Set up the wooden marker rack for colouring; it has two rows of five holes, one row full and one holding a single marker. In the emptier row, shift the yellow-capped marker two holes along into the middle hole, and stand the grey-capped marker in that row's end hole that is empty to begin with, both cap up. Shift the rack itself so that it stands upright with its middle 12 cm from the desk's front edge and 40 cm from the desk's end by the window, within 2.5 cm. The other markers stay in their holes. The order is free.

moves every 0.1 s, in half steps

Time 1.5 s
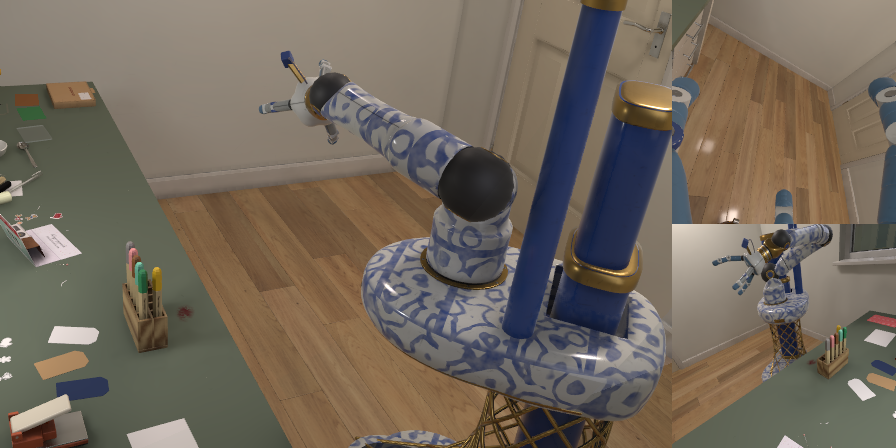C529 R500633597486541590597487522142t500418647i571541647m429541647e555608474

hold
R492502489496496499500t500506500i495497500m505497500
R481506470491490495500t500512500i490494500m510494500
R468512452487484494500t500511500i490494500m510494500
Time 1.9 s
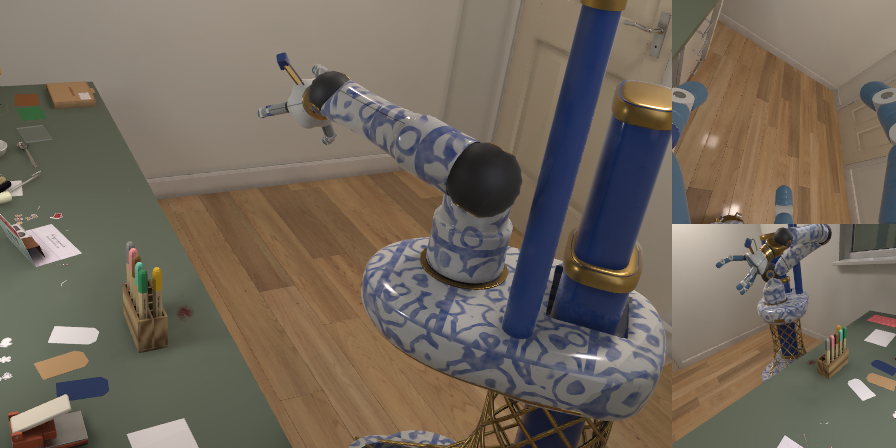C529 R497634593482545587595486527130t500427647i563536647m437536647e558606474

R456518436481480493500t500509499i491495499m509495499
R448520427476476491500t500506500i491495500m509495500
R448520425476474489500t500505500i490495500m510495500
R450520427476474489500t500506500i490494500m510494500
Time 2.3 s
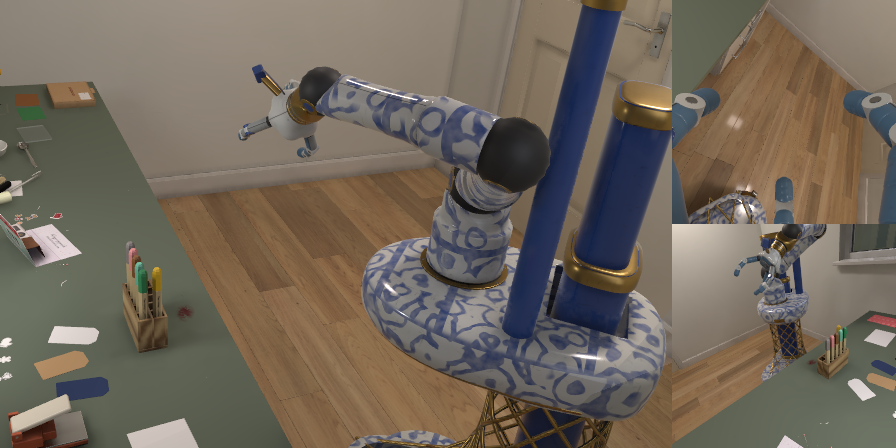C529 R487639577472560575588485545107t500435647i552530647m448530647e566598477

R450520427476476491500t500507500i490494500m510494500
R451518429476476491500t500508500i490494500m510494500
R449518431478476491500t500508500i490494500m510494500
R452520435478476491500t500508500i490494500m510494500
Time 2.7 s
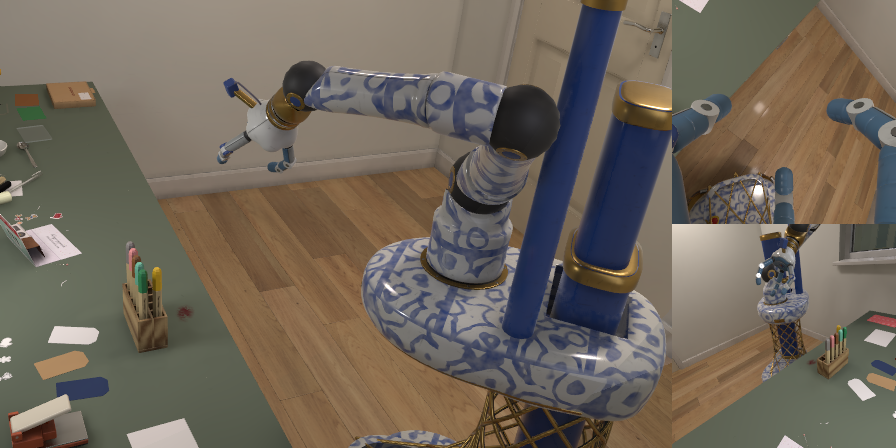C529 R476644561465572560578487562082t500445647i540523647m460523647e568589483

R454520434478478491500t500508500i490494500m510494500
R454520436478478491500t500508500i489494500m511494500
R454520438479478493500t500511500i489494500m511494500
R457522442479478493500t500512500i489494500m511494500
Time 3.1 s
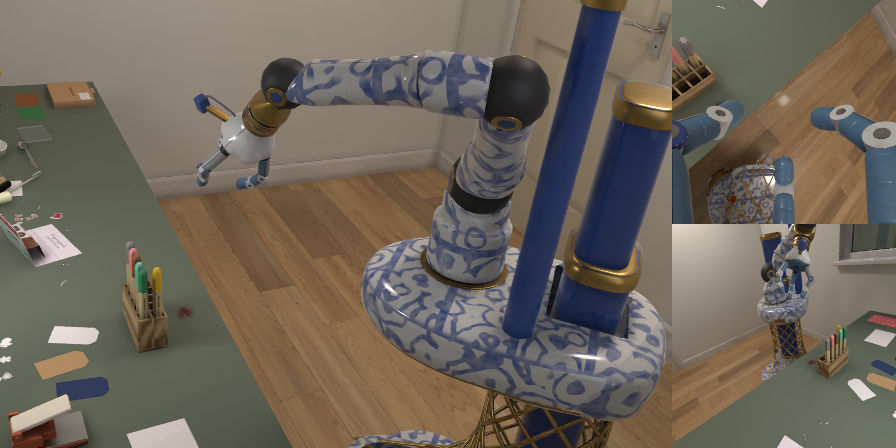C529 R466648547462582543567492574055t500457647i528516647m472516647e565581490

R459522444479478493500t500512500i489494500m511494500
R460522448481480493500t500512500i490494500m510494500e470470543
R462524451481482495500t500513500i495497500m505497500
R467522456483484495500t500513500i496498500m504498500
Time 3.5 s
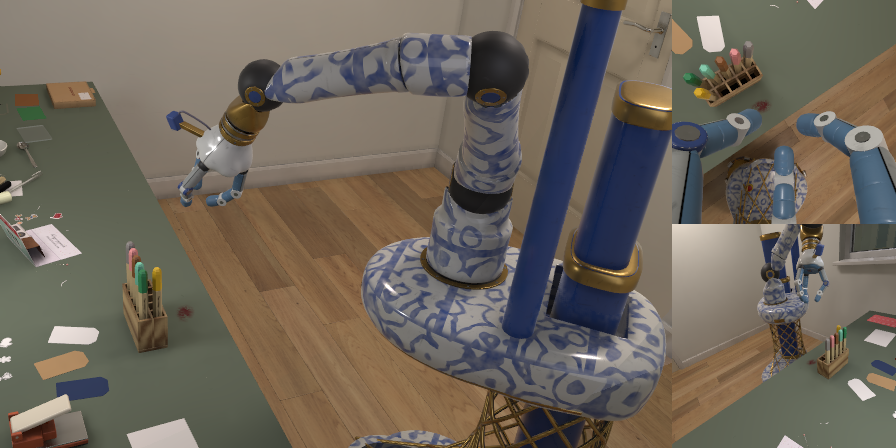C529 R459653536462588528557498582032t500470647i518511647m482510647e559576498

R474518463487486496500t500504500i497498499m503498499
R477518469489488496500t500507497i488493495m512493495
R477518471490488498500t500503500i500499500m500499500
R478518473490490498500t500505499i496497498m504497498
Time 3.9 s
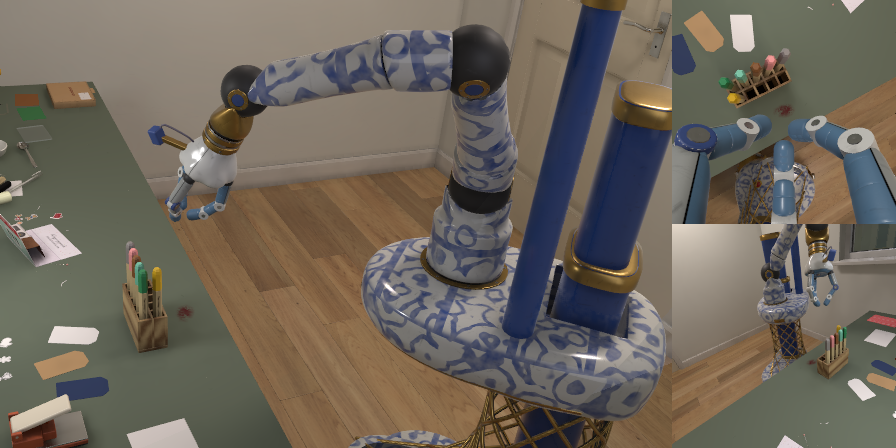C529 R454658528463592516548504588016t500480646i512507645m488507645e553576501

R482516474490490498500t500510496i491495494m509495494
R482518476489490496500t500499500i502502500m498502500
R483518478490492498500t500498502i507504503m493504503
R485518480491492497500
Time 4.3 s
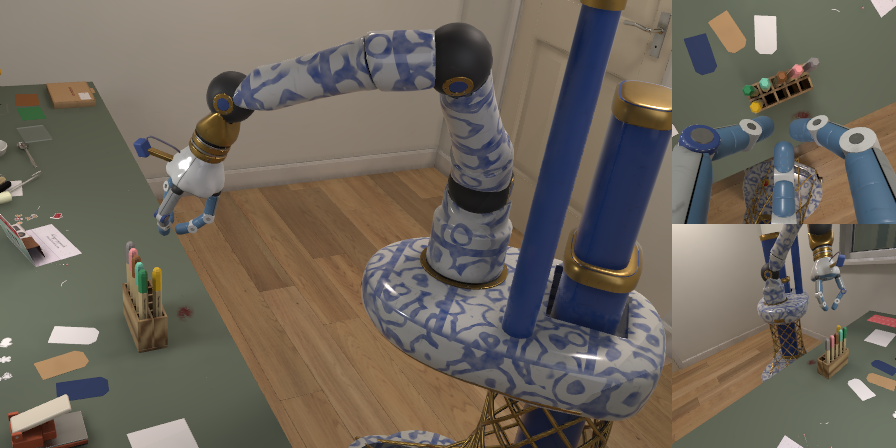C529 R450662522465593508543509590017t500481646i514508645m486508645e548576503

R487516480491492497500
R487518482493492497500
R487518484494492499500
R490516485494494499500
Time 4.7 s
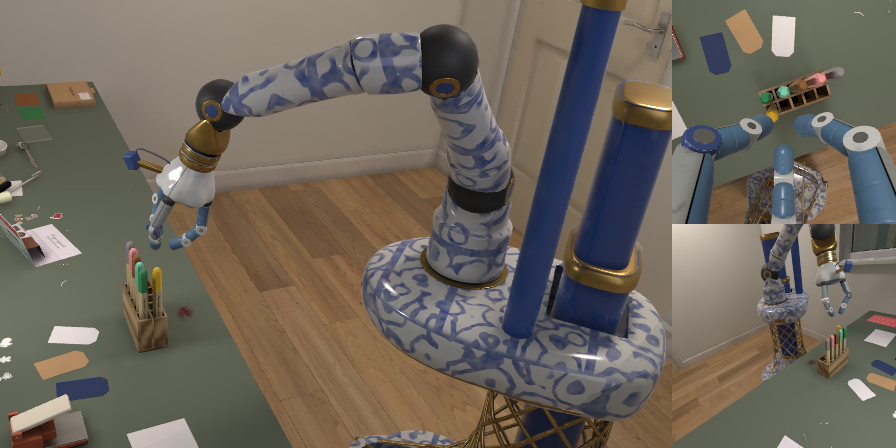C529 R447666518467594501538512592022t500481647i516509647m484509647e543577505

R492514489494496499500
R493512491496496499500
R495508495498496498500
R497506496
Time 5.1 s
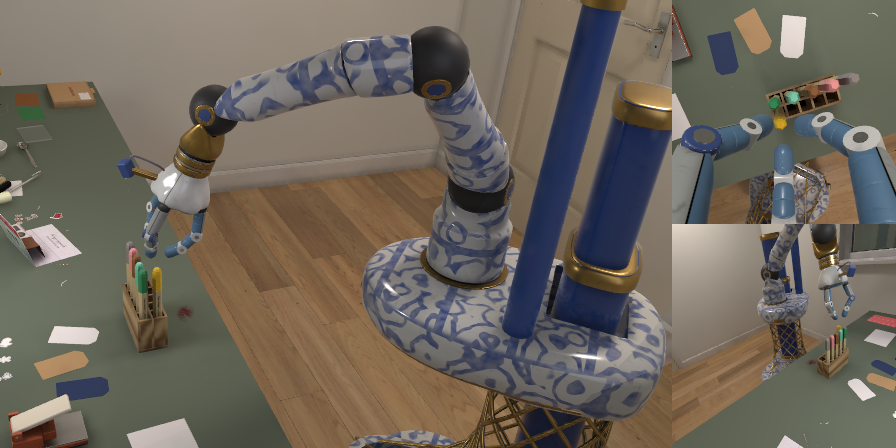C529 R446668516468595498535514593022t500481647i516509647m484509647e541578505

R497504496498498500500
hold
R500500500
R500500500
hold
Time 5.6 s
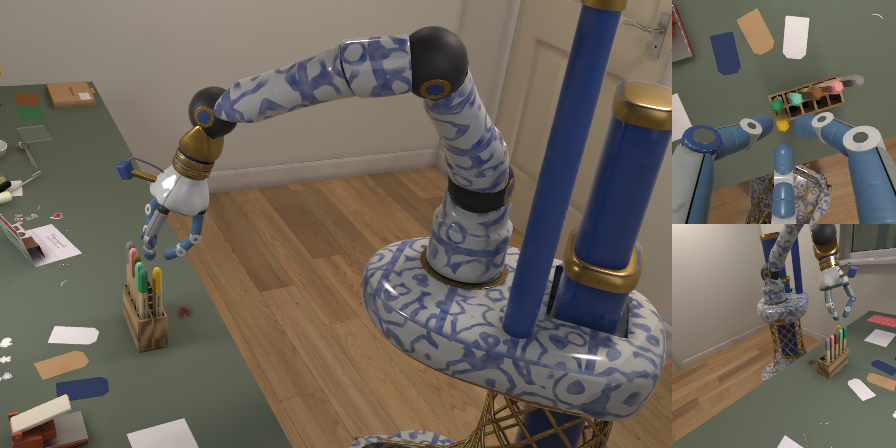C529 R446669516468595497535515593022t500481647i516509647m484509647e540579505

hold
R500504500
R502526500498504498500
R502548500498506498500e484510500
R502548500498504500500e484510500
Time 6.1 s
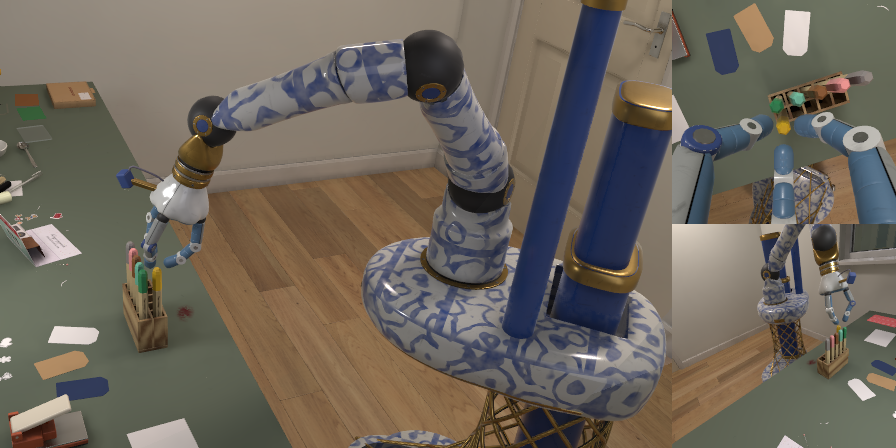C529 R446674515469595497537515592022t500481647i516509647m484509647e538580505

R502536502498502500500
R502526500
R500518500
R500508502
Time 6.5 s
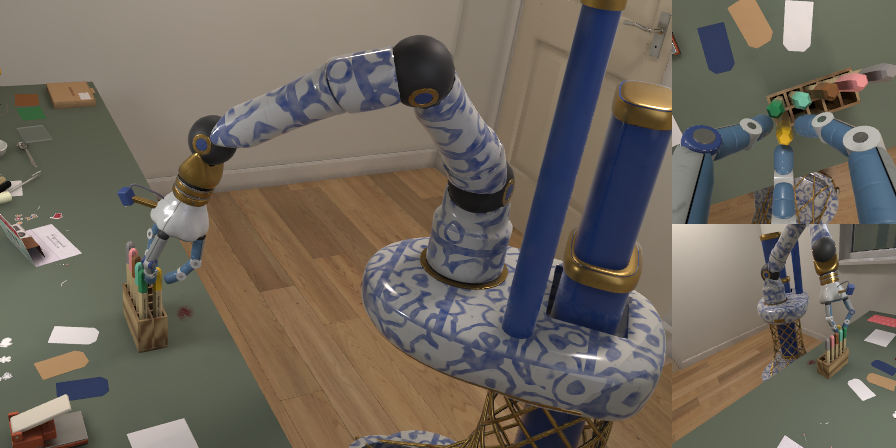C529 R446680515468595497538516591022t500481647i516509647m484509647e536582505

R500502500
R500500500
Rt500503500i498499500m502499500
Rt500506500i496498500m504498500
Ri496498500m504498500
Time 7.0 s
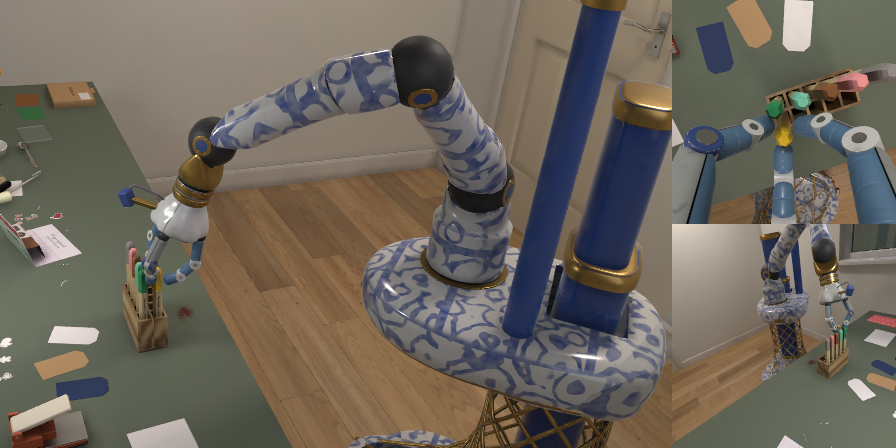C529 R446681516468595497538516591018t500484647i515508647m485508647e536582505

Rt500506500i495498500m505498500
Rt500506500i495498500m505498500
Rt500502499i498499499m502499499
Rt500505497i493496496m506496496
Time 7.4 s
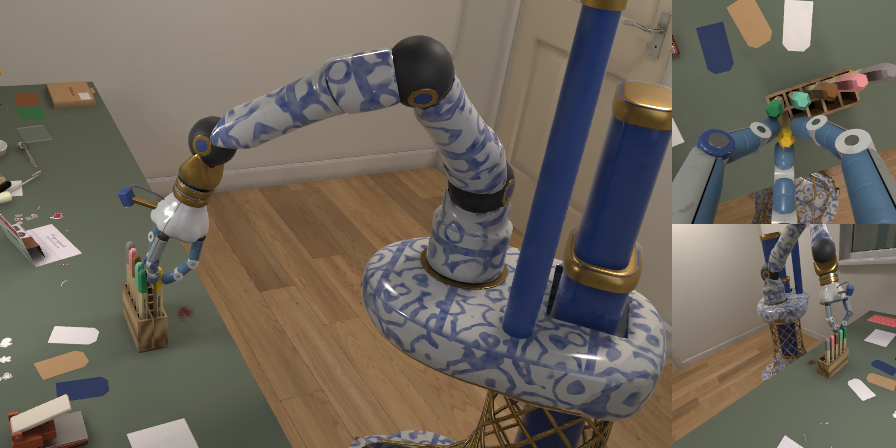C529 R446680516468595497538516591012t500488648i513508648m488508648e536582505

Rt500509494i488492492m511493492
Rt500511494i486492491m514491491
hold
Rm512492493
hold
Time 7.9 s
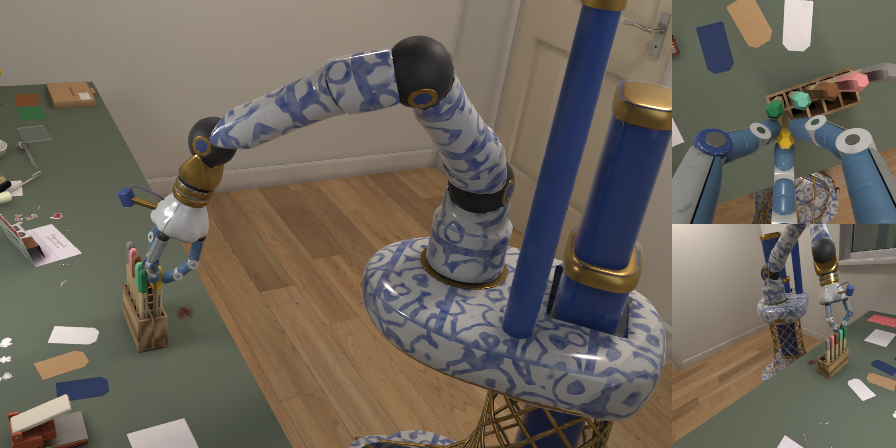C529 R446681516468595497538516591009t500489646i512506646m489507646e536582505

hold
R500486500502500498500
R498470498501500494500
R498450498502500490500
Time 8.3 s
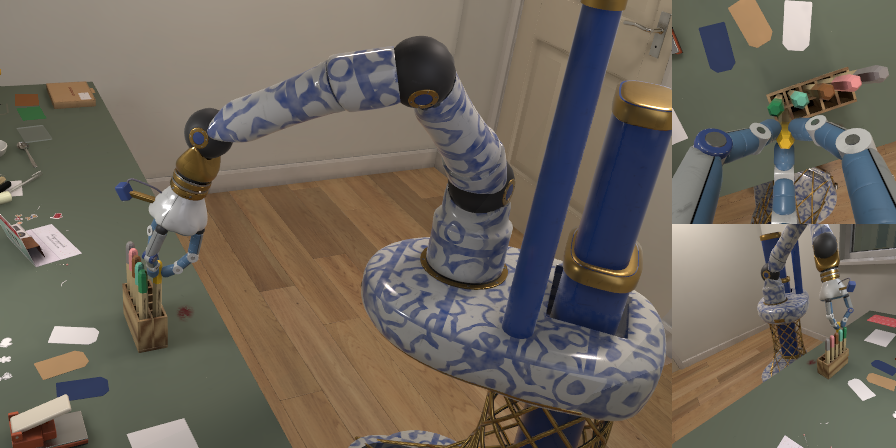C529 R446676515471596497538514591009t500489646i511506646m489507646e536582504

R498440500502500488500
R500436500500500490500
R498442502499498494500
R498460512501488496500e499486522
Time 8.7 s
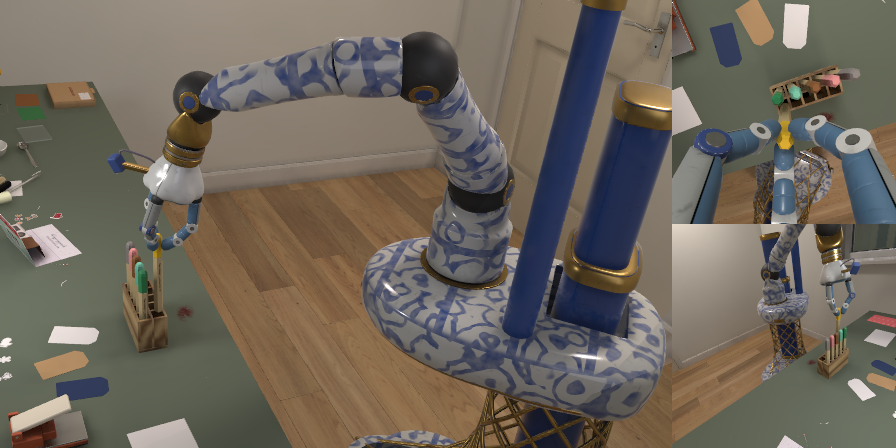C529 R446664516477597498538511592009t500489646i511506646m489507646e537581505

R496478525502478498500
R488494538500472500500
R482504543500472500500
R479510538500472500500
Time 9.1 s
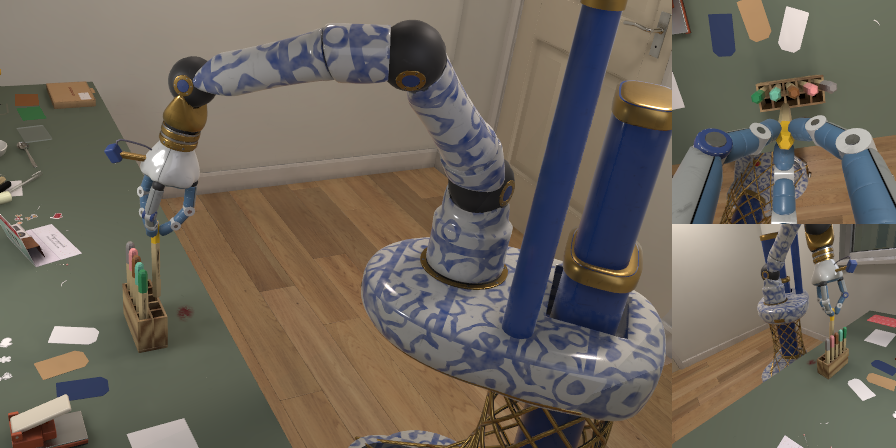C529 R443663524479598494519510598009t500489646i511506646m489507646e534579512

R482510527500474500500
R490506514500484500500
R497502505
hold
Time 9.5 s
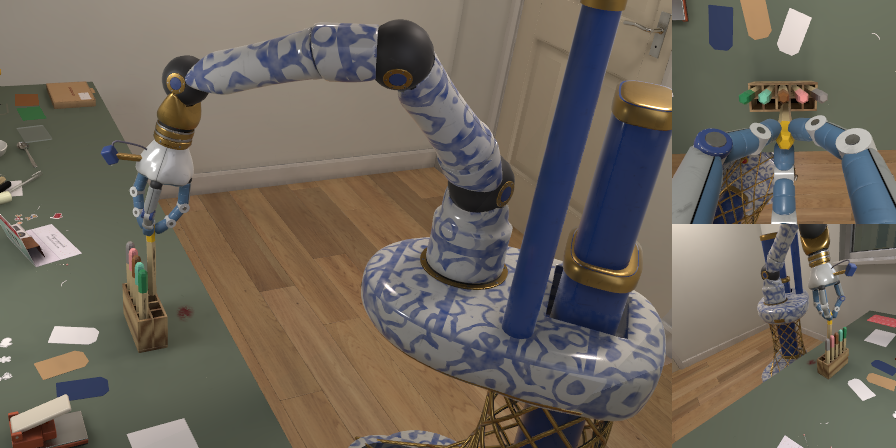C529 R441664526480598491509511599009t500489646i511506646m489507646e530580515

hold
hold
R499502496
R497504492
R497504492
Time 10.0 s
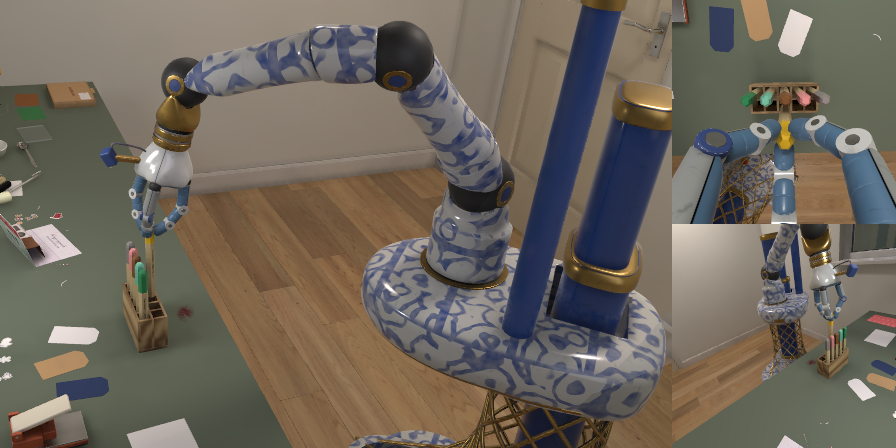C529 R440665525480598492509511599009t500489646i511506646m489507646e530580514

R500504498
R500506500
R500508500
R500510500
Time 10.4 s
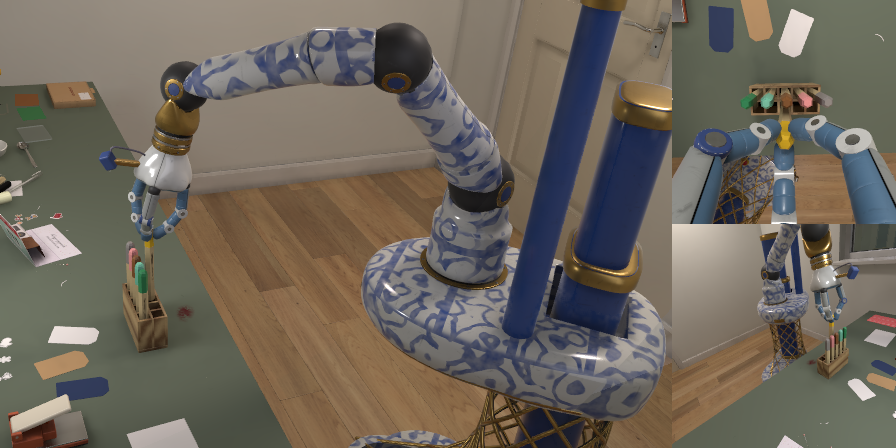C529 R440666525480598492509510599009t500489646i511506646m489507646e529581514

R500510500
R500506500
hold
hold
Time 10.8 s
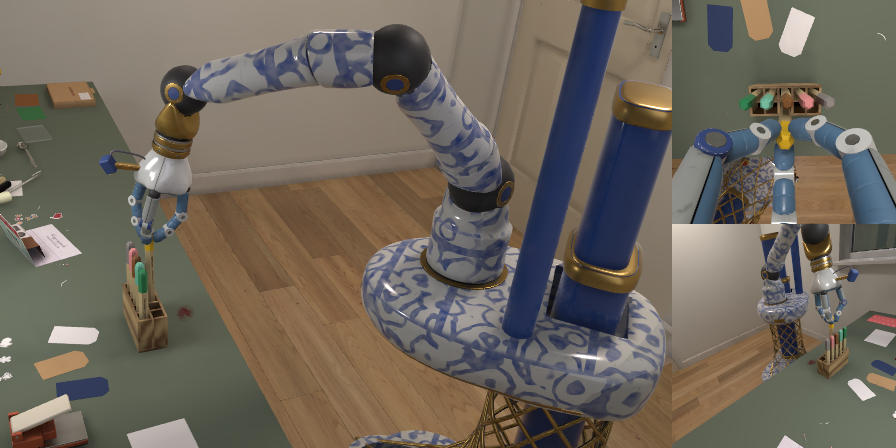C529 R440668525480598491509511599009t500489646i511506646m489507646e529581514

R501516504498500500500i487494493
R501532508496500501500e491512491
R501546508496500501500e485522484
R502552502e484522486
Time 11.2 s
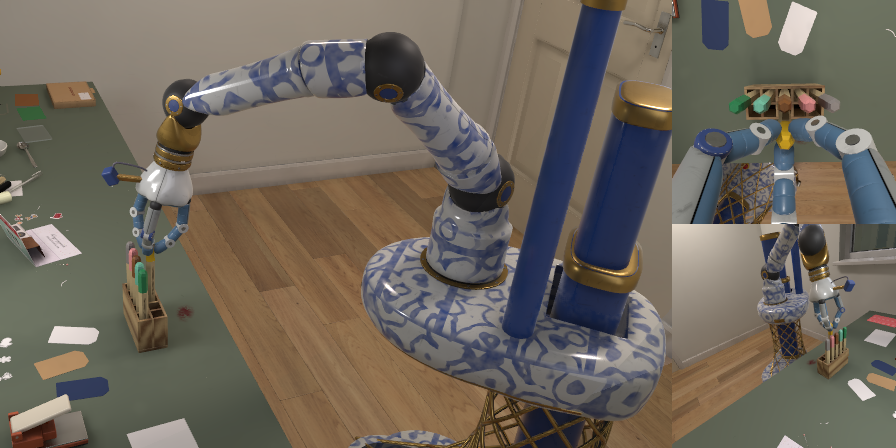C529 R441675526479597489509513599009t500489646i511507646m489507646e527584512

R502546502e487516494
R500530502t500507496i490495495m509494495e491510497
R500514500t500503499i497498499m503498499e496504499
Rt500499500i501500500m499500500
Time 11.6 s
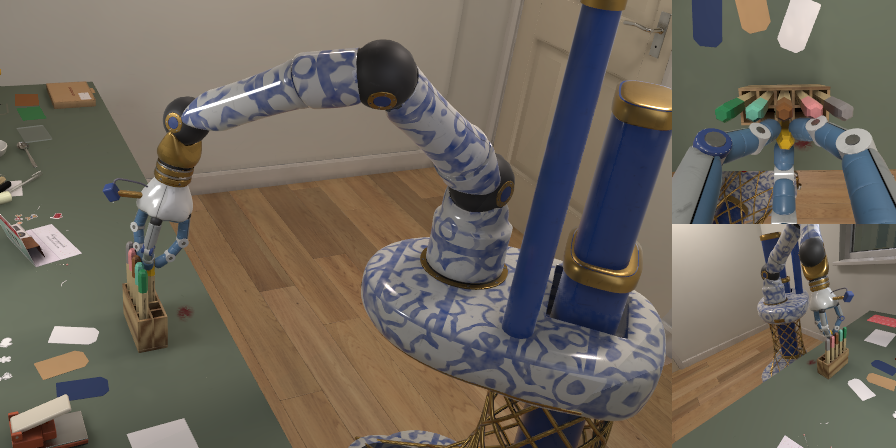C529 R441681526479597489509513599010t500488646i512507646m488507646e525586511

Rt500499500i501501500m499501500
Rt500498500i501501500m498501500
Rt500498500i502501500
Rt500498500m498501500
Rt500497500
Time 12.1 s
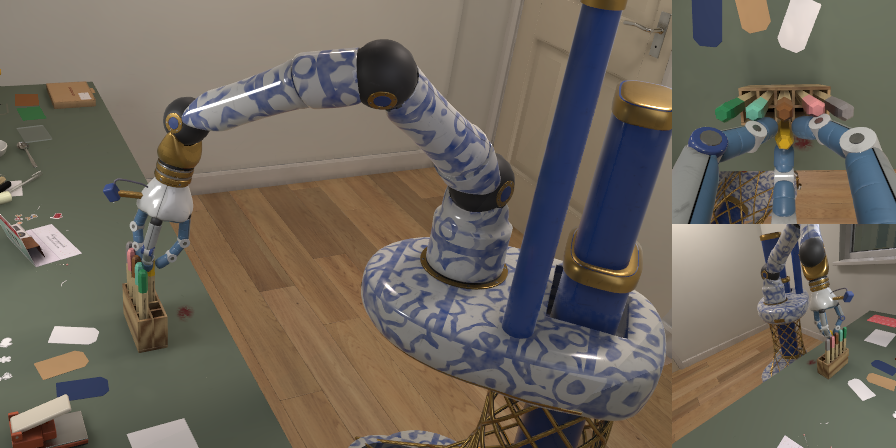C529 R441681526479597489509513599016t500485647i514508646m486508646e525586511

hold
hold
Rt500499500
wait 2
R500490500
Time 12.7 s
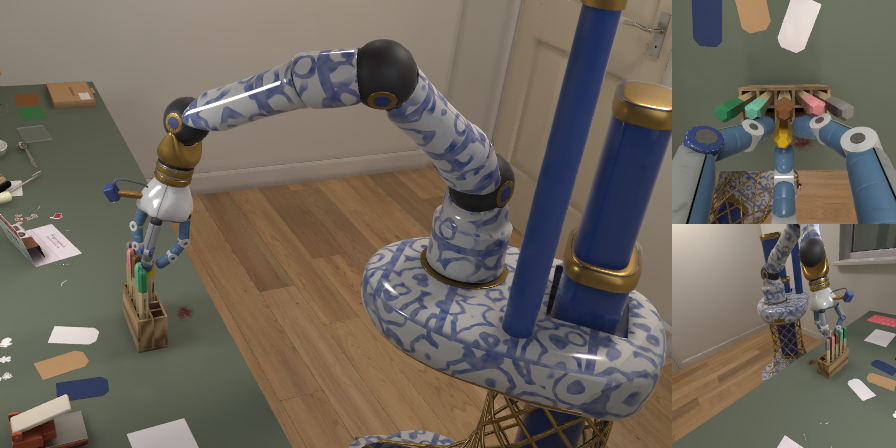C529 R441681526479597489509513599018t500483647i515508646m485509646e525586511

R500480500
R500470500
R498464502498502500500t500499500i502501500m499501500
R495470507496510503500
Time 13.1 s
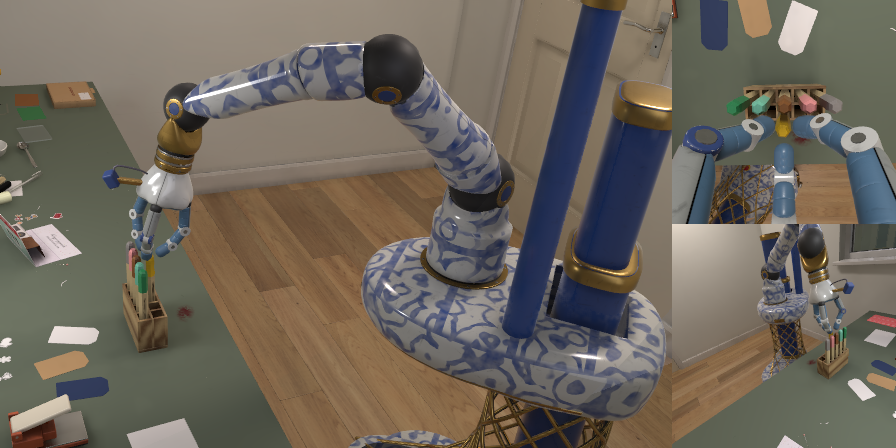C529 R440674526479597489510514598019t500482647i515509646m485509646e526584512

R488480512494522503500t500499500
R484488515494530503500m499500500
R482492517494532503500
R480494517493534505500
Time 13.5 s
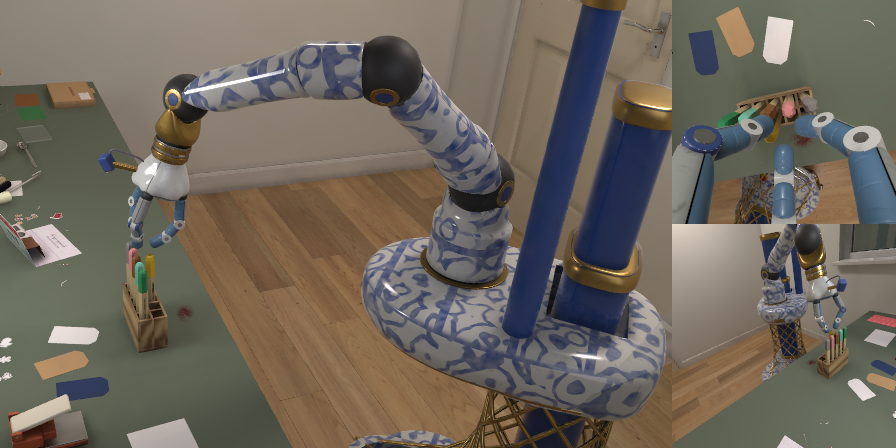C529 R437672529474596490531518593021t500482647i516509646m484509646e526585511

R480494517493534505500
R480498515495534505500
R482500515494532503500
R484502515494530503500
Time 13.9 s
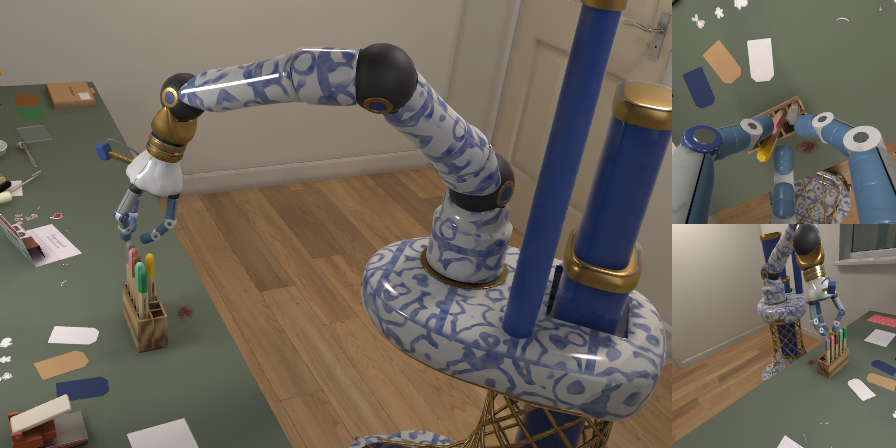C529 R432672532470595492552523582021t500482647i516509647m484509646e524587510

R486504514495526505500
R491502507496516503500
R498500502
hold
hold
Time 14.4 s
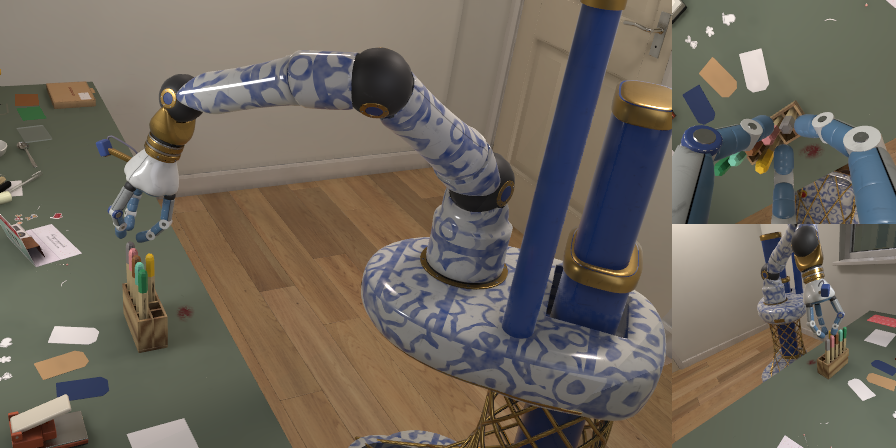C529 R431672534468594494560526576021t500482647i516509647m484509646e523589509

R500512498
R500524498502500502500
R500532500
R502532500e494506501
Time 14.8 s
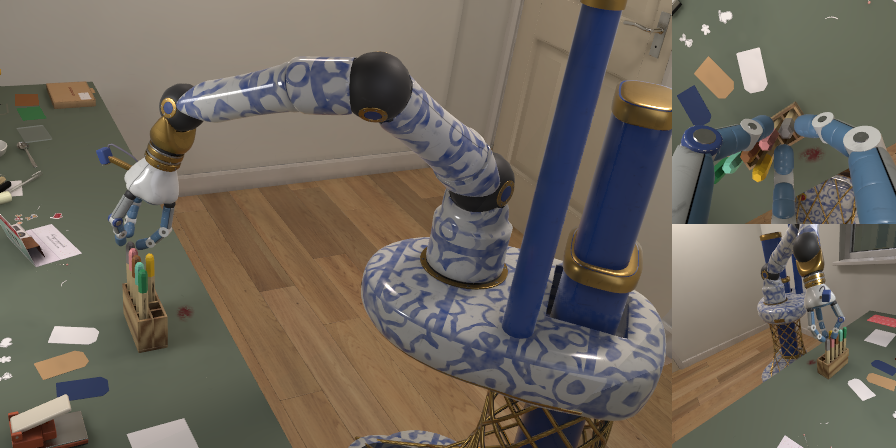C529 R431676534467594494560525576021t500482647i517509647m484509646e523590508

R500524500
R500516500
R500508500
hold
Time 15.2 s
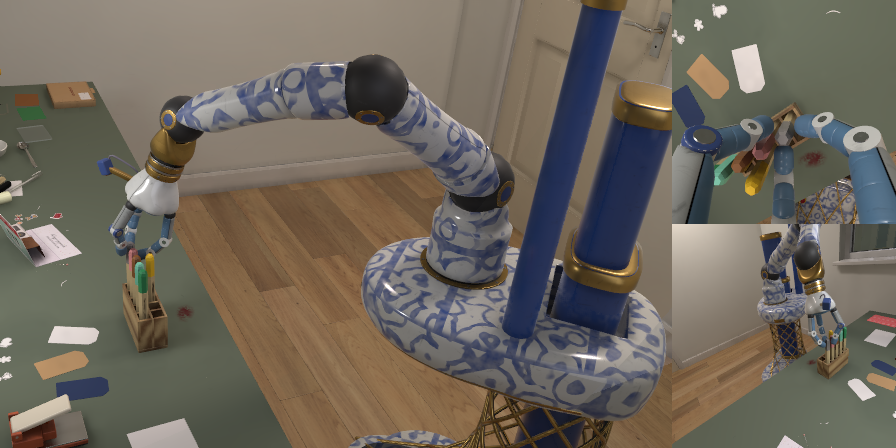C529 R431680534467594494560525576021t500482647i516509647m484509646e521591509

R500500500
Rt500505500i496498500m504498500
hold
Rt500505500i496498500m504498500
Rt500505500i496497500m504498500
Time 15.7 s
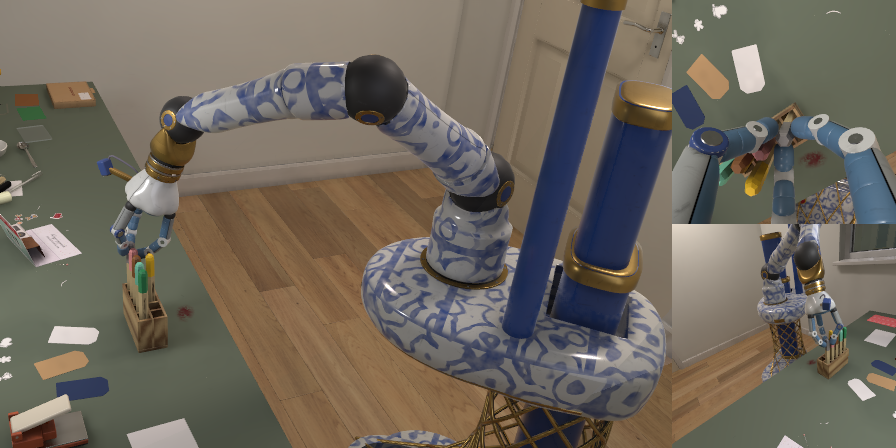C529 R431681534467594494560525576014t500486647i513508647m487508647e521591509

Rt500505500i496497500m504498500
Rt500502498i497498498m503498498
Rt500506496i492495495m508495495
Rt500510494i487493491m513492492
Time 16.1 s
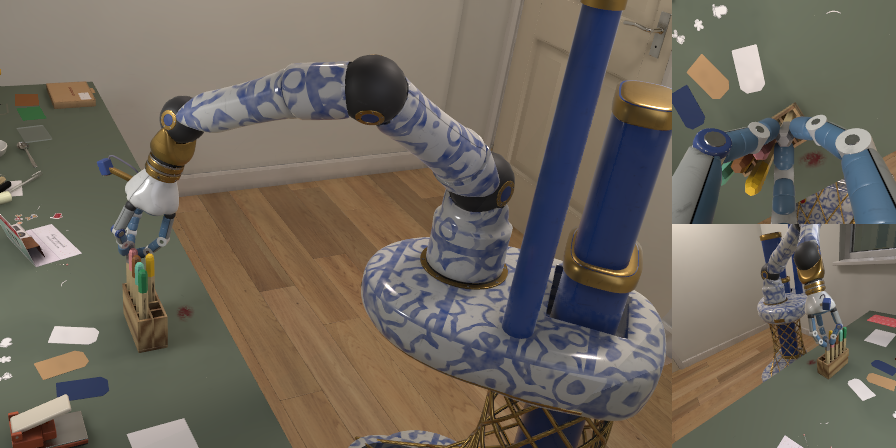C529 R431681534467594494560525576011t500488646i512507647m488507646e521591509

Ri487493492m513493492
hold
hold
R500486502499502496500t500510495
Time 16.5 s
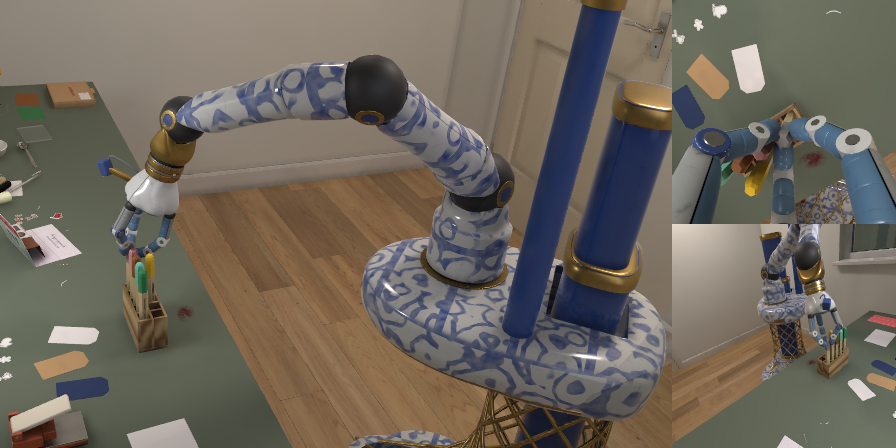C529 R431681534467594494560525576009t500488646i511507646m489506646e521591509

R500470502501502492500m512494493
R498452500502500488500
R498440498502500488500
R498436500500500490500
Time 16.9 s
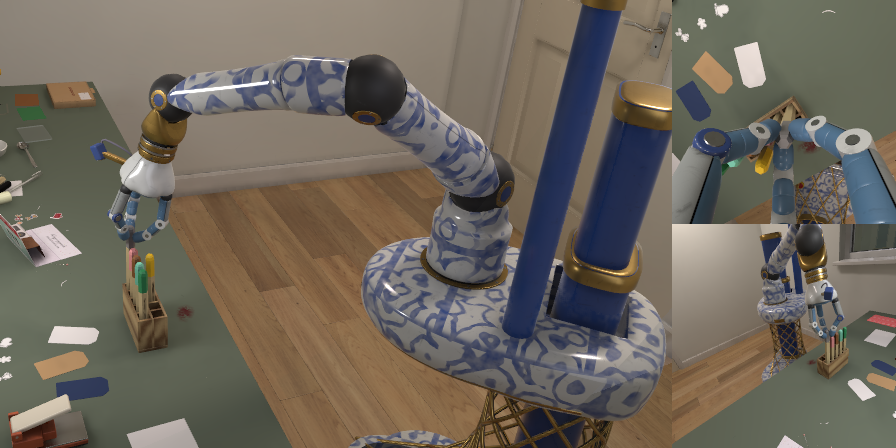C529 R431671534474597496562520576009t500488646i511507646m489506646e521591509

R500442502501502492500
R505460503499504496500
R509478505500508498500
R515494508500508500500
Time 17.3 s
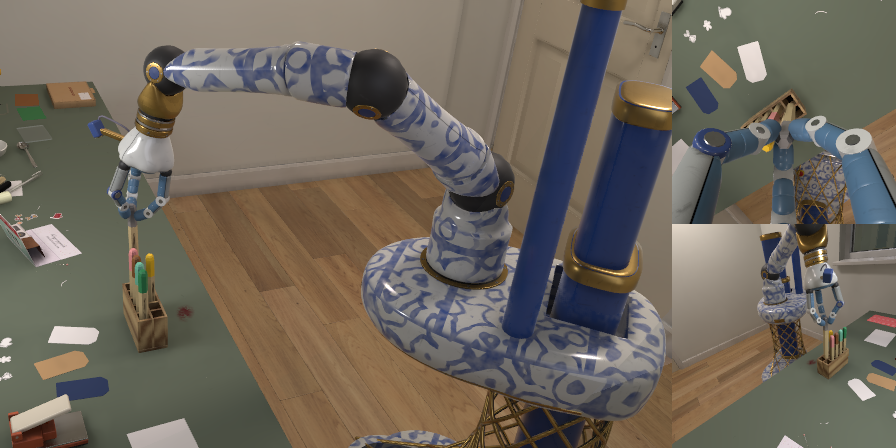C529 R432662534478597497565518574009t500488646i511507646m489506646e522590510

R520504509500508500500
R517510507500510500500
R513510506500510500500
R507508503
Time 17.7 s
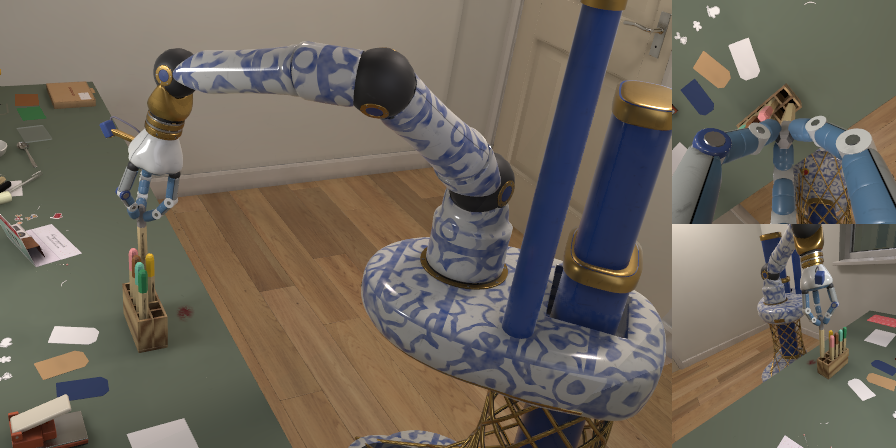C529 R435664536477597498569518570009t500488646i511507646m489506646e524588509

Ri489492493m513494493
hold
hold
hold
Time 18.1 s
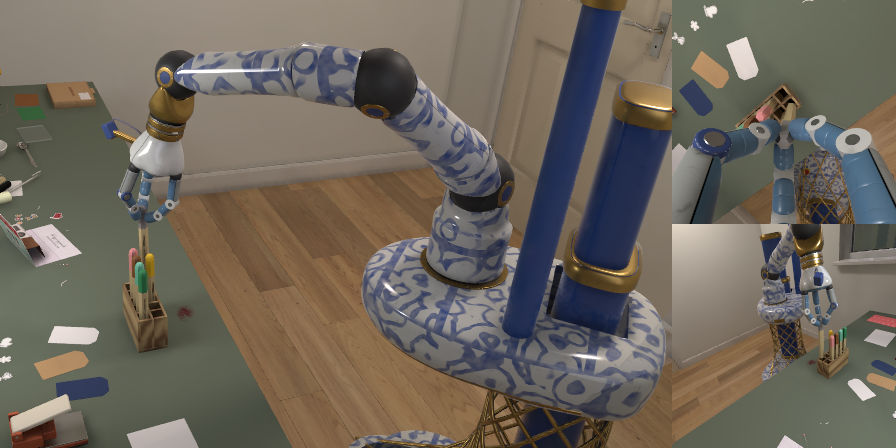C529 R435664536477597498570518569009t500488646i511506646m489506646e524588509

hold
R500502498
R497504496
R498506498
R500508500
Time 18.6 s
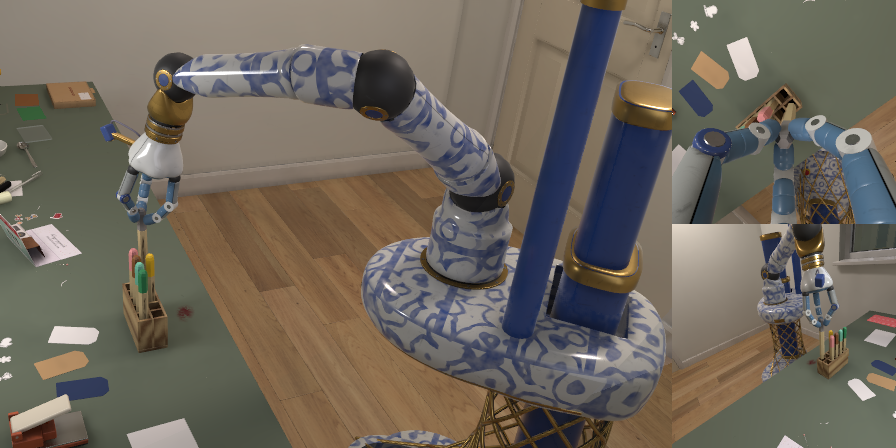C529 R435665536477597498570518569009t500488646i511506646m489506646e524589508

R502508500e499498504
R500510500
R500508500
hold
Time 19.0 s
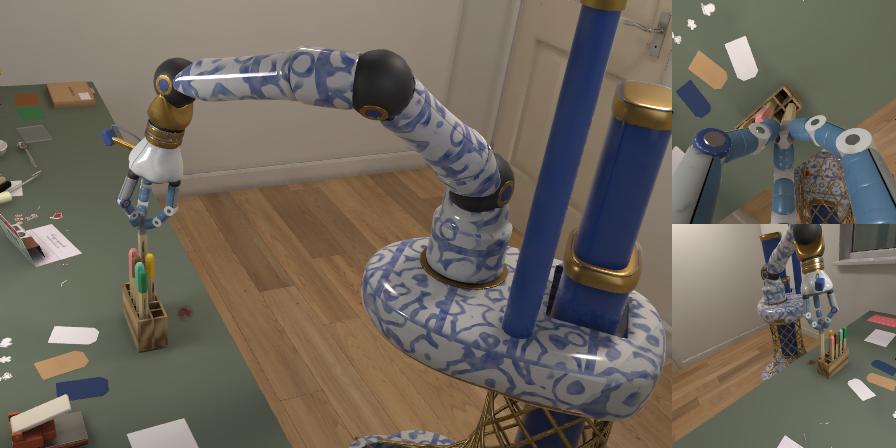C529 R435667536477597498570518569009t500488646i511506646m489506646e524589509

hold
hold
R502518502
R505536503498500502500
R504548501
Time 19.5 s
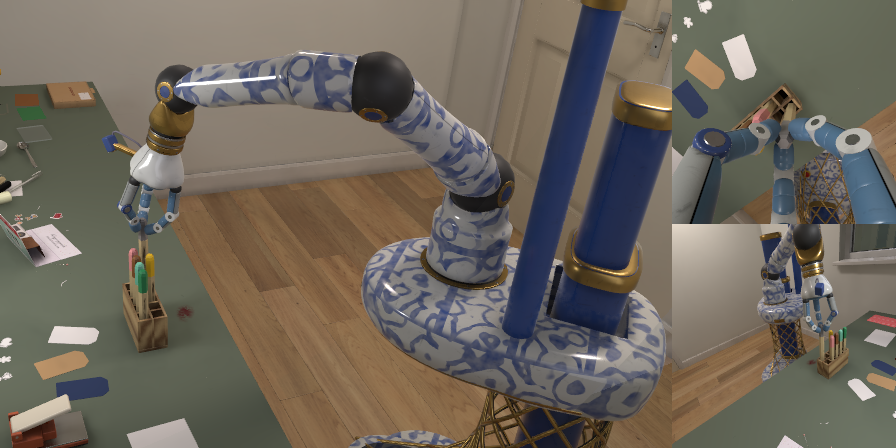C529 R435671536477597498570518569009t500488646i511506646m489506646e523590508

R502552500499500504500
R502544500
R502530502t500507496i491494495m510495495
R500514502t500502499i497498499m503498499
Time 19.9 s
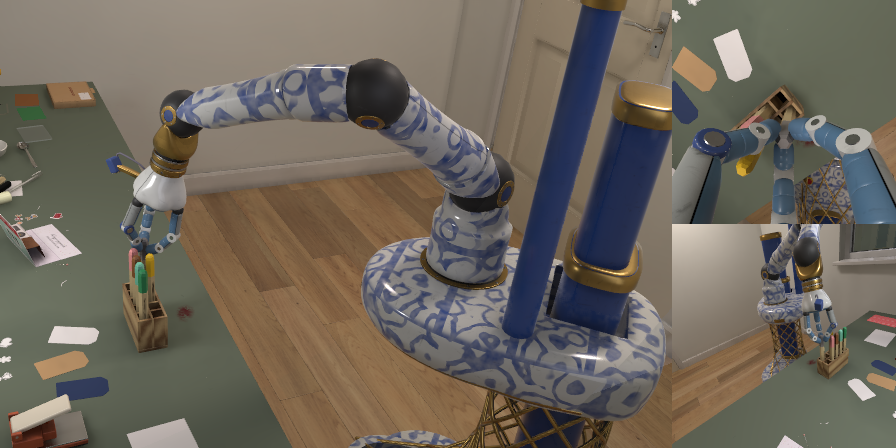C529 R436680536475597497570520569009t500488646i511506646m489506646e522592507

Rt500499500i501500500m499500500
Rt500499500i501501500m499501500
Rt500498500i501501500m499501500
Rt500498500i502501500m498501500
hold
Rt500498500
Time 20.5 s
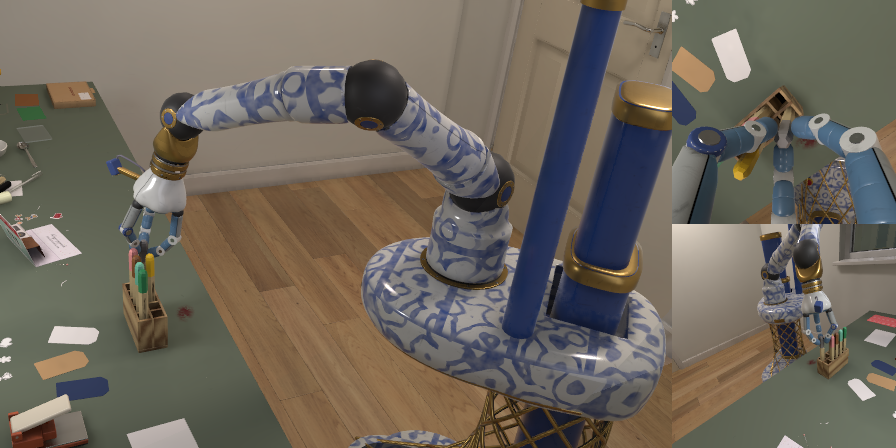C529 R436681536475597497570520569016t500485646i514508646m486508646e522593507

Rm499501500
hold
Rt500499500i500501500
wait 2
R500490500
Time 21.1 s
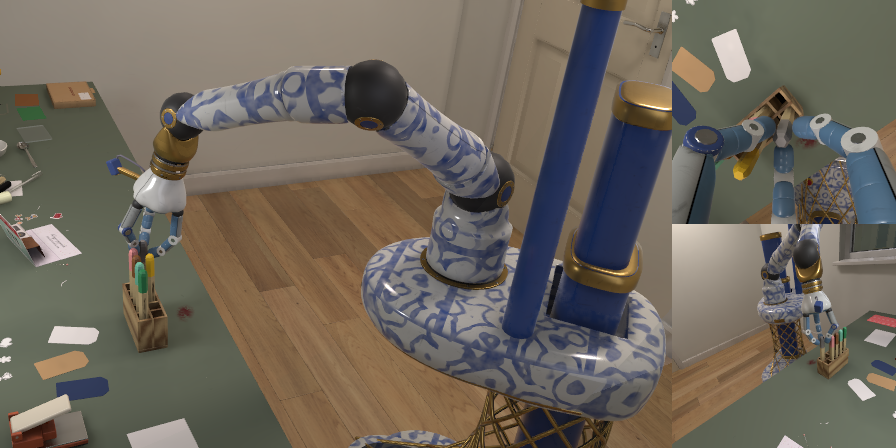C529 R436681536475597497570520569018t500483646i515509646m485508646e522593507

R500480500
R500470500
R500464500500500498500t500497500i503501500m497502500
R497470505495498495500t500491500i508504500m492505500
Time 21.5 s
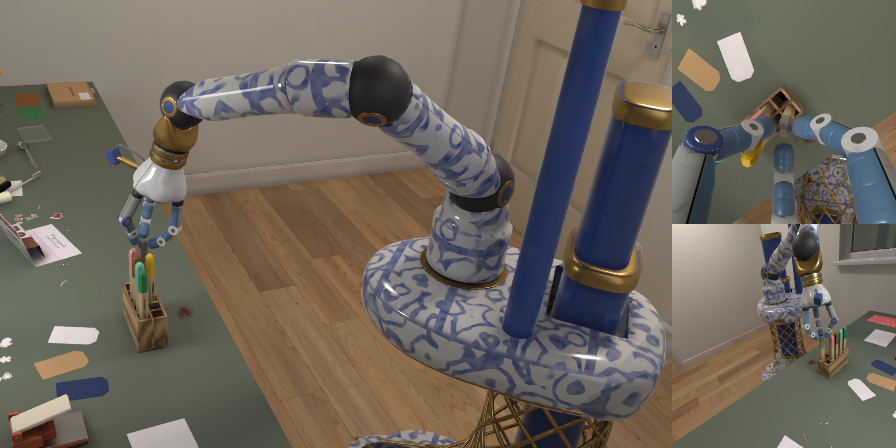C529 R436675536475597497570520569019t500482646i515509646m485509646e523591508

R494478513488494490500t500486500i512507500m488507500
R489486520481490485500t500483500i515509500m485509500
R484490525479490483500t500483500i516509500m484509500
R480496527477488481500t500488500
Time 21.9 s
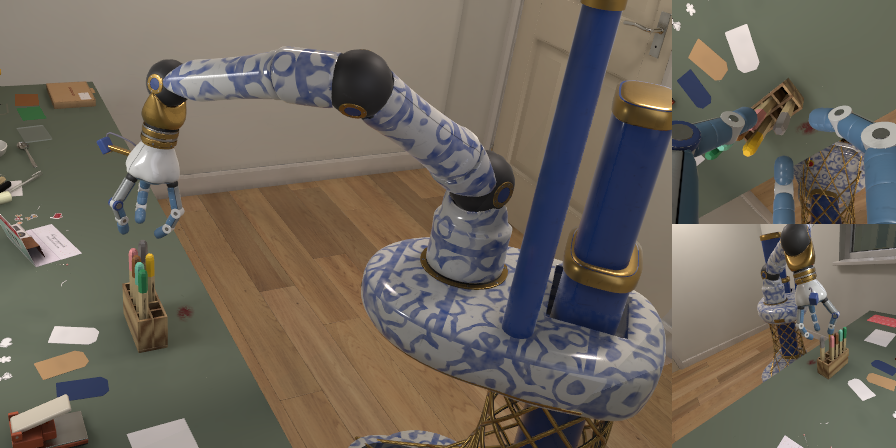C529 R434671539486598486568520570055t500464646i530518646m470518646e516592517

R480500529477488481500i507504500
R478508530477488481500e440556572
R480516527477488481500e440572572
R483530521477488481500e444580573
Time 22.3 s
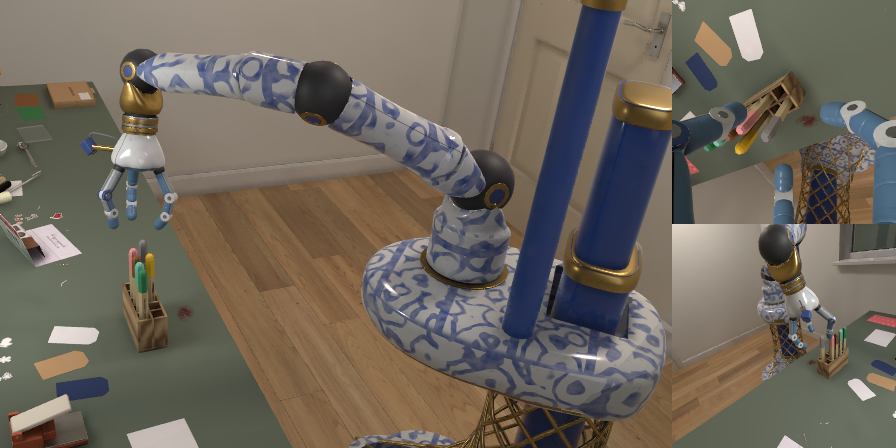C529 R430673545502595470565522573069t500457646i537521646m463521646e503604532

R488540514477490481500
R493554507475490482500
R496562501475490482500
R499560496479490485500
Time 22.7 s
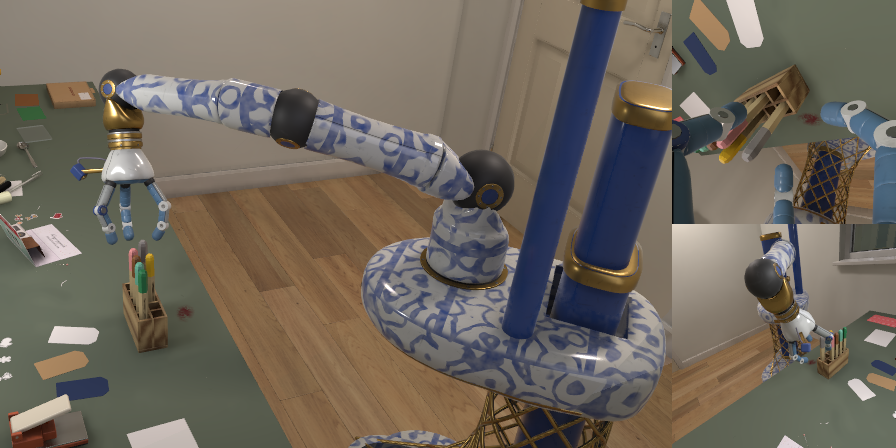C529 R428682546518588455562525574069t500457646i537521646m463521646e494622549

R501548496486494490500
R503526495491498495500
hold
hold
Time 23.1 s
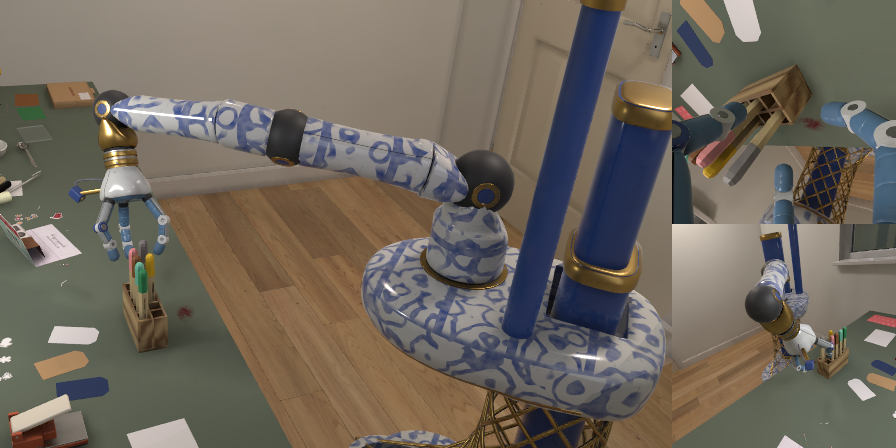C529 R429689545523583450561527574069t500457646i537521646m463521646e493632556

R498500500500500500500
hold
hold
R506522485
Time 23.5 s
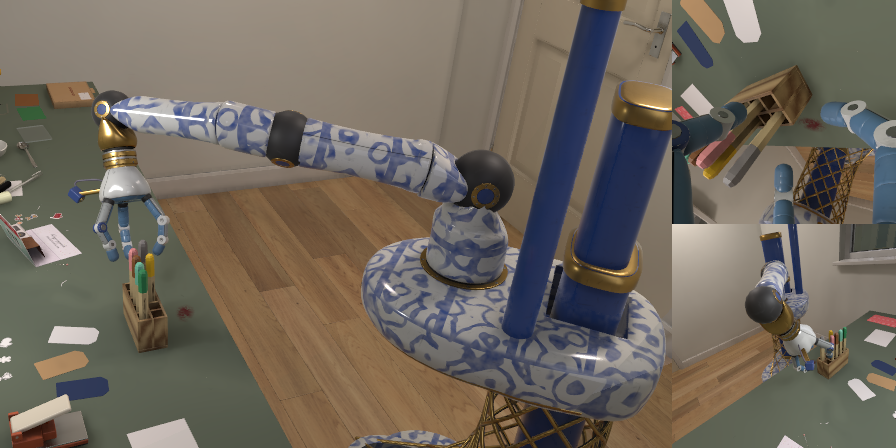C529 R428689545523583450561527574069t500457646i537521646m463521646e493633557

R512544470
R516556461
R517558463
R514548470
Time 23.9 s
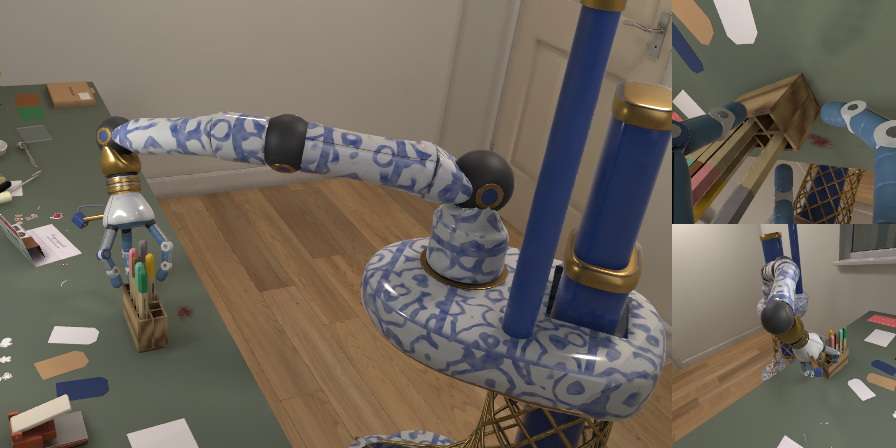C529 R432700538523583450562527574069t500457646i537521646m463521646e493631545

R509532478
R504514489
R502504498
hold
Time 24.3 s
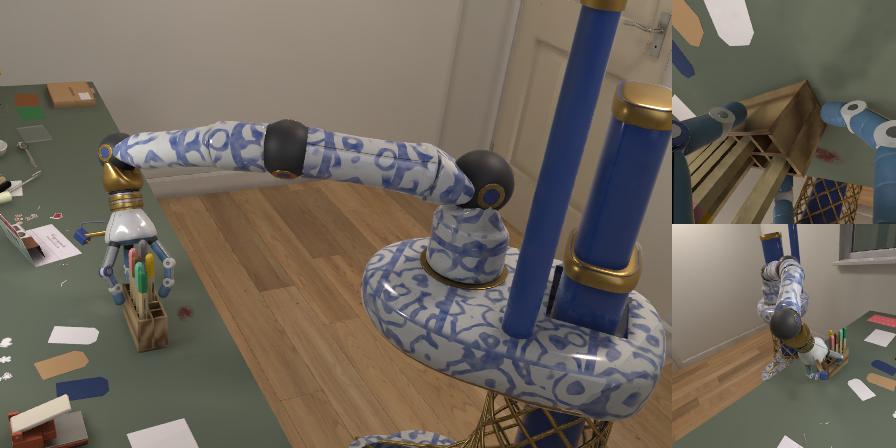C529 R433704535523583450561527574069t500457646i537521646m463521646e493631542

Rt500503500i498499500m502499500
Rt500505500i496498500m504498500
hold
Rt500505500i496498500m504498500
Rt500505500i496497500m504498500
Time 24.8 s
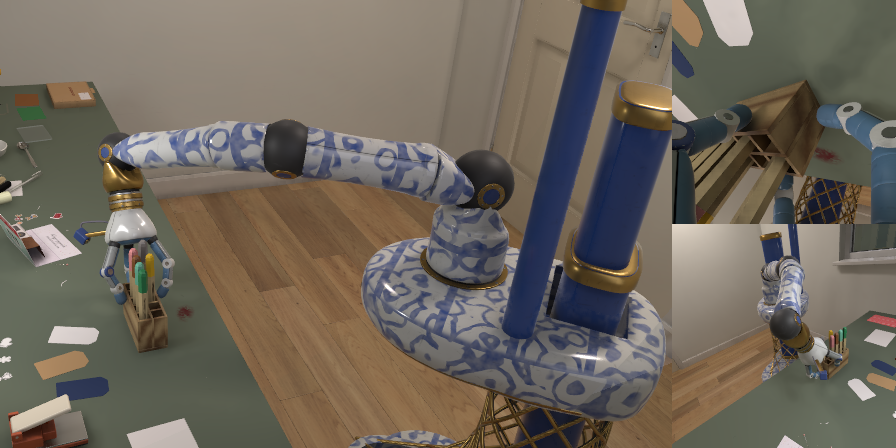C529 R433704535523583450561527574061t500462647i533520646m467519646e493631542

Rt500499500i496497500m504498500
Rt500498500i496497500m501500500
Ri496498500m499500500
Ri496498500m499500500
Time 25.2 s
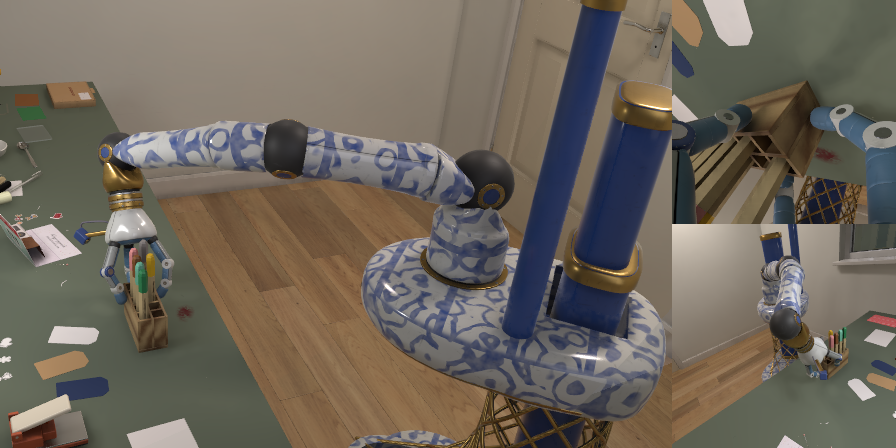C529 R433704535523583450561527574056t500461647i529516646m468519647e493631542

Ri496498500
Ri496498500
Ri496498500
Ri496498500
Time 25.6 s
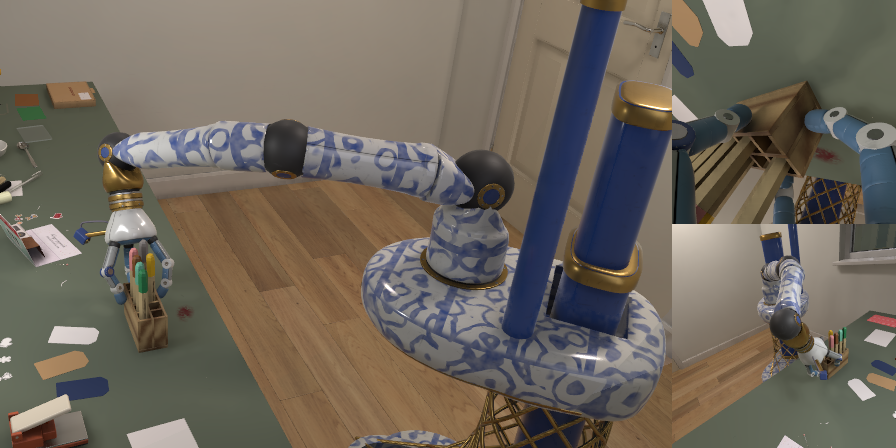C529 R433704535523583450561527574054t500461647i524514647m468519647e493631542

Rt500504499i495497498m505497499
Rt500511497i489494495m513493496
Rt500509498i491495496m511494497
Rt500509498i491495497m511493497
Rt500510498i490494496m511492496
Ri489493496m512491496
Rt500511497i488493495m513490495
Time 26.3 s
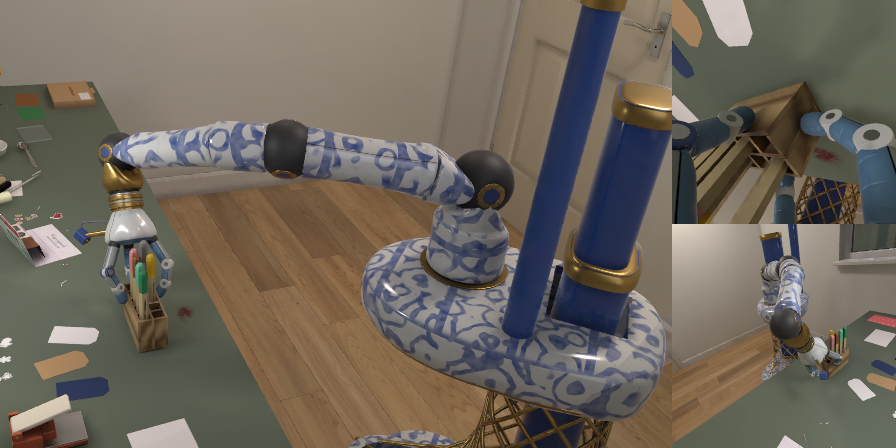C529 R433704535523584450561527574047t500464646i521512645m471518646e493631542

Rt500512497i487493495m515489495
Rt500513496i486492494m516489494
R500494498498500500500
R500488498t500515495i485491492m518487493
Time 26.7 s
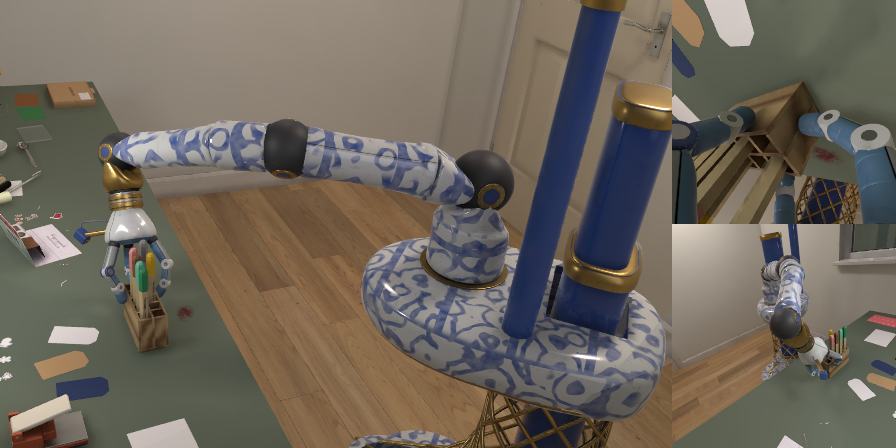C529 R433704535523583450561527574045t500465646i520511645m471518646e493631542

R505474493
R510466486502500500500t500517495i484491492m519485492
R519468469t500518494m520485491
R529478451i483491491m521484490
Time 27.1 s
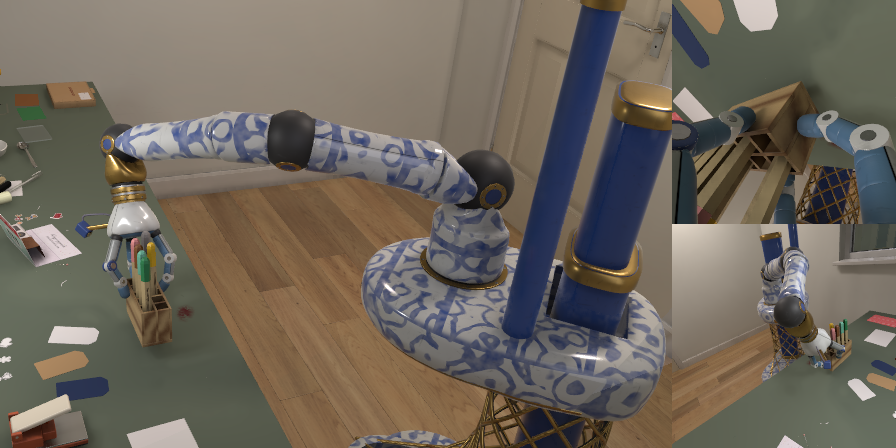C529 R436698530523584451561527574044t500465646i519510645m472518646e495625536

R538488433500500502500t500519494i482491491m522483490
R545492424t500520493i482490490m522482489
R548494420502500500500t500521493i481490490m523481488
R546498420t500522492i481490489m524481487e539474423
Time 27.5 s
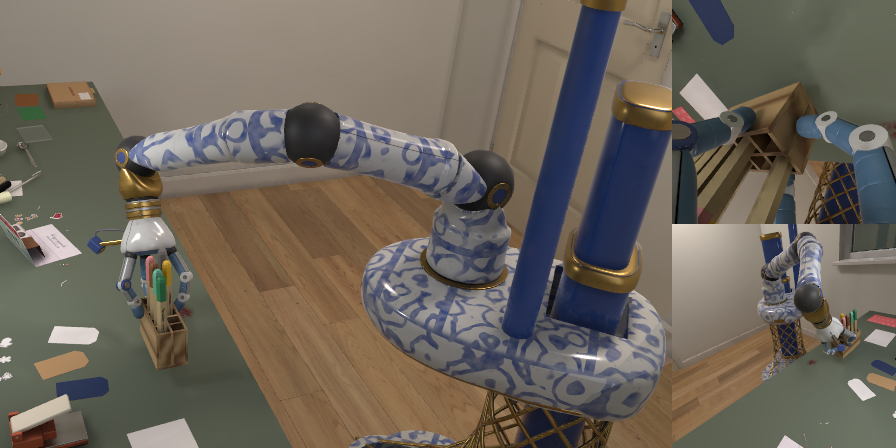C529 R445697514522585452561527574043t500465646i518510644m471518646e502615520

R542502429
R536506442
R526508458
R518506469i482490490m524480487
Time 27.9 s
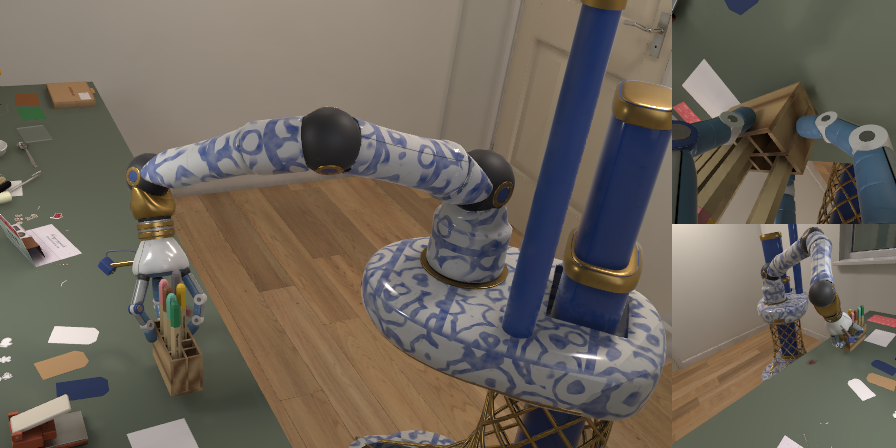C529 R453699502522585452561526574043t500465646i518510644m471518646e508612509

R510504484
hold
Rm523479487
hold
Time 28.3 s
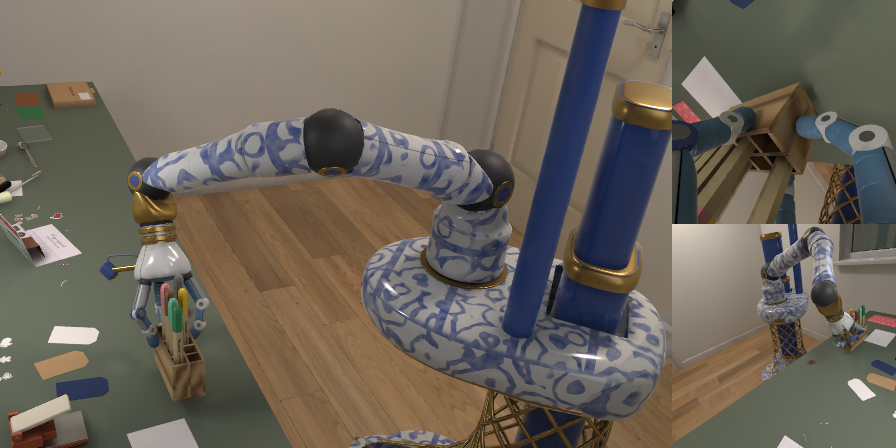C529 R453700501522585452561526575043t500465646i517510644m471517646e509612507

R500498500500500500500
R502504500507500503500
R504512497511500504500
R506514497509500503500
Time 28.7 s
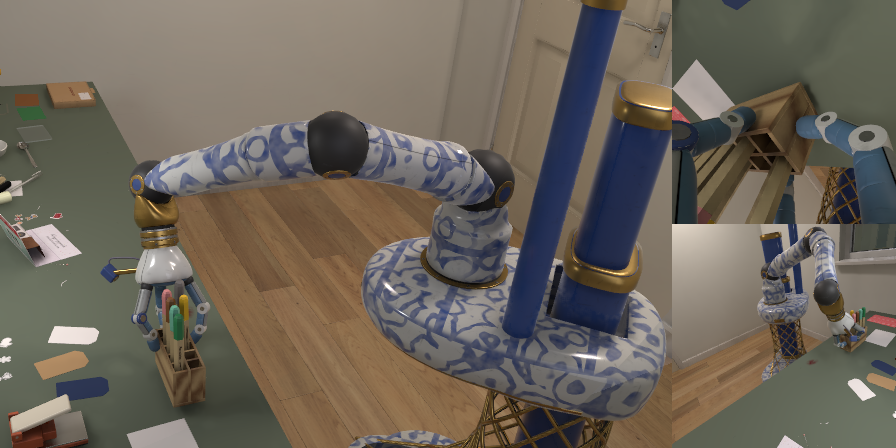C529 R454702501520588457561523576043t500465646i517510644m471517646e510612505

R504514499504500501500
R502510500502500502500i483490491m523478487
R500508500t500517494i487493493m518483491
Rt500506498i496497498m506494498
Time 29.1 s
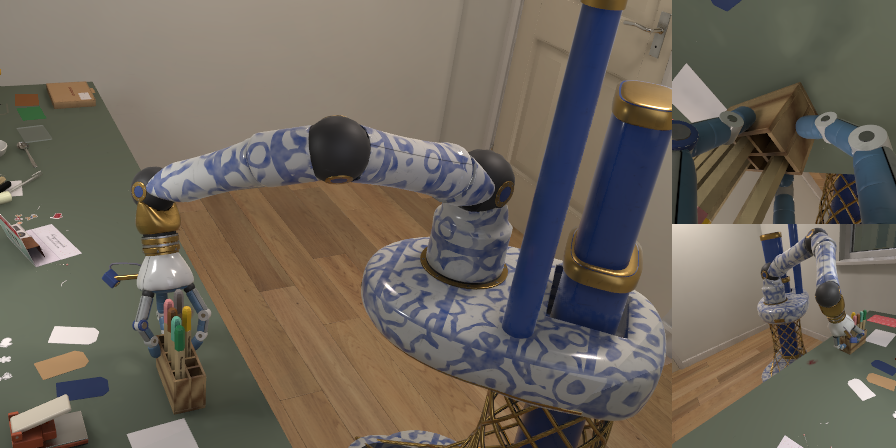C529 R454704501520589458561523576043t500465646i517510644m471517646e511613503

Rt500499500i501500500m500501500
Rt500499500i501501500m499501500
Rt500499500i502501500m499501500
Rt500498500i502501500m498500500
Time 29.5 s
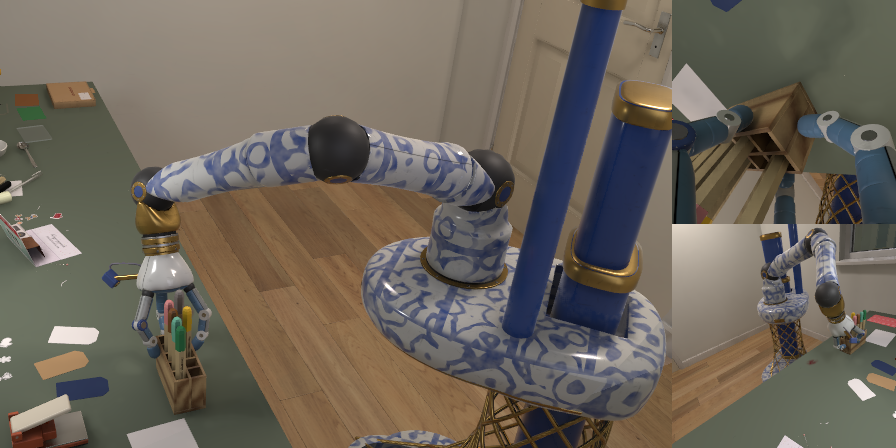C529 R454704501520589458561523576048t500462646i519511645m469519646e511613504

Rt500495500i507504501m495502500
Rt500492500i514508501m494503500
Rt500495500i514508501m496502500
Rt500499500i510506501m499500500
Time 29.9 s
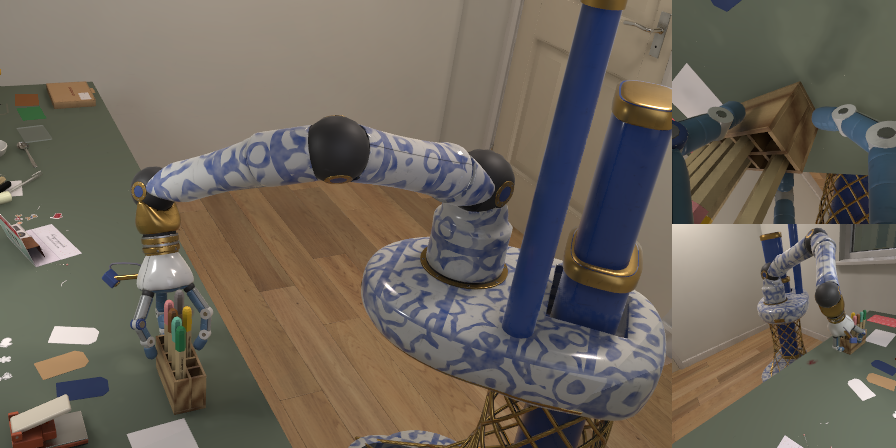C529 R454704501520589458561523576066t500456646i532518646m464521646e511613504

Rt500503500i506503501
hold
hold
hold
R496480513503500504500
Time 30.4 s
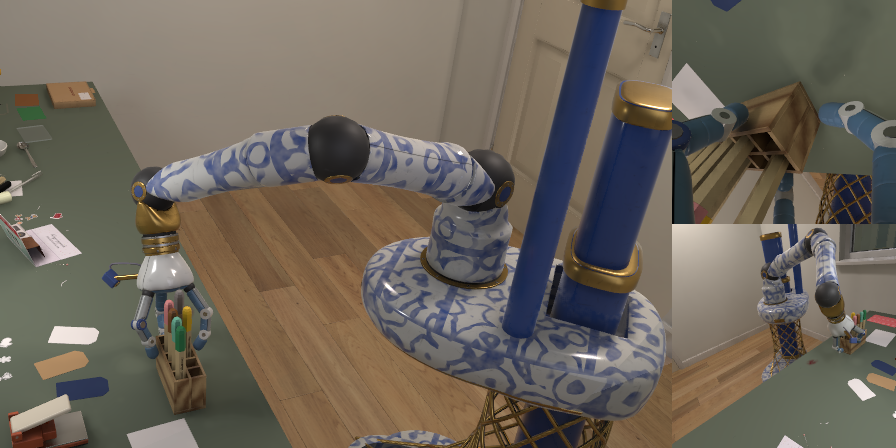C529 R454704501520589458561523576066t500459646i536520647m464521646e511613504

R488460528505502505500
R484444539505502507500
R482436543506502511500
R489428544508502515500
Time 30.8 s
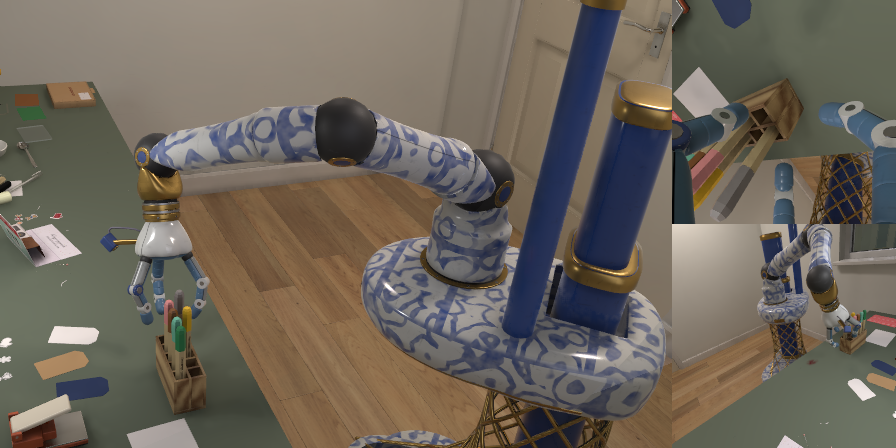C529 R450692510512591462560524576066t500459646i536520647m464521646e513607505

R494424543513502518500
R502420540516504524500
R508418537518504528500
R513418534518504528500
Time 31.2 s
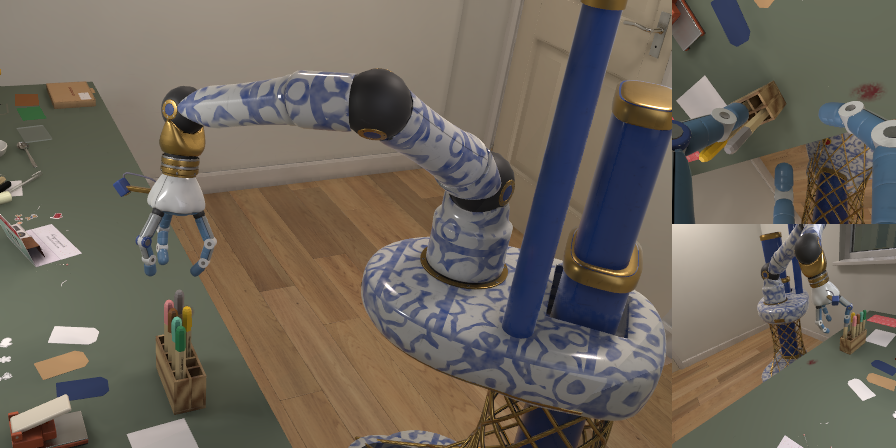C529 R450677518497595470558526577066t500459646i536520647m464521646e523594503

R511424531516504526500e569444489
R510440525513504520500
R507456519510502515500
R502478510507500507500
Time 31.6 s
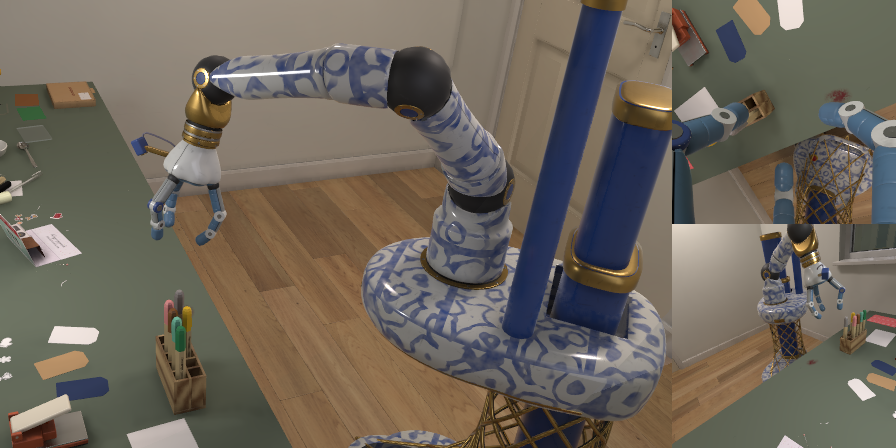C529 R452663524480596480555528578066t500459646i536520647m464521646e535585502

hold
hold
hold
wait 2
R500498500
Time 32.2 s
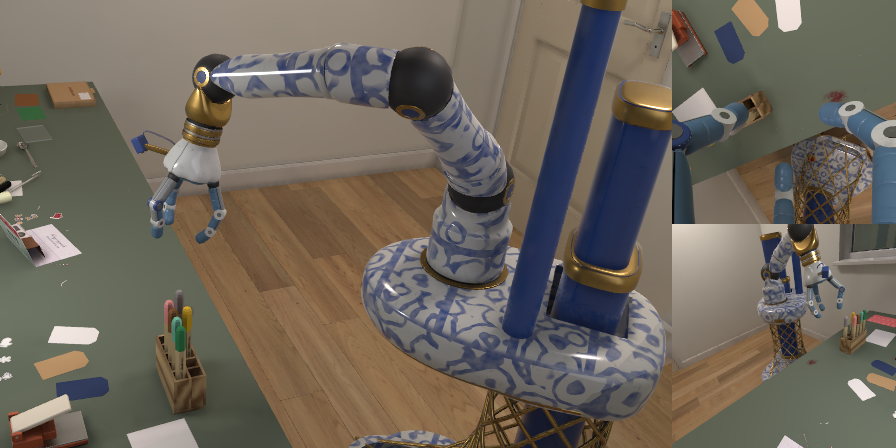C529 R452663524480596481555527579066t500459646i536520647m464521646e536585501

hold
hold
hold
hold
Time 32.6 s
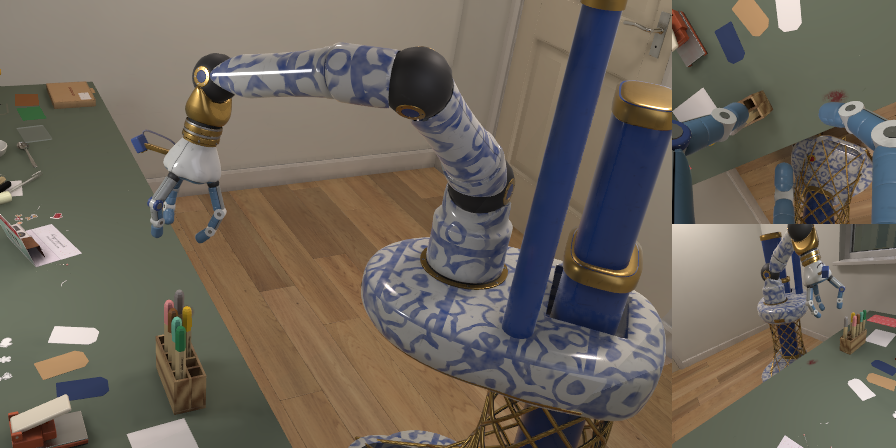C529 R452663524480596481555527579066t500459646i536520647m464521646e536585501

hold
hold
hold
hold
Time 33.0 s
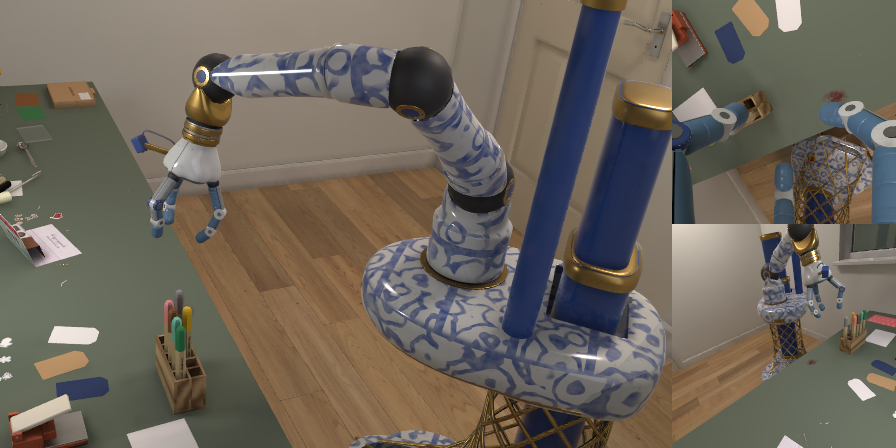C529 R452663524480596481555527579066t500459646i536520647m464521646e536585501

done
